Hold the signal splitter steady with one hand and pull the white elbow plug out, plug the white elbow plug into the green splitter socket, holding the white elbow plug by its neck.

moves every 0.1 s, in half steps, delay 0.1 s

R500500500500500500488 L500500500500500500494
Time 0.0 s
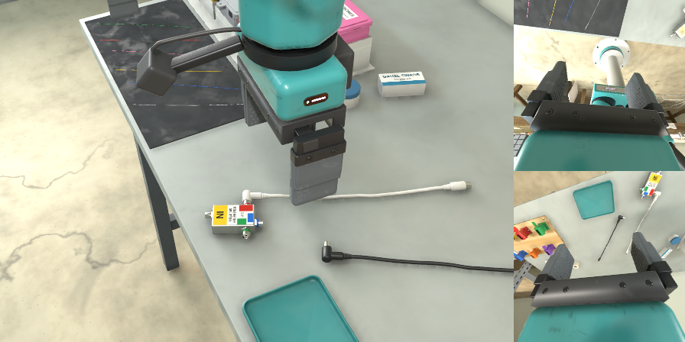C546 R501592344500600500464500593094 L445609442500600499536499407094

R498510511500502506500 L505506490499502498500
R495524526499506515479 L514514475499506498488
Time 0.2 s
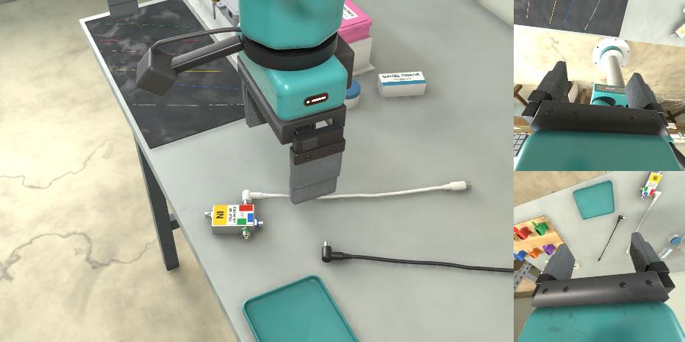C546 R501592345498600500464500593082 L445610441500600499536499407088

R494544545499510524500 L524526456500510496500
R492560563498512529485 L534536438500512494494
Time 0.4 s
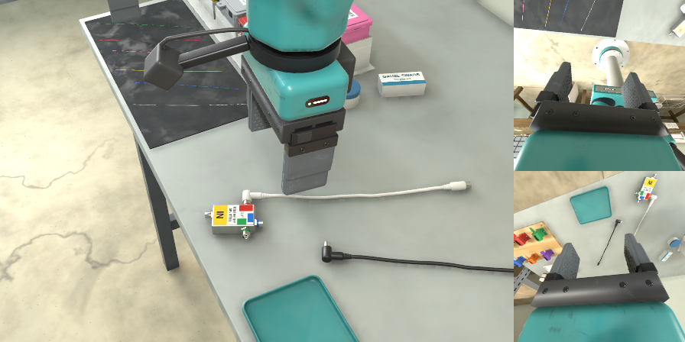C546 R500597350490599499468497595069 L447612437502600499532499405082

R492572574499512530500 L537544430500512494500
R492572574499510530485 L539546429500512496494
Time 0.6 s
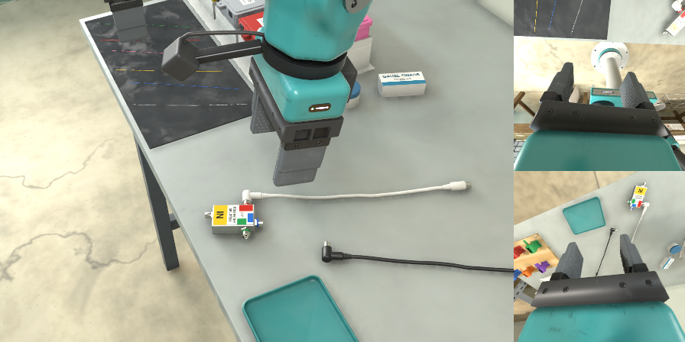C546 R499602356482598499471495596058 L450616431503600499529498404076

R492572574498510529500 L539546429500512496500
R492574574496512529484 L541546428500512494495
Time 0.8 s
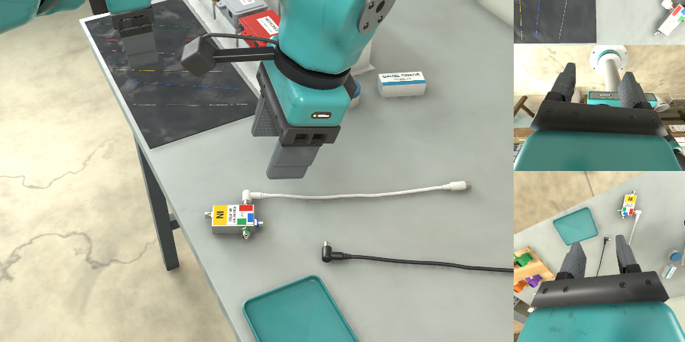C546 R498610364470596499476493597046 L455621424504600499525498403069

R489574571497512531500 L539546429500510494500
R491576570495510532485 L539548429500512494494
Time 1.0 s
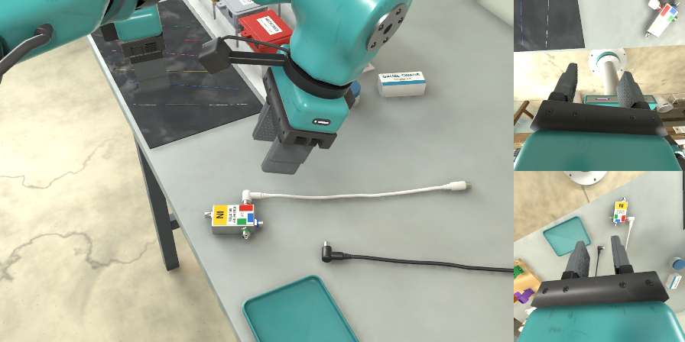C546 R497618372460592499481492598033 L459626416507600499521498402064

R490576568494510530500 L538550432500512494500
R490580568494510530500 L539554434500512494500
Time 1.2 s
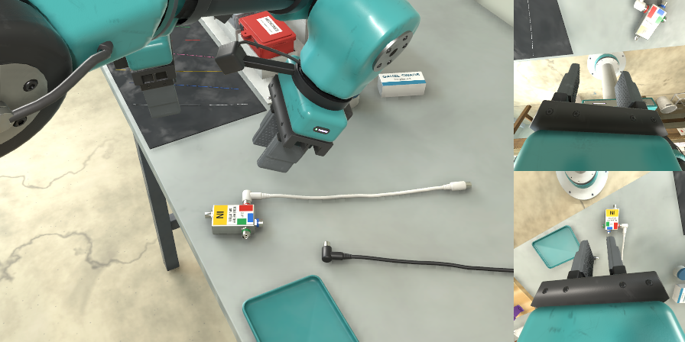C546 R496629381447585499487493599022 L464633407509600499515498401058

R490580562494510530500 L537554434500512494500
R489584560493510531500 L537558436502512493500
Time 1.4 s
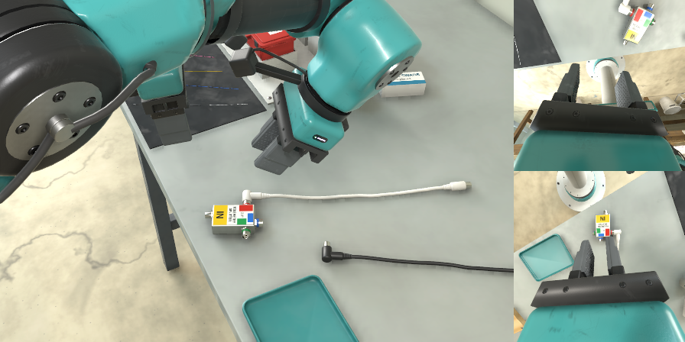C546 R495637388438578499491494599022 L468639399511599499511498401058

R489578549493510531500 L534560439502512493500
R490572540493508531500 L535562446500512494500
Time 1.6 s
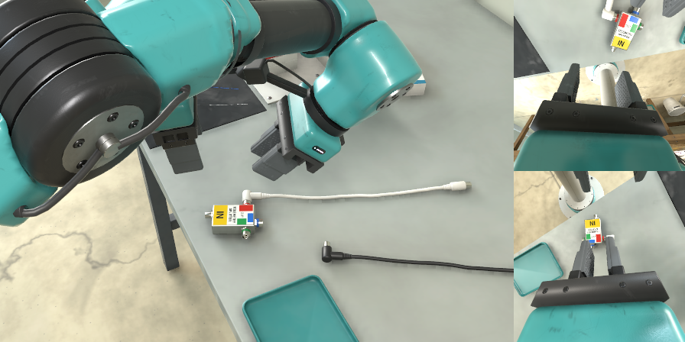C546 R494644393431573499494496600022 L471644394513599499508498400058

R490558525493508526500 L528558457500510494500
R491548514494506524500 L523556470500508496500
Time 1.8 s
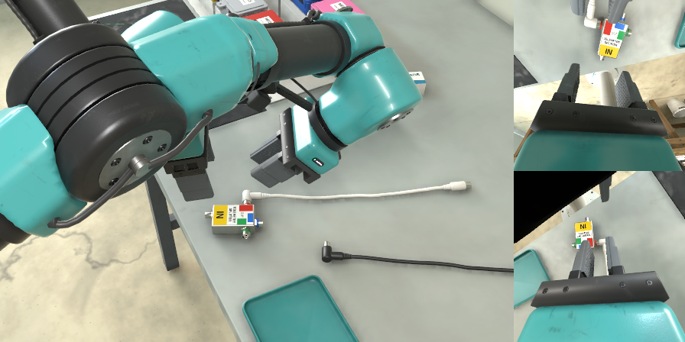C546 R492653397422563499498499600022 L475652388515599499502498400058

R493528505496504517500 L516546481500506496500
L510536492
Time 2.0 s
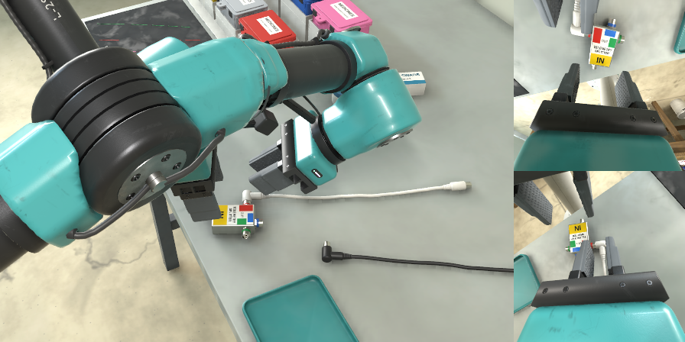C546 R492656397419558500500500600022 L476656386516599499500499400058

L503520497
L502508499
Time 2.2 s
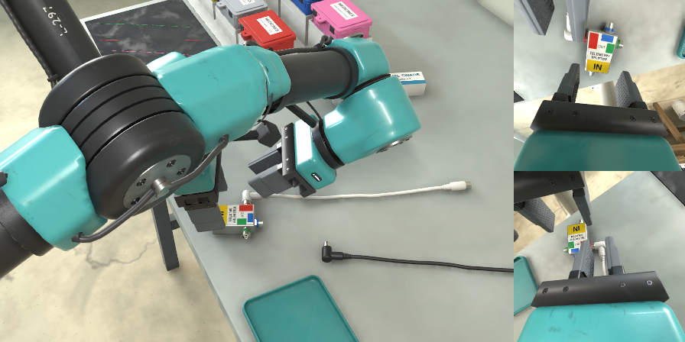C546 R491656398418557500500501600022 L477659385517599499500499400058

hold
hold
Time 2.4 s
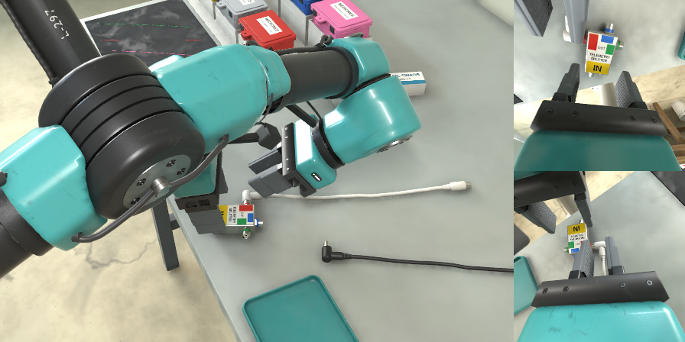C546 R491656398418557500500501600022 L477660385517599499500499400058

R500502500 L501502502
R494506500 L506510504
R487510499 L510522505
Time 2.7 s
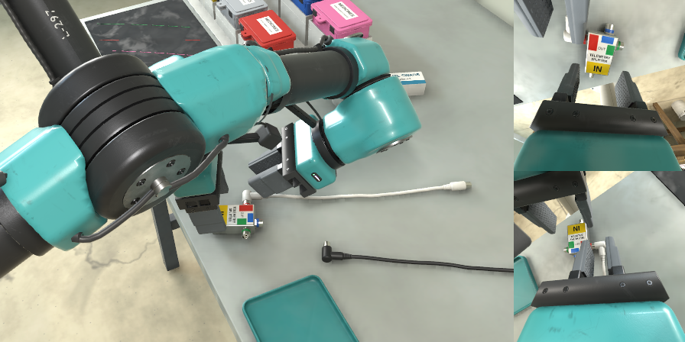C546 R491657398418557500500501600022 L477660385517599498500499400058

R487516501 L508526503
R492522501 L503524503503500501500
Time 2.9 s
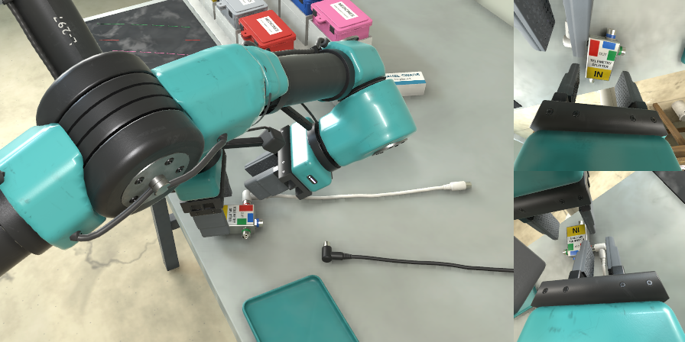C546 R490658397418557500500501600022 L479663386517599498500498400058

R496520500 L501520502
R499516498 L500514500500500500460
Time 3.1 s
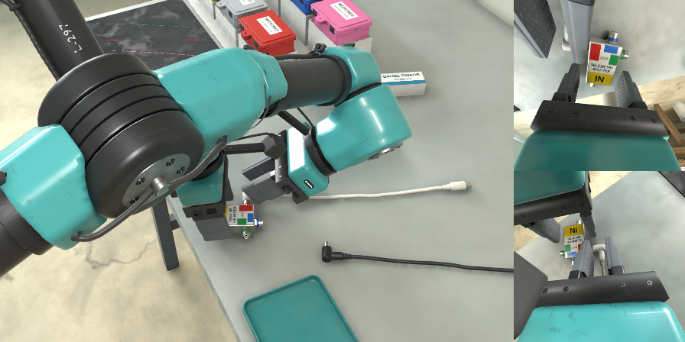C546 R489660398418557500500501600022 L479665386516599499500499400058

R500514500 L500506500500500500460
R500510500 L500502500500500500460
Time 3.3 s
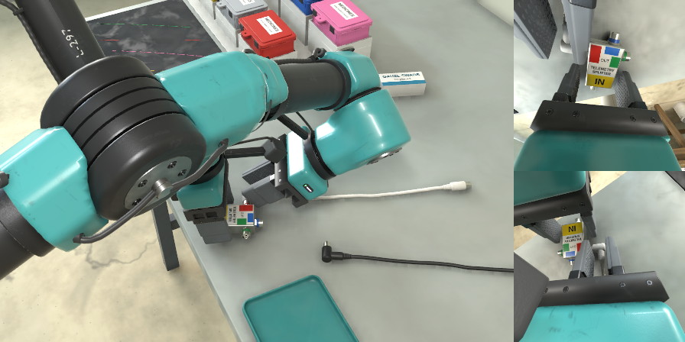C546 R489662397418557500500501600022 L479667386516599499500499400049

R500504500 L500500500500500500460
L500500500500500500460
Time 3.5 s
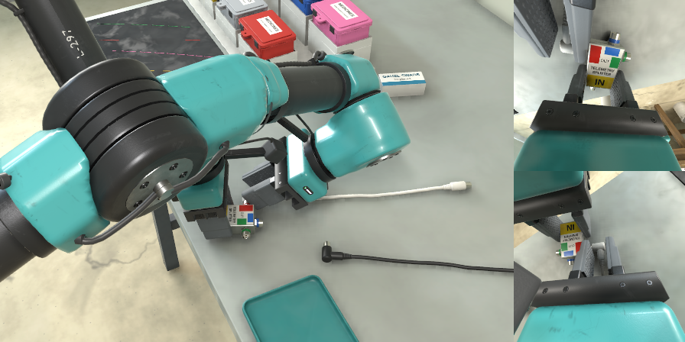C546 R489663397418557500500501600022 L479667386516599499500499400040

R500500500500500500478
hold
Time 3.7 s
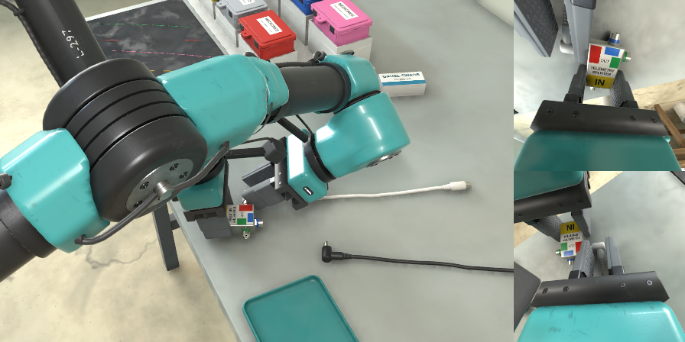C546 R489663397418557500500501600020 L479667386516599499500500400039

hold
hold
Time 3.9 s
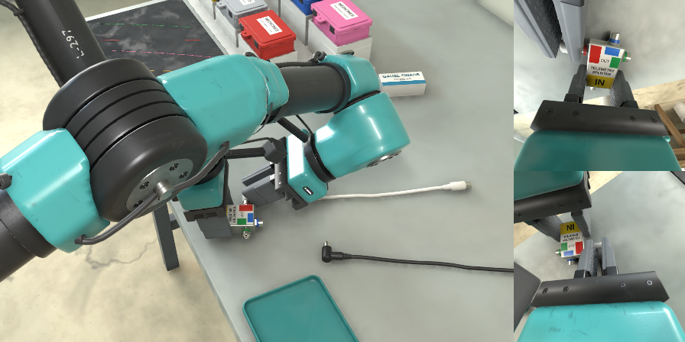C546 R489663397418557500500501600010 L479667386516599499500499400039

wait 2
R501500502502502499500 L499500498
R501500504 L500500496500502500500
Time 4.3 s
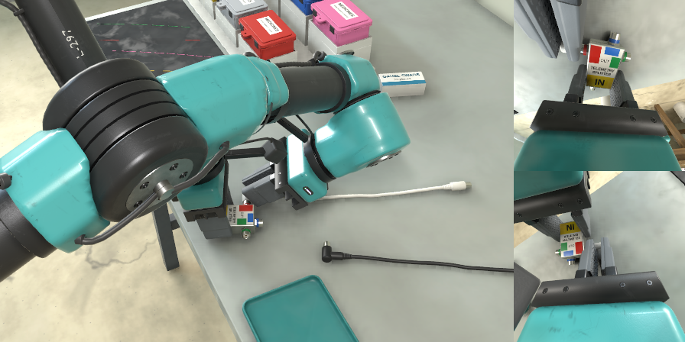C546 R489663397418557500500501600009 L479667386516599499500500400039

R501500508502504499500 L500500494497504499500
R501500513
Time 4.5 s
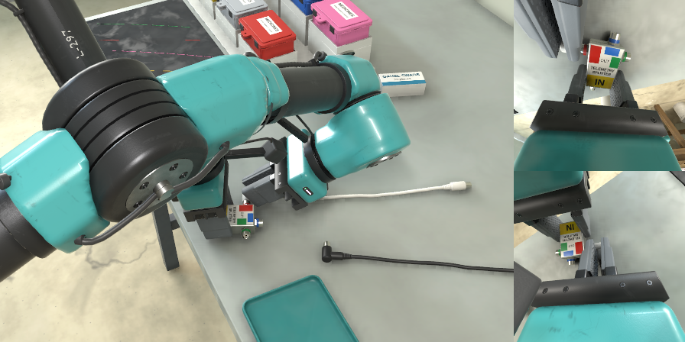C546 R489663397418557500501501600009 L479667386516599500500500400039

R499500515
R500500517 L500500494
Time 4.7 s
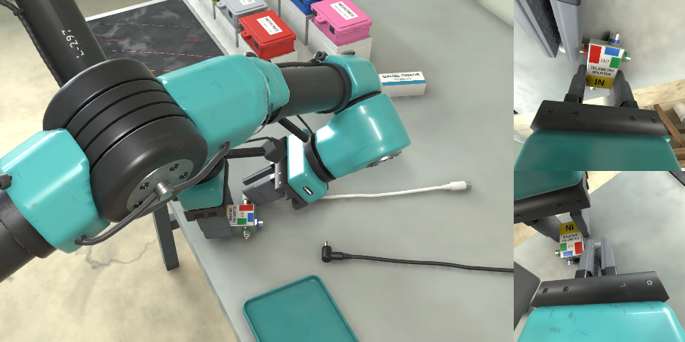C546 R489663398418557501501501600009 L479667386517599499500499400039

R500500517502500499500 L500500496500502500500
R499500515500498500500 L500500500
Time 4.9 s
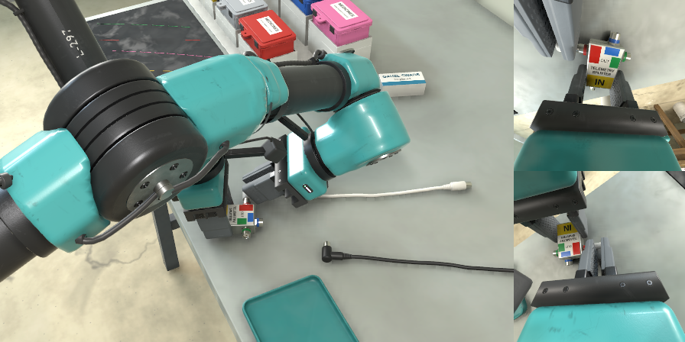C546 R489663399418557501502500600009 L479667386517599499500499400039

R499500513
R500500511500498500500 L499500503500498500500
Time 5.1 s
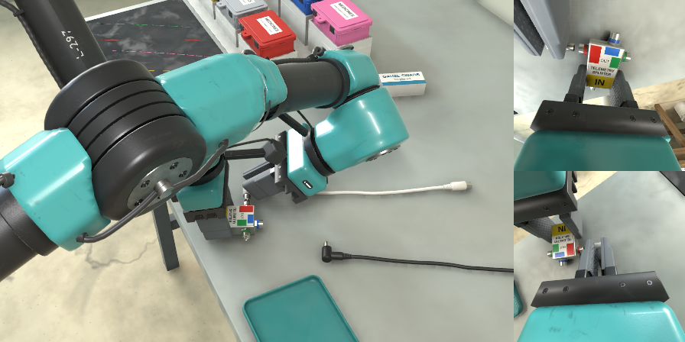C546 R489663401418557500501501600009 L479667386517599499499499400039

hold
hold
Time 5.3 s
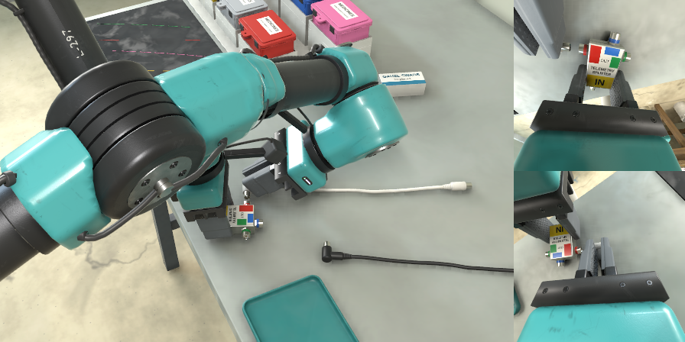C546 R489663402418557500500500600009 L479667386516599499500499400039

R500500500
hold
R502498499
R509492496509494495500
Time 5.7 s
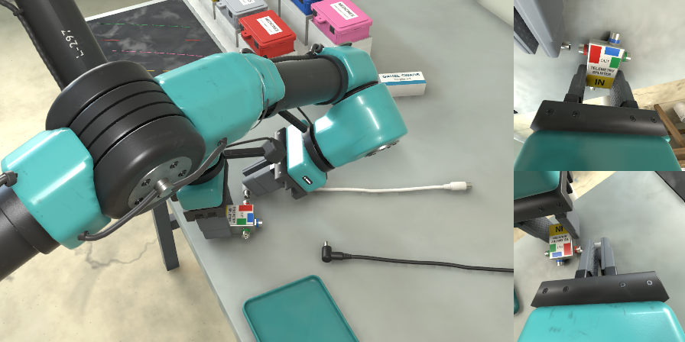C546 R489663402418557500500500600009 L479667386516599499500499400039

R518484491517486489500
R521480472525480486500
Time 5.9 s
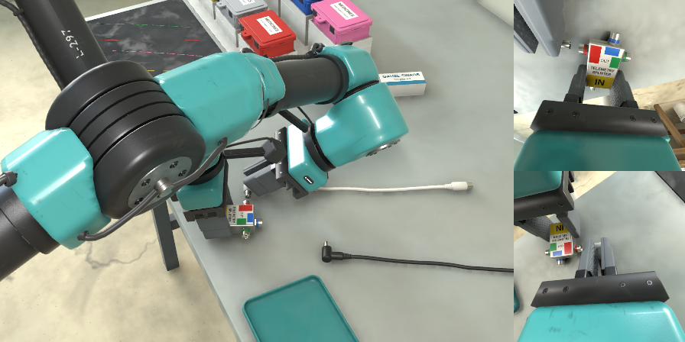C546 R490662402420559500497496600010 L479667386516599499500499400039

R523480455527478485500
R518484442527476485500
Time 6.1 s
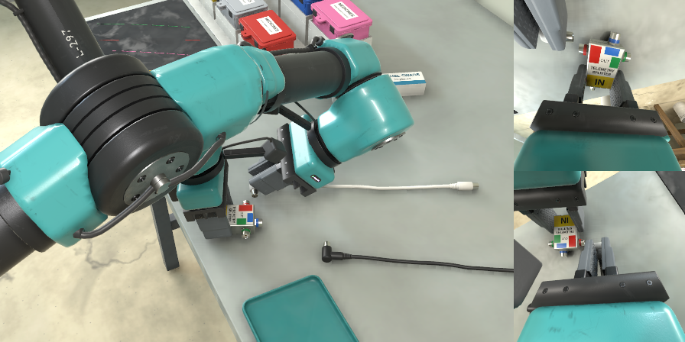C546 R492660400422563500491489599011 L479667386516599499500499400039

R510490443531472486500
R505496464546458491500
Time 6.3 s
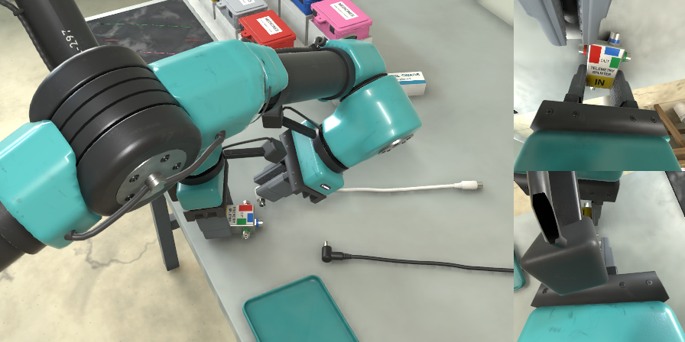C546 R494658393426567500481480596009 L479667386516599499500499400039

R503498486561440498500
R500500500568432499500
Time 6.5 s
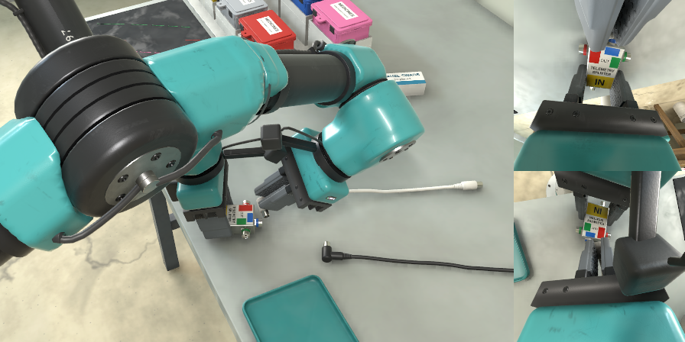C546 R495658389428569500467465588009 L479667386516599499500499400039

R498500501573430500500
R500500500573430500500
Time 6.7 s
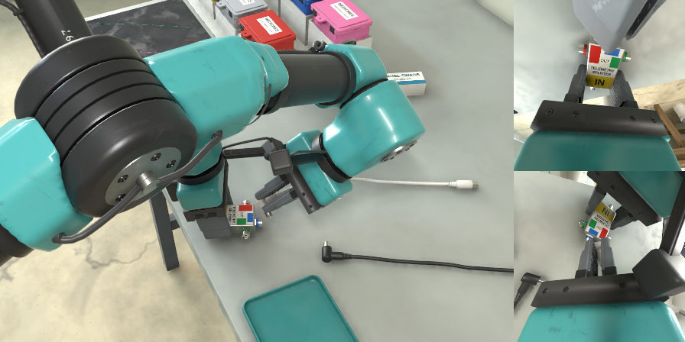C546 R495658389428569500443441558009 L479667386516599499500499400039

R500500500570432499500
R500500500570432499500
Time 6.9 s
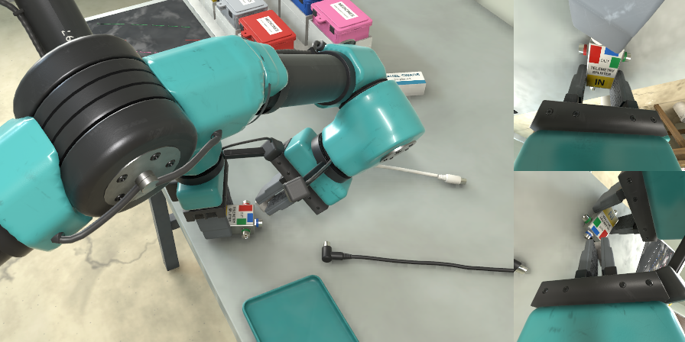C546 R495658389428569500434432532009 L479667386516599499500499400039

R500498500573430500500
R500500500573430500500
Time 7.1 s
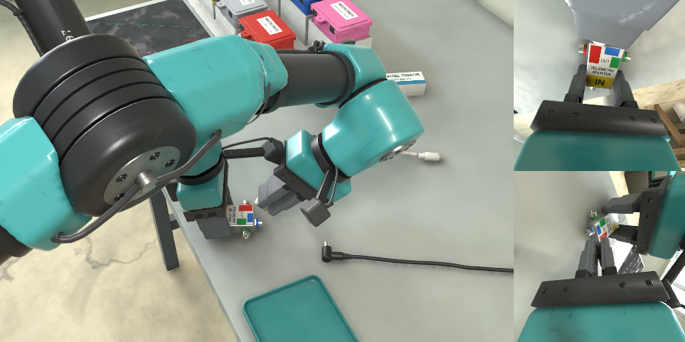C546 R495658389428570500430428496009 L479667386516599499500499400039

R500500500573430500500
R500500500573430500500
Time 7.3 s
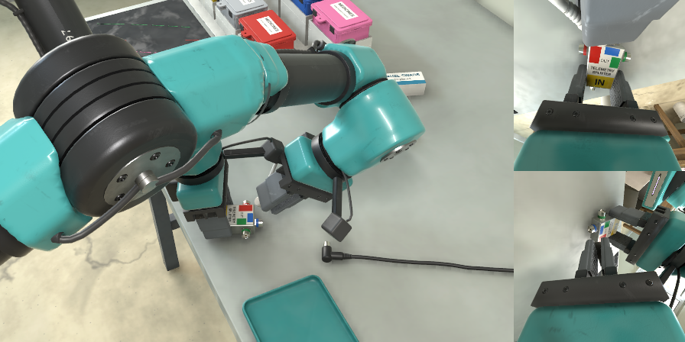C546 R495658389428569500440437451009 L479667386516599499500499400039

R500500496568434497500
R500500472553448492500
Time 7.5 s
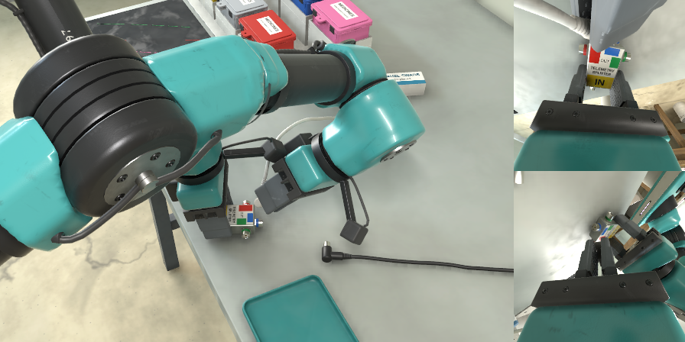C546 R495658389428569500451449429009 L479667386516599499500499400039

R499502449536464488500
R497504437527472485500
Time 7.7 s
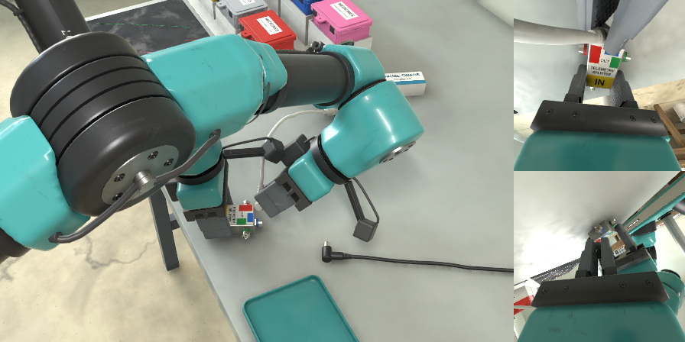C546 R495658386430571499467467412009 L479667386516599499500499400039

R491508439522472485500
R486514447522472485500
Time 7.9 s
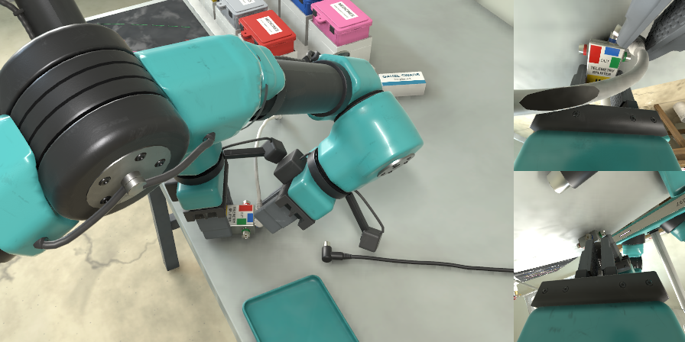C546 R494658378434575500478480405009 L479667386516599499500499400039

R482520460522472485500
R480520476518474486500
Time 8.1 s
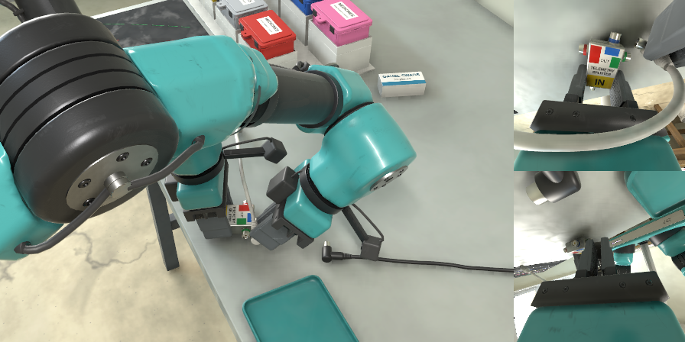C546 R493660374437578499485487402009 L479667386516599499500499400039

R484518491515480488500
R491510504
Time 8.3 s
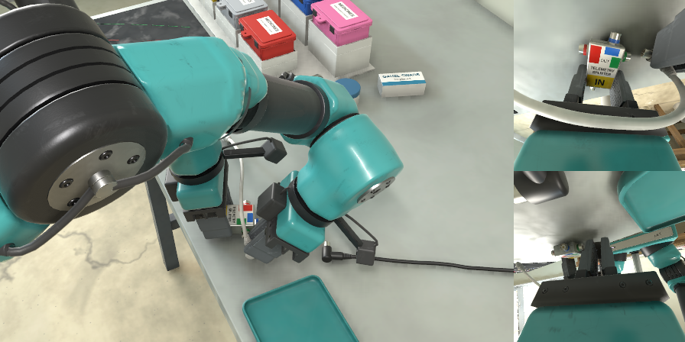C546 R490663370442582499496496400009 L479667386516599499500499400039

R497504508502496499500
R501500508500498500500
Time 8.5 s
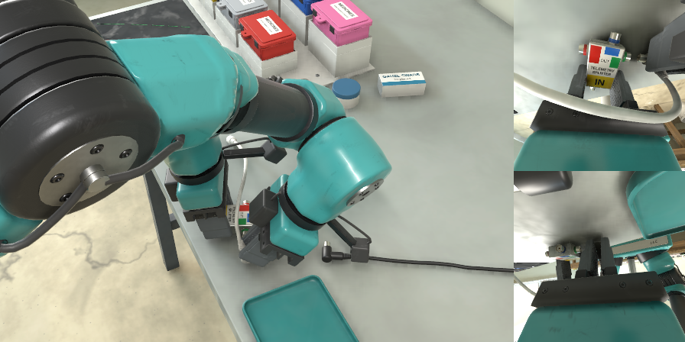C546 R490663371444583500499499400009 L479667386516599499500499400039

R502500506
R501500504
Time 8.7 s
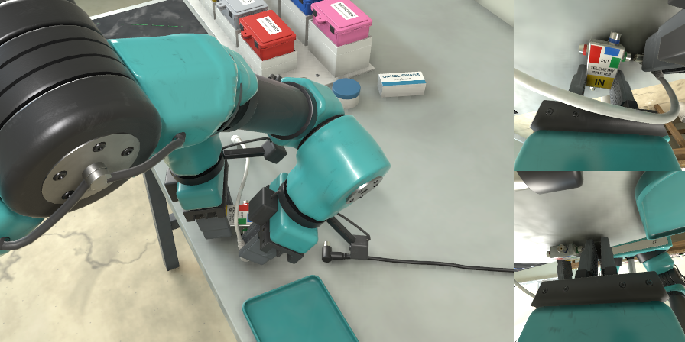C546 R490663372444583499500499400009 L479667386516599499500499400039

R499500503
hold
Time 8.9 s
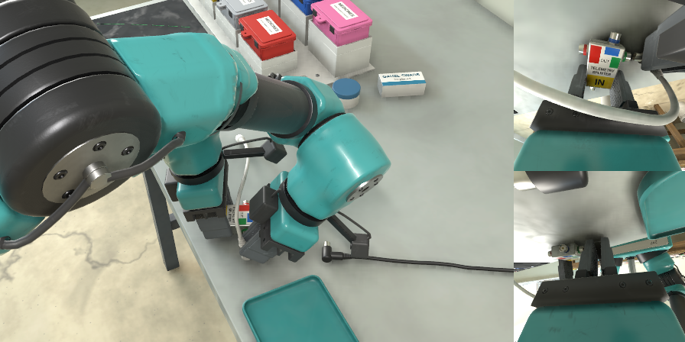C546 R490664372444583499500499400009 L479667386516599499500499400039

hold
hold
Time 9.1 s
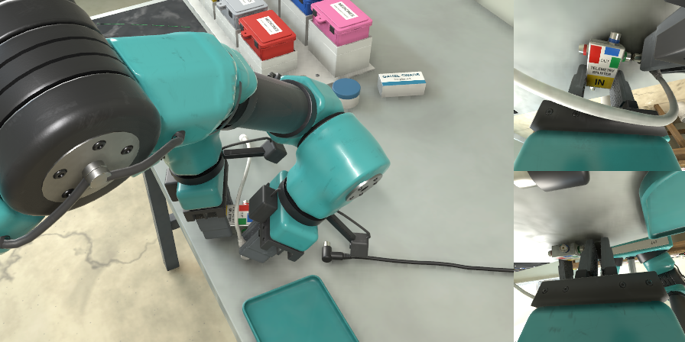C546 R490663372444583499500499400009 L479667386516599499500499400039

hold
hold
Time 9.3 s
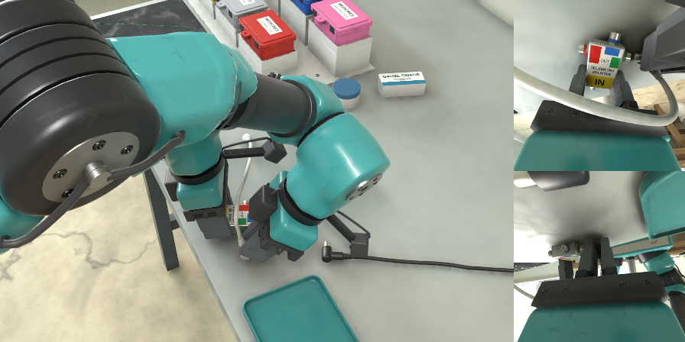C546 R490663372444583499500499400009 L479667386516599499500499400039

hold
hold
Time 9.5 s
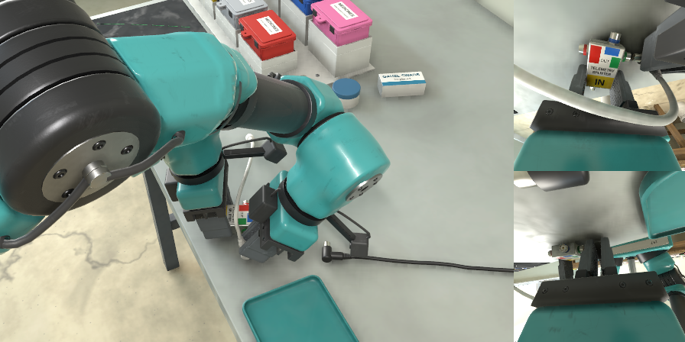C546 R490663372444583499499499400009 L479667386516599499500499400039

hold
hold
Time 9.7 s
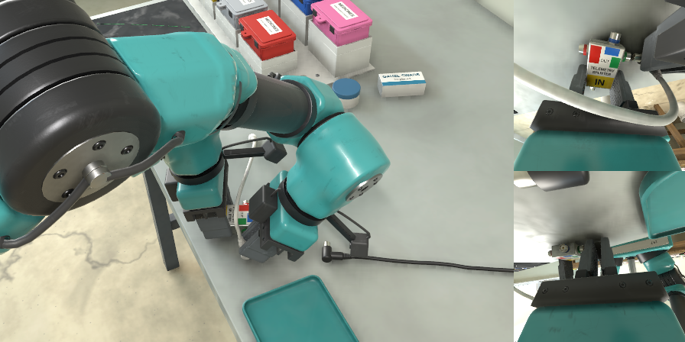C546 R490663372444583499499499400009 L479667386516599499500499400039

hold
hold
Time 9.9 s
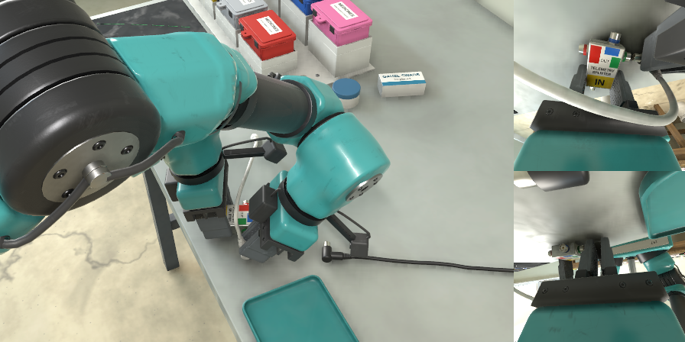C546 R490663372444583499499499400009 L479667386516599499500499400039

hold
hold
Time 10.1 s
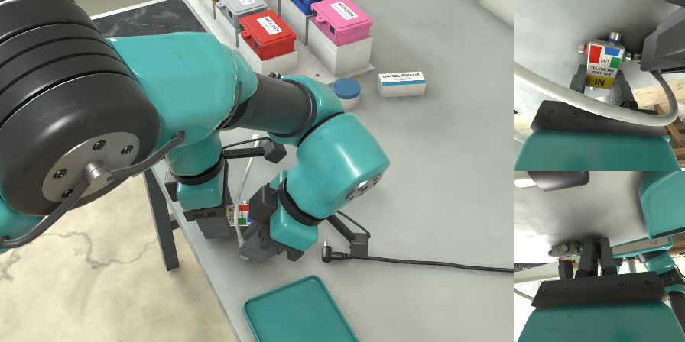C546 R490663372444583499499499400009 L479667386516599499500499400039

hold
hold
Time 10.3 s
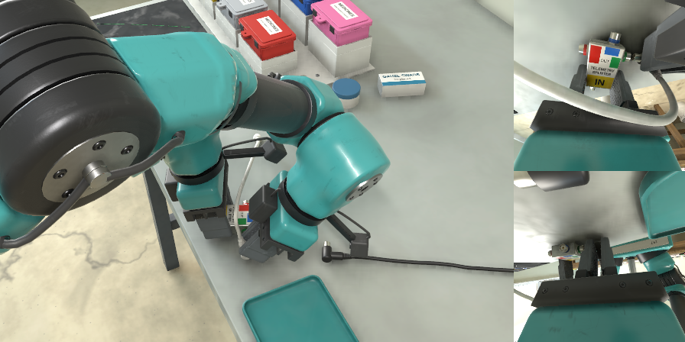C546 R490663372444583499499499400009 L479667386516599499500499400039

hold
hold
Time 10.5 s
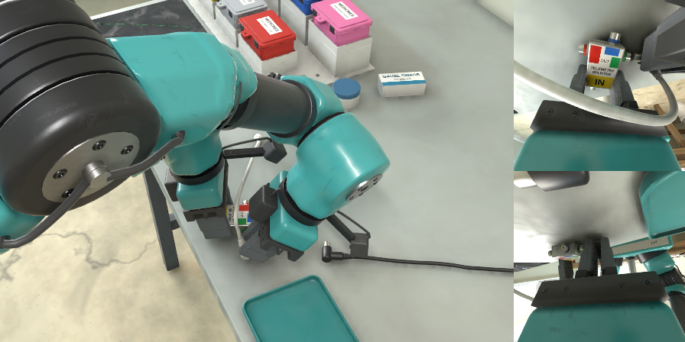C546 R490663372444583499499499400009 L479667386516599499500499400039

hold
hold
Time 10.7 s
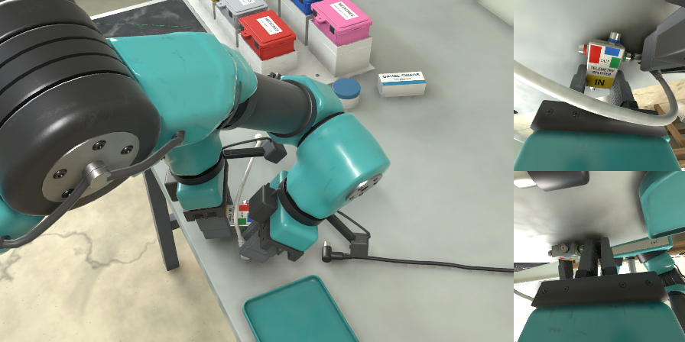C546 R490663372444583499499499400009 L479667386516599499500499400039

hold
hold
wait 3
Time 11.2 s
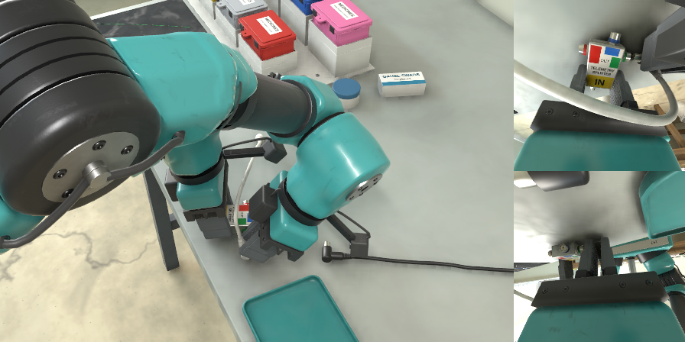C546 R490663372444583499499499400009 L479667386516599499500499400039

hold
hold
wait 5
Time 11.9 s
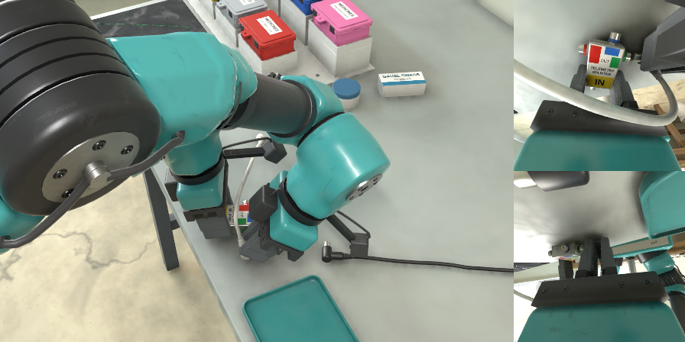C546 R490663372444583499499499400009 L479667386516599499500499400039

hold
hold
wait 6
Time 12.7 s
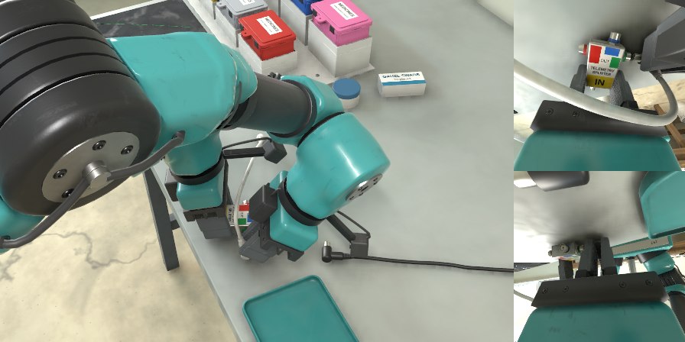C546 R490663372444583499499499400009 L479667386516599499500499400039

hold
hold
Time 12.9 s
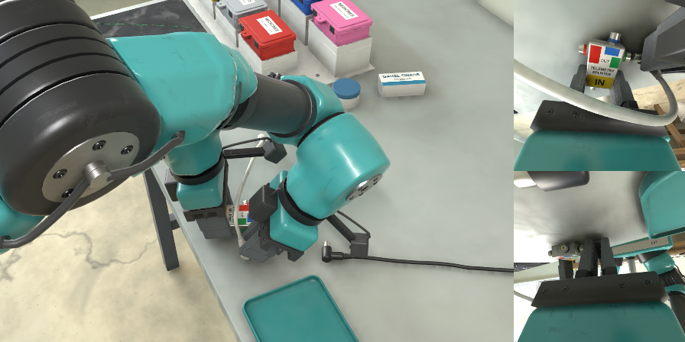C546 R490663372444583499499499400009 L479667386516599499500499400039

hold
hold
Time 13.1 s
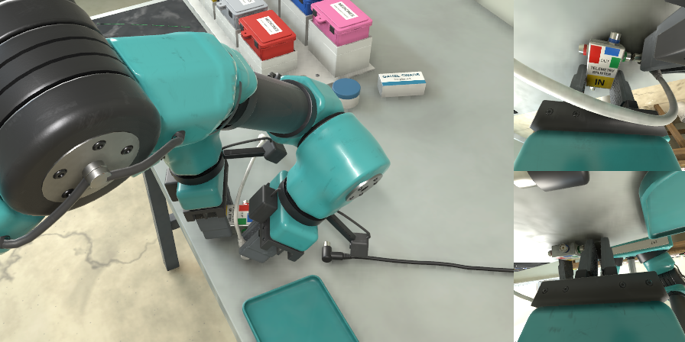C546 R490663372444583499499499400009 L479667386516599499500499400039

hold
hold
hold
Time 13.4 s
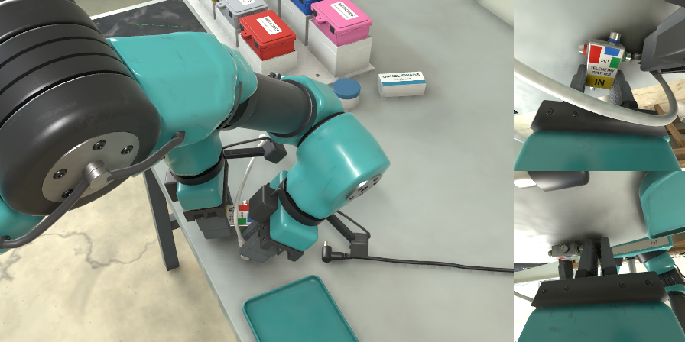C546 R490663372444583499499499400009 L479667386516599499500499400039

hold
hold
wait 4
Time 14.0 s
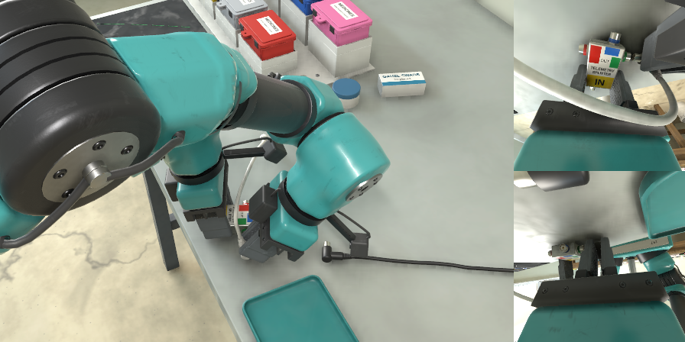C546 R490663372444583499499499400009 L479667386516599499500499400039

hold
hold
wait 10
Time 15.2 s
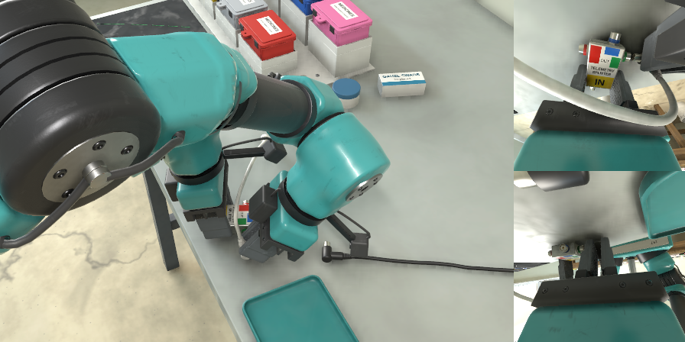C546 R490663372444583499499499400009 L479667386516599499500499400039

hold
hold
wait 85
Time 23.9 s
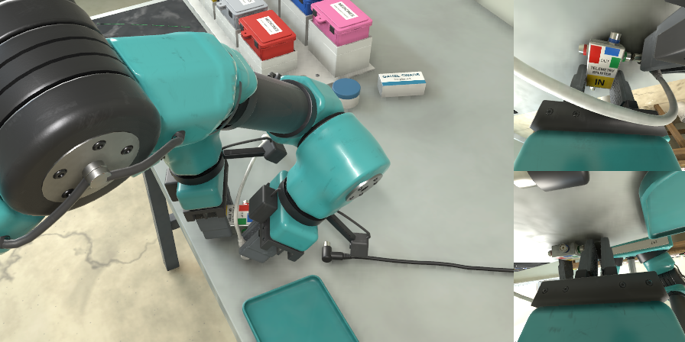C546 R490663372444583499499499400009 L479667386516599499500499400039

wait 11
R500500504502498499500
R498500507502496499500
R498500507500496500500
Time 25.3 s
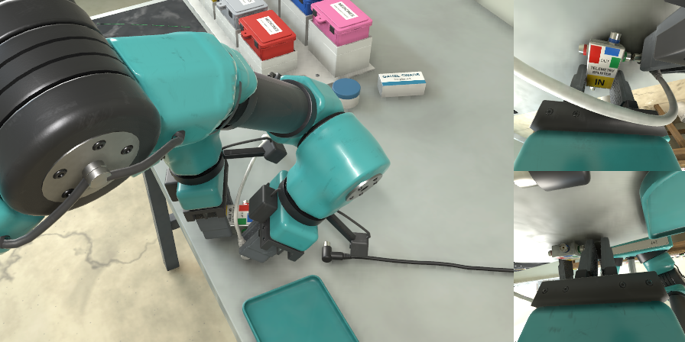C546 R490663373444583499500499400009 L479667386516599499500499400039

R500500504
R500500506
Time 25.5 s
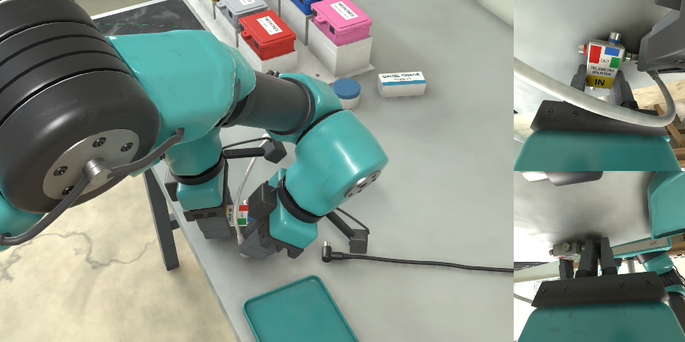C546 R490663373444583498502499400009 L479667386516599499500499400039

R500500506502500499500 L502500499500502500500
R500500506 L501500497
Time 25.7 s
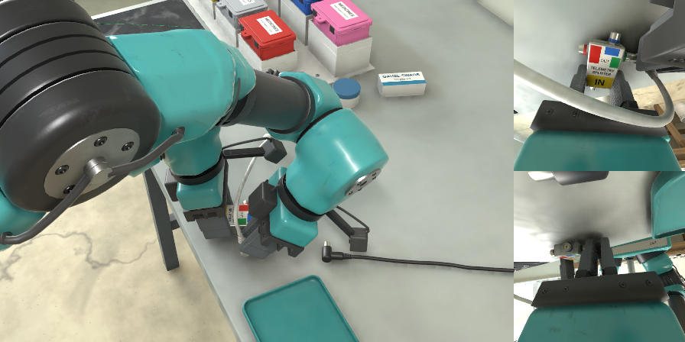C546 R490663374444583498502499400009 L479667386516599499500499400039

R500500504
hold
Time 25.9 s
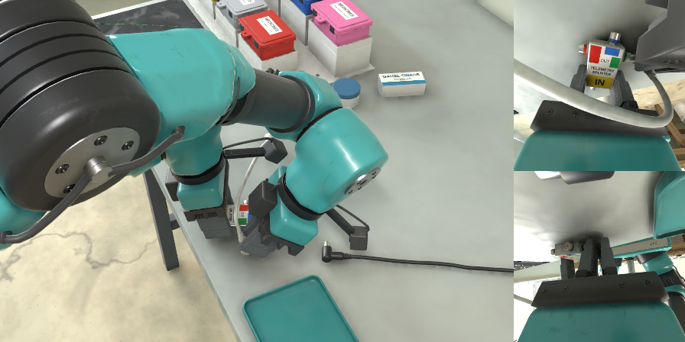C546 R490663374444583499502500400009 L479667386516599499500499400039

hold
hold
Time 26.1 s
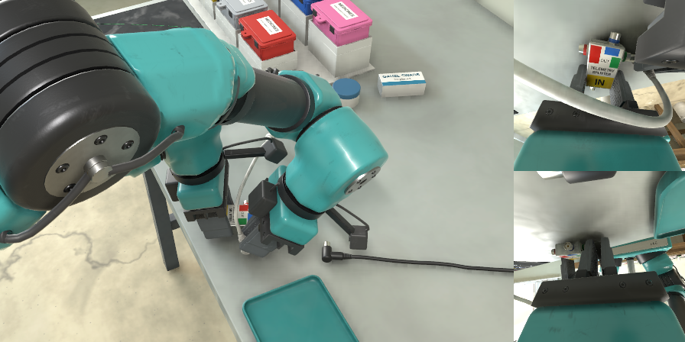C546 R490663374444583498502500400009 L479667386516599499500499400039

hold
hold
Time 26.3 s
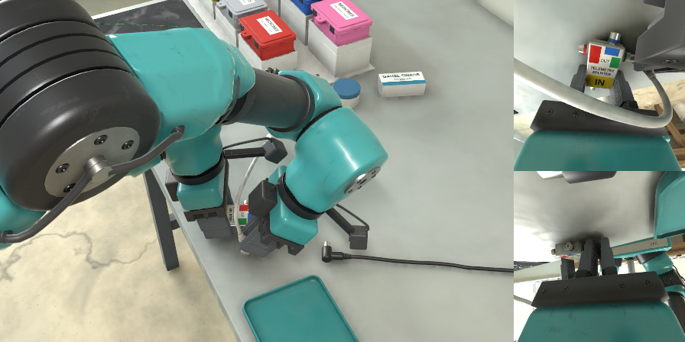C546 R490663374444583498502500400009 L479667386516599499500499400039

hold
hold
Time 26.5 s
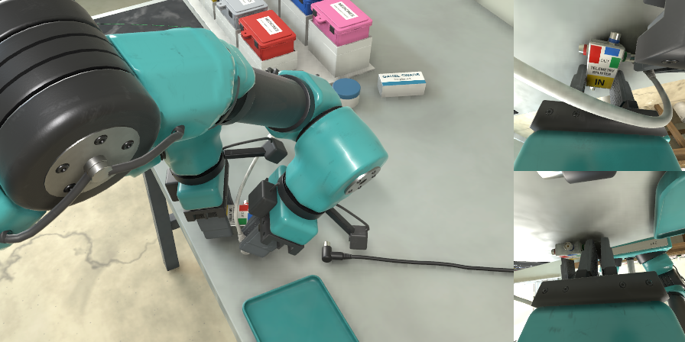C546 R490663374444583498502500400009 L479667386516599499500499400039

hold
hold
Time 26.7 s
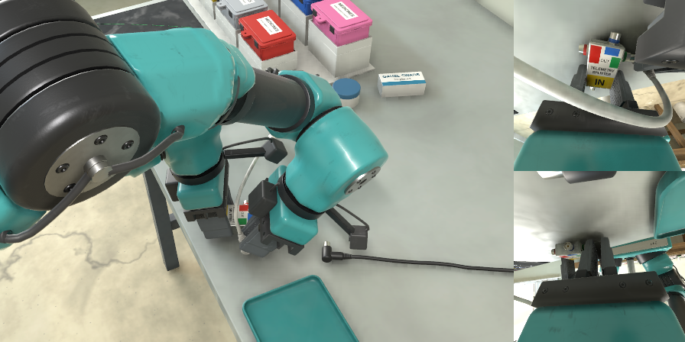C546 R490663374444583498502500400009 L479667386516599499500499400039

hold
hold
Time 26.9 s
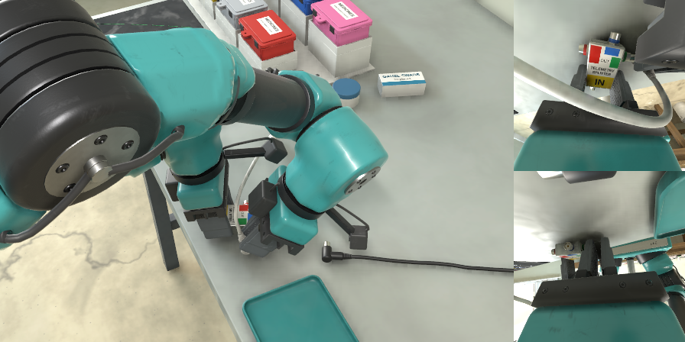C546 R490663374444583498502500400009 L479667386516599499500499400039

R498500507503500501500 L500500496
R500500511504502500500 L500500494498504501500
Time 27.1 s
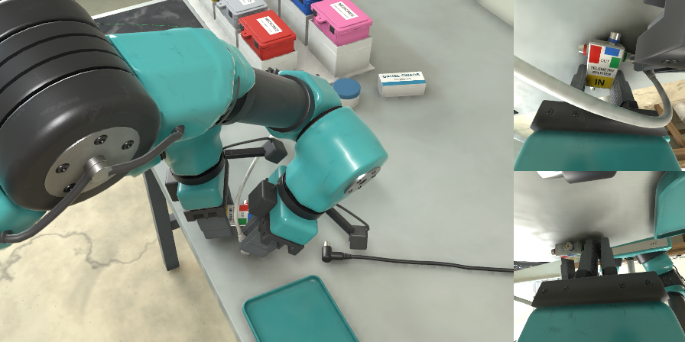C546 R490663374444583499502500400009 L479667386516599499500499400039

R499500515506502500500 L499500492
R499500515 L500500489497506499500
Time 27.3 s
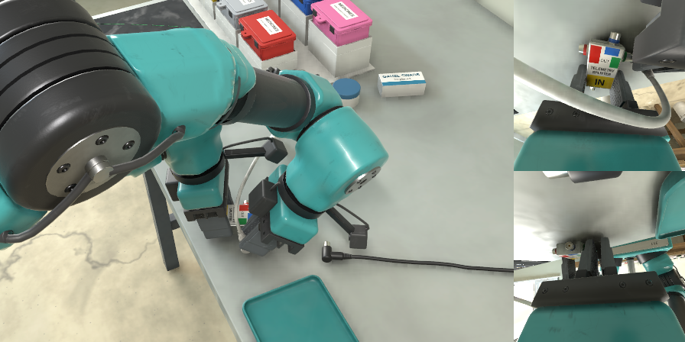C546 R490663375444583499502501400009 L479667386516599499500499400039

R500500517
R500500517504502500500 L500500489
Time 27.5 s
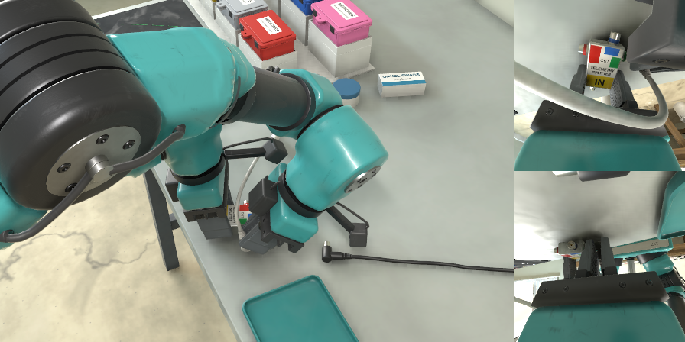C546 R490663376444583500502501400009 L479667386516599499499499400039

hold
R499500513506504498500 L499500487497508499500
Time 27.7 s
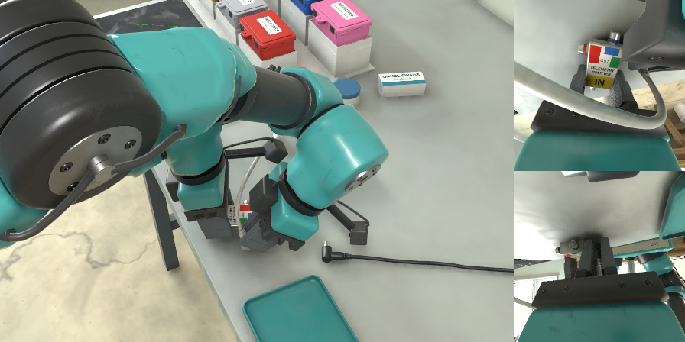C546 R490663376444583500503502400009 L479667386516599499500499400039

hold
hold
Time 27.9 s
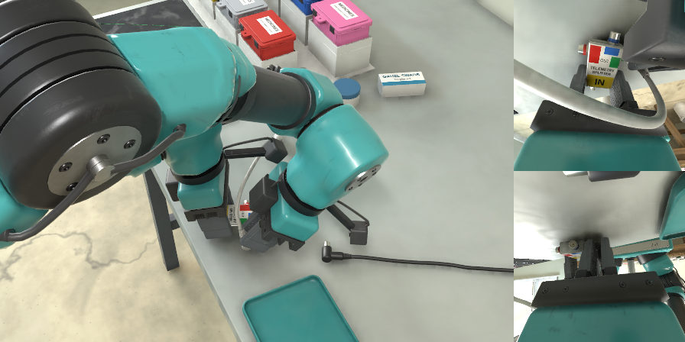C546 R490663376444583500503502400009 L479667386516599499500499400039

R499500509502502499500 L498500490498506501500
R498500505498502501500 L500500494500504500500
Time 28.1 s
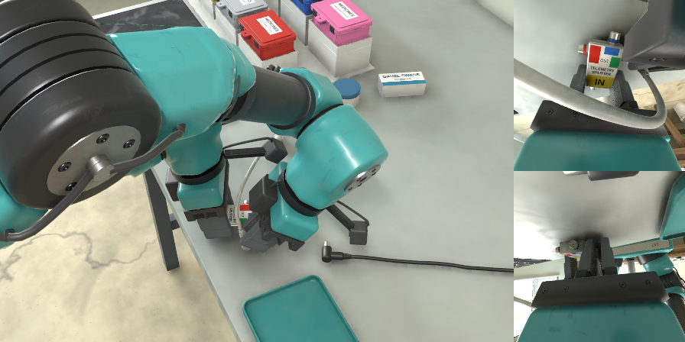C546 R490663376444583500503502400009 L479667386516599499500499400039

R498500501496502500500 L499500498500502500500
R499500498496502500500 L501500502500498500500
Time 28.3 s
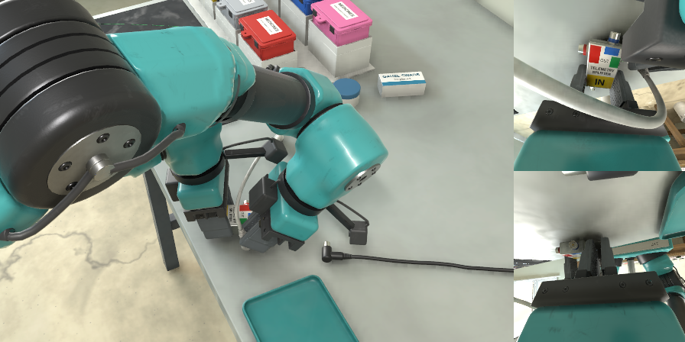C546 R490663376444583499503500400009 L479667386516599499500499400039

R499500498
hold
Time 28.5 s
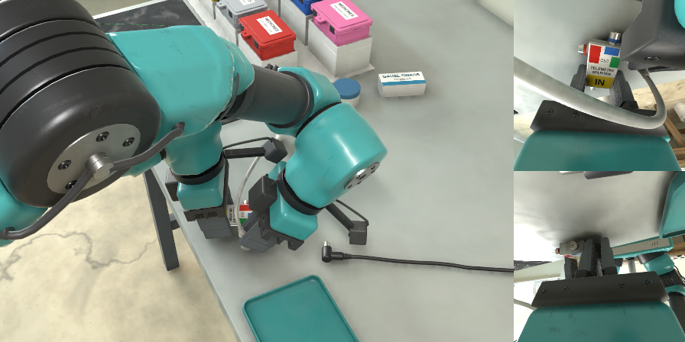C546 R490663376444583499502500400009 L479667386516599499500499400039

hold
hold
R499500498500500500511
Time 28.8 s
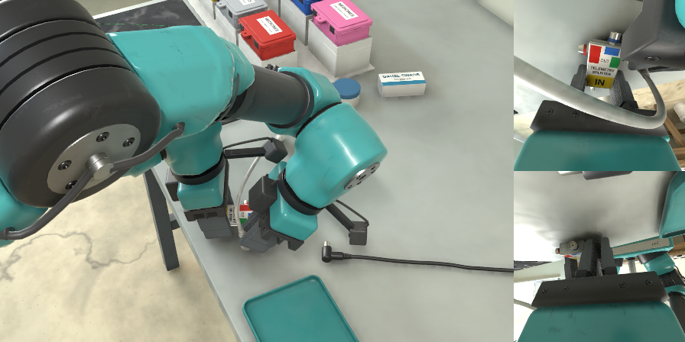C546 R490663376444583499502500400009 L479667386516599499500499400039

hold
hold
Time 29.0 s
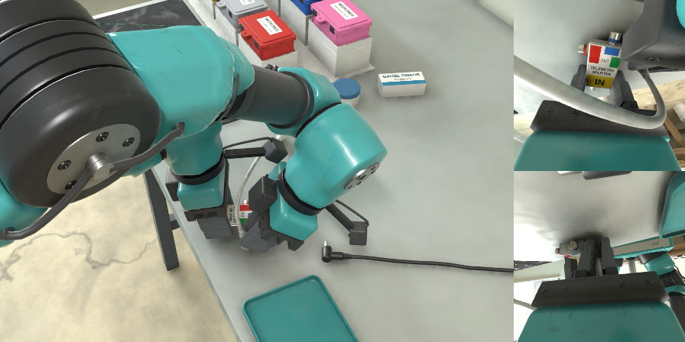C546 R490663376444583499502500400020 L479667386516599499500499400039

L498500501
R503494501
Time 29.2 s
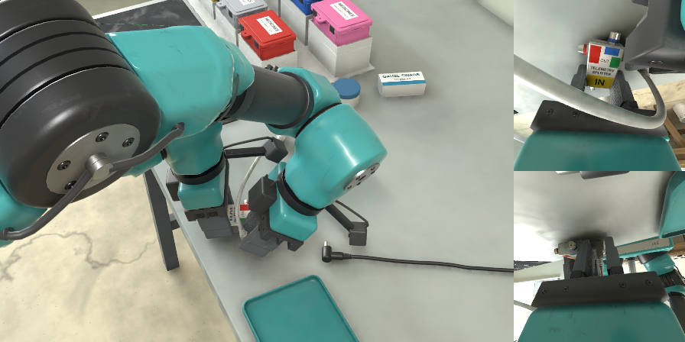C546 R490663376444583499502500400020 L479667386516599499501499400039

R509484501499500498500
R517472500500500496500
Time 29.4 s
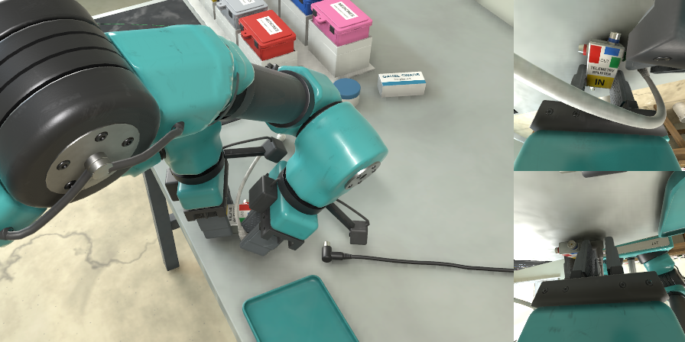C546 R490662376445583499502500400020 L479667386516599499501499400039

R523460498500500496500
R524446495500500496514
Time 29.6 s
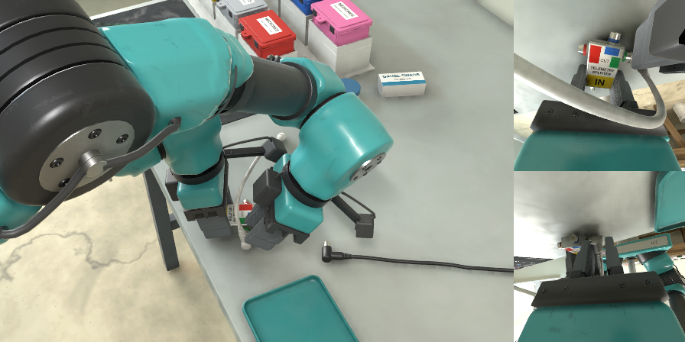C546 R492659376446584499502500400020 L479667386516599499501499400039

R523436493500500494500
R518432491500500494529
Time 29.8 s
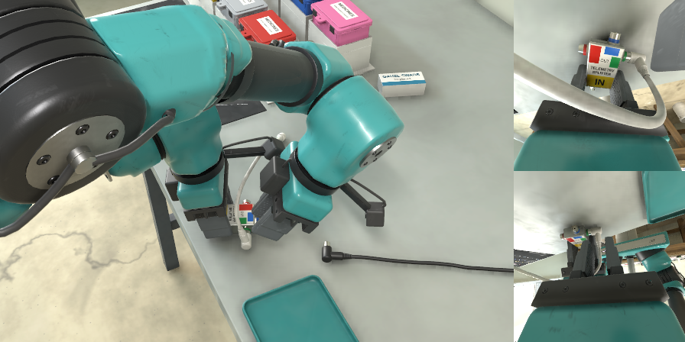C546 R495652375448585499502500400024 L479667386516599499501499400039

R515430488
R510438487500498496500
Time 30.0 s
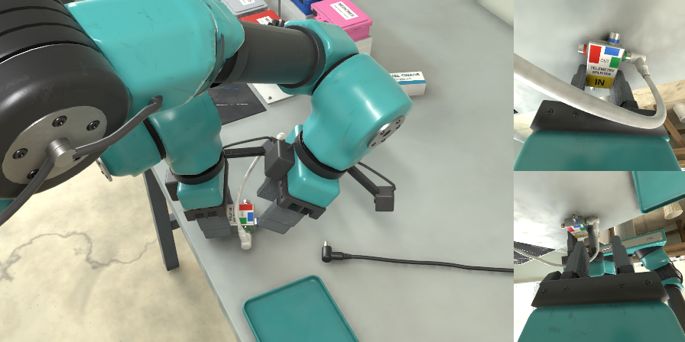C546 R497643374450586499502500400047 L479667386516599499501499400039

R505452490
R500470494499500498500
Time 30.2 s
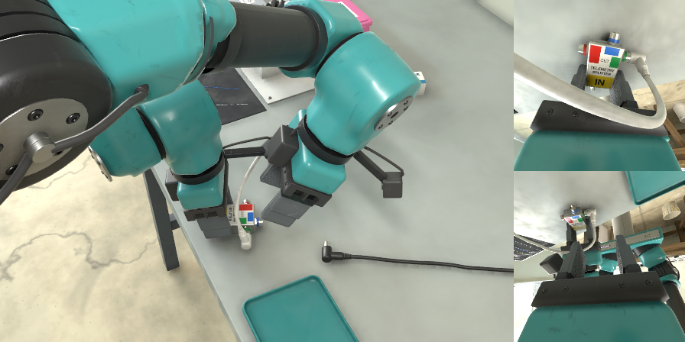C546 R498638373451587499502500400049 L479667386516599499501499400039

hold
R500498500
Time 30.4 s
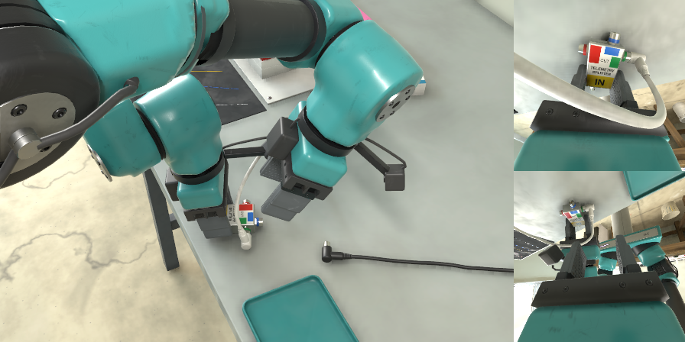C546 R498636372452587499502500400049 L479667386516599499501499400039

hold
hold
L500500500500502500517
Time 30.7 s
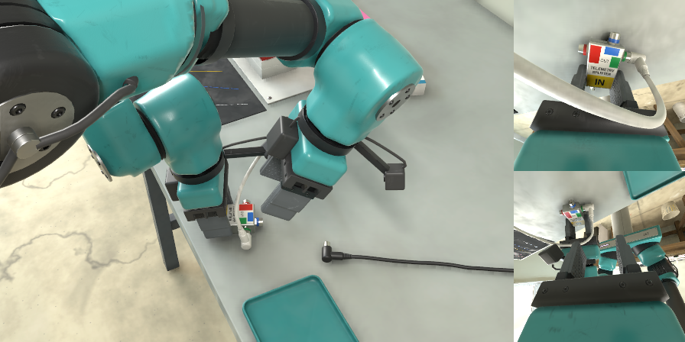C546 R498636372451587499502500400049 L479667386516599499501499400039

hold
hold
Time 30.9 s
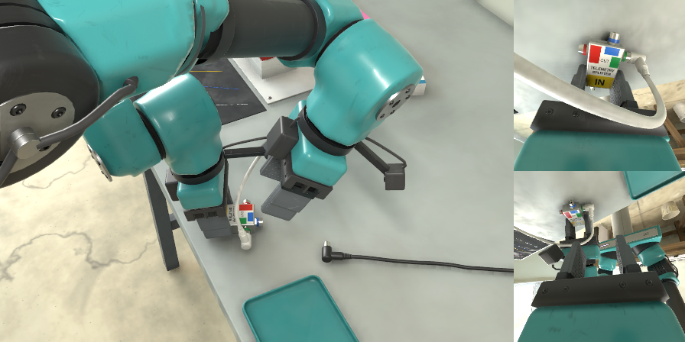C546 R498636372451587499502500400049 L479667386516599499500499400041

hold
hold
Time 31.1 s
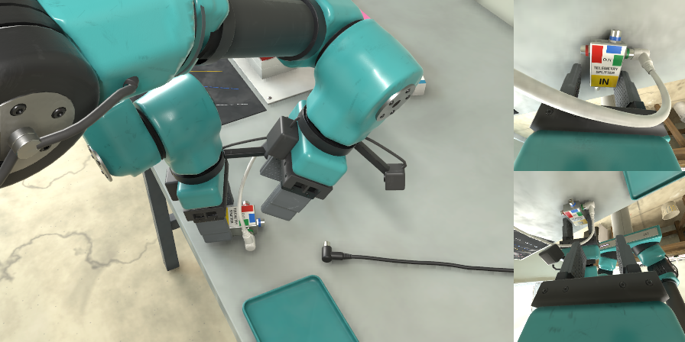C546 R498636372451587499502500400049 L479667386516599499500499400056

hold
L494498500
L482494498
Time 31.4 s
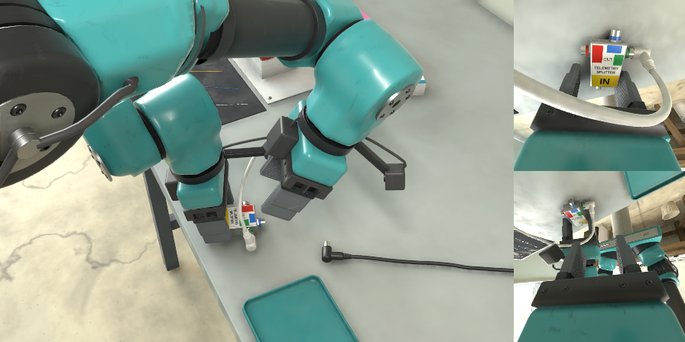C546 R498636372451587499502500400049 L479667386516599499500499400056

L470486499500500500506
L457476500
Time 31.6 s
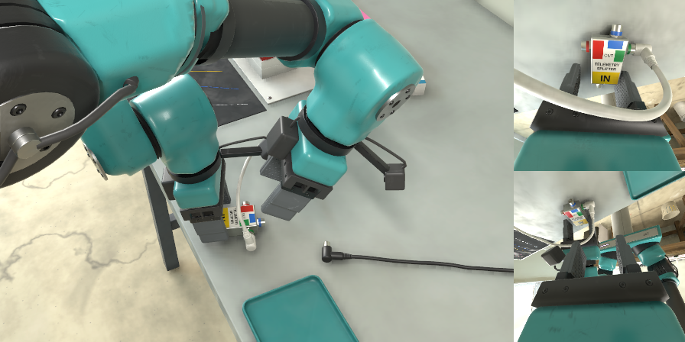C546 R498636372451587499502500400049 L477666386516599499500499400056

L451464500500500500509
L451450500
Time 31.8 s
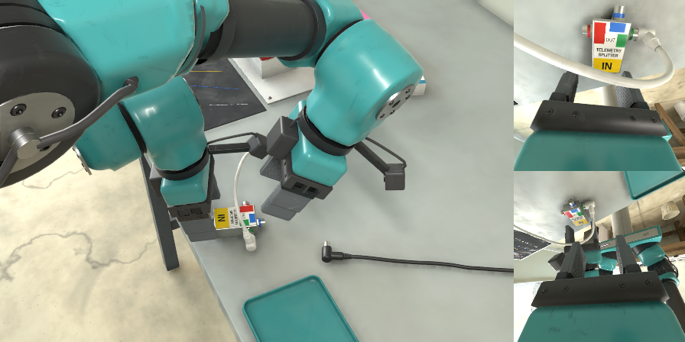C546 R498636372451587499502500400049 L471663386516599499500499400066

L455442500
L461436500
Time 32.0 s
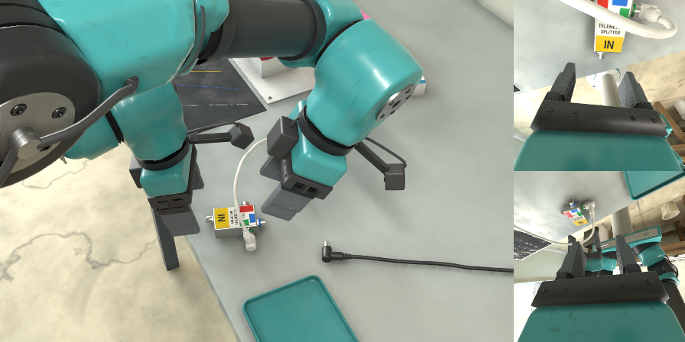C546 R498636372451587499502500400049 L466657386517599499500499400070

L470440501
L479452502
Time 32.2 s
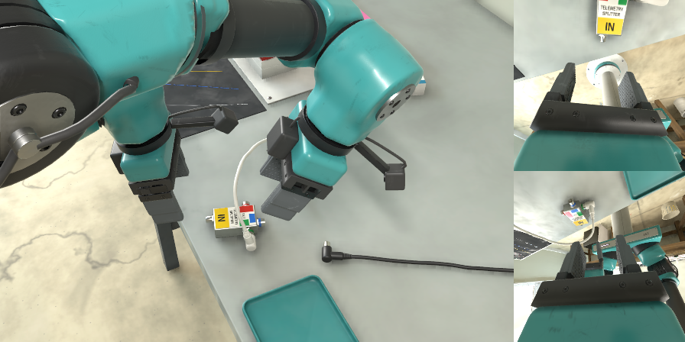C546 R498636372451587499502500400049 L463651386517599499500499400070

L489470500
L496488500
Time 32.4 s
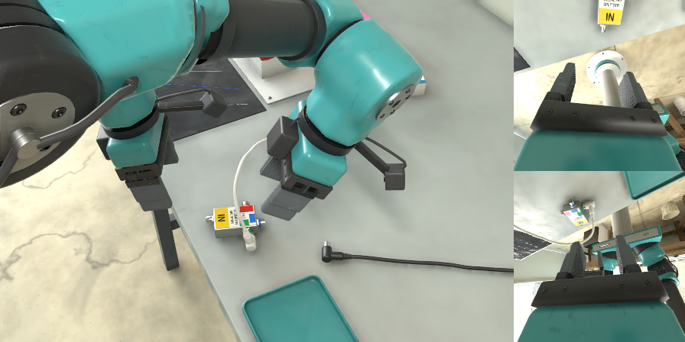C546 R498636372451587499502500400049 L461646386517599499500499400070

hold
L500500500
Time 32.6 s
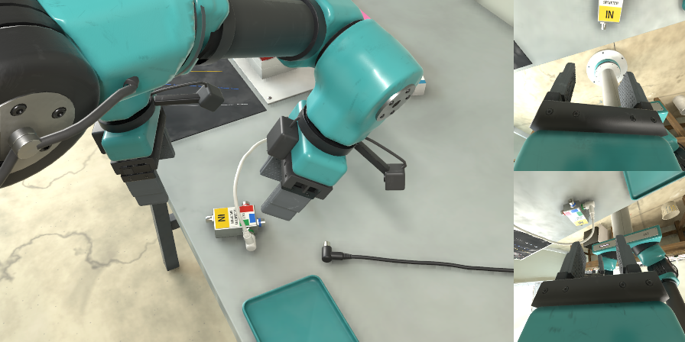C546 R498636372451587499502500400049 L460644386516599499500499400070

hold
hold
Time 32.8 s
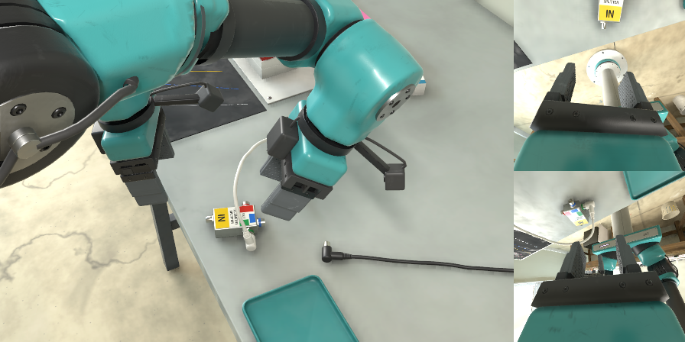C546 R498636372451587499502500400049 L460644386516599499500499400070

hold
hold
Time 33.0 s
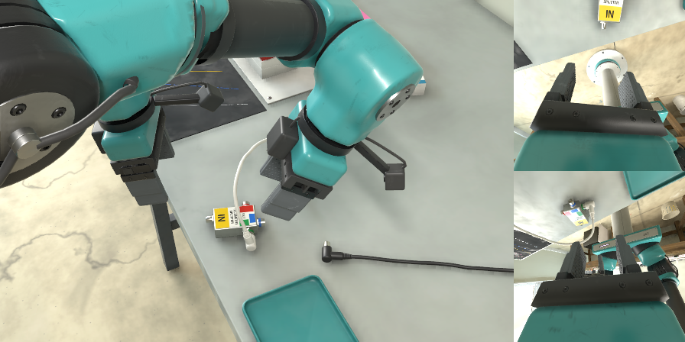C546 R498636372451587499502500400049 L460644386516599499500499400070

hold
hold
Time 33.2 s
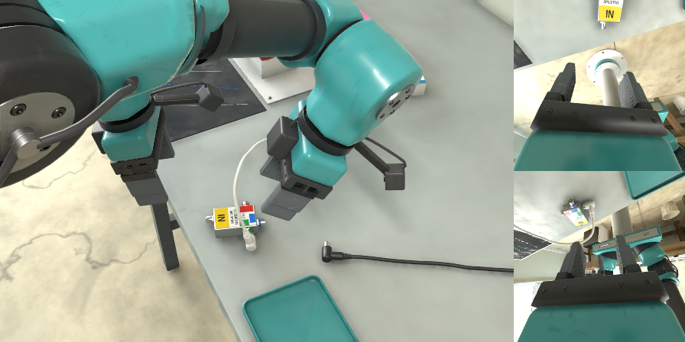C546 R498636372451587499502500400049 L460644386516599499500499400070

hold
hold
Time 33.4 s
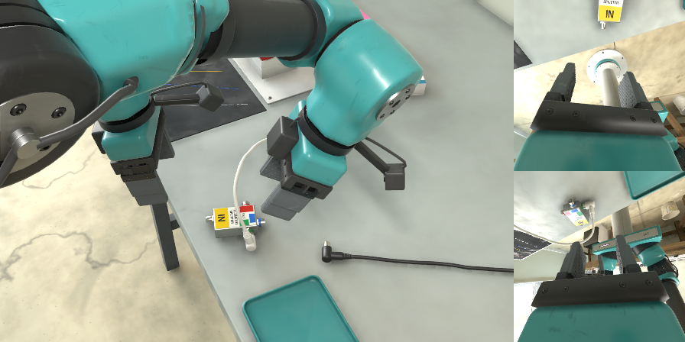C546 R498636372451587499502500400049 L460644386516599499500499400070

done
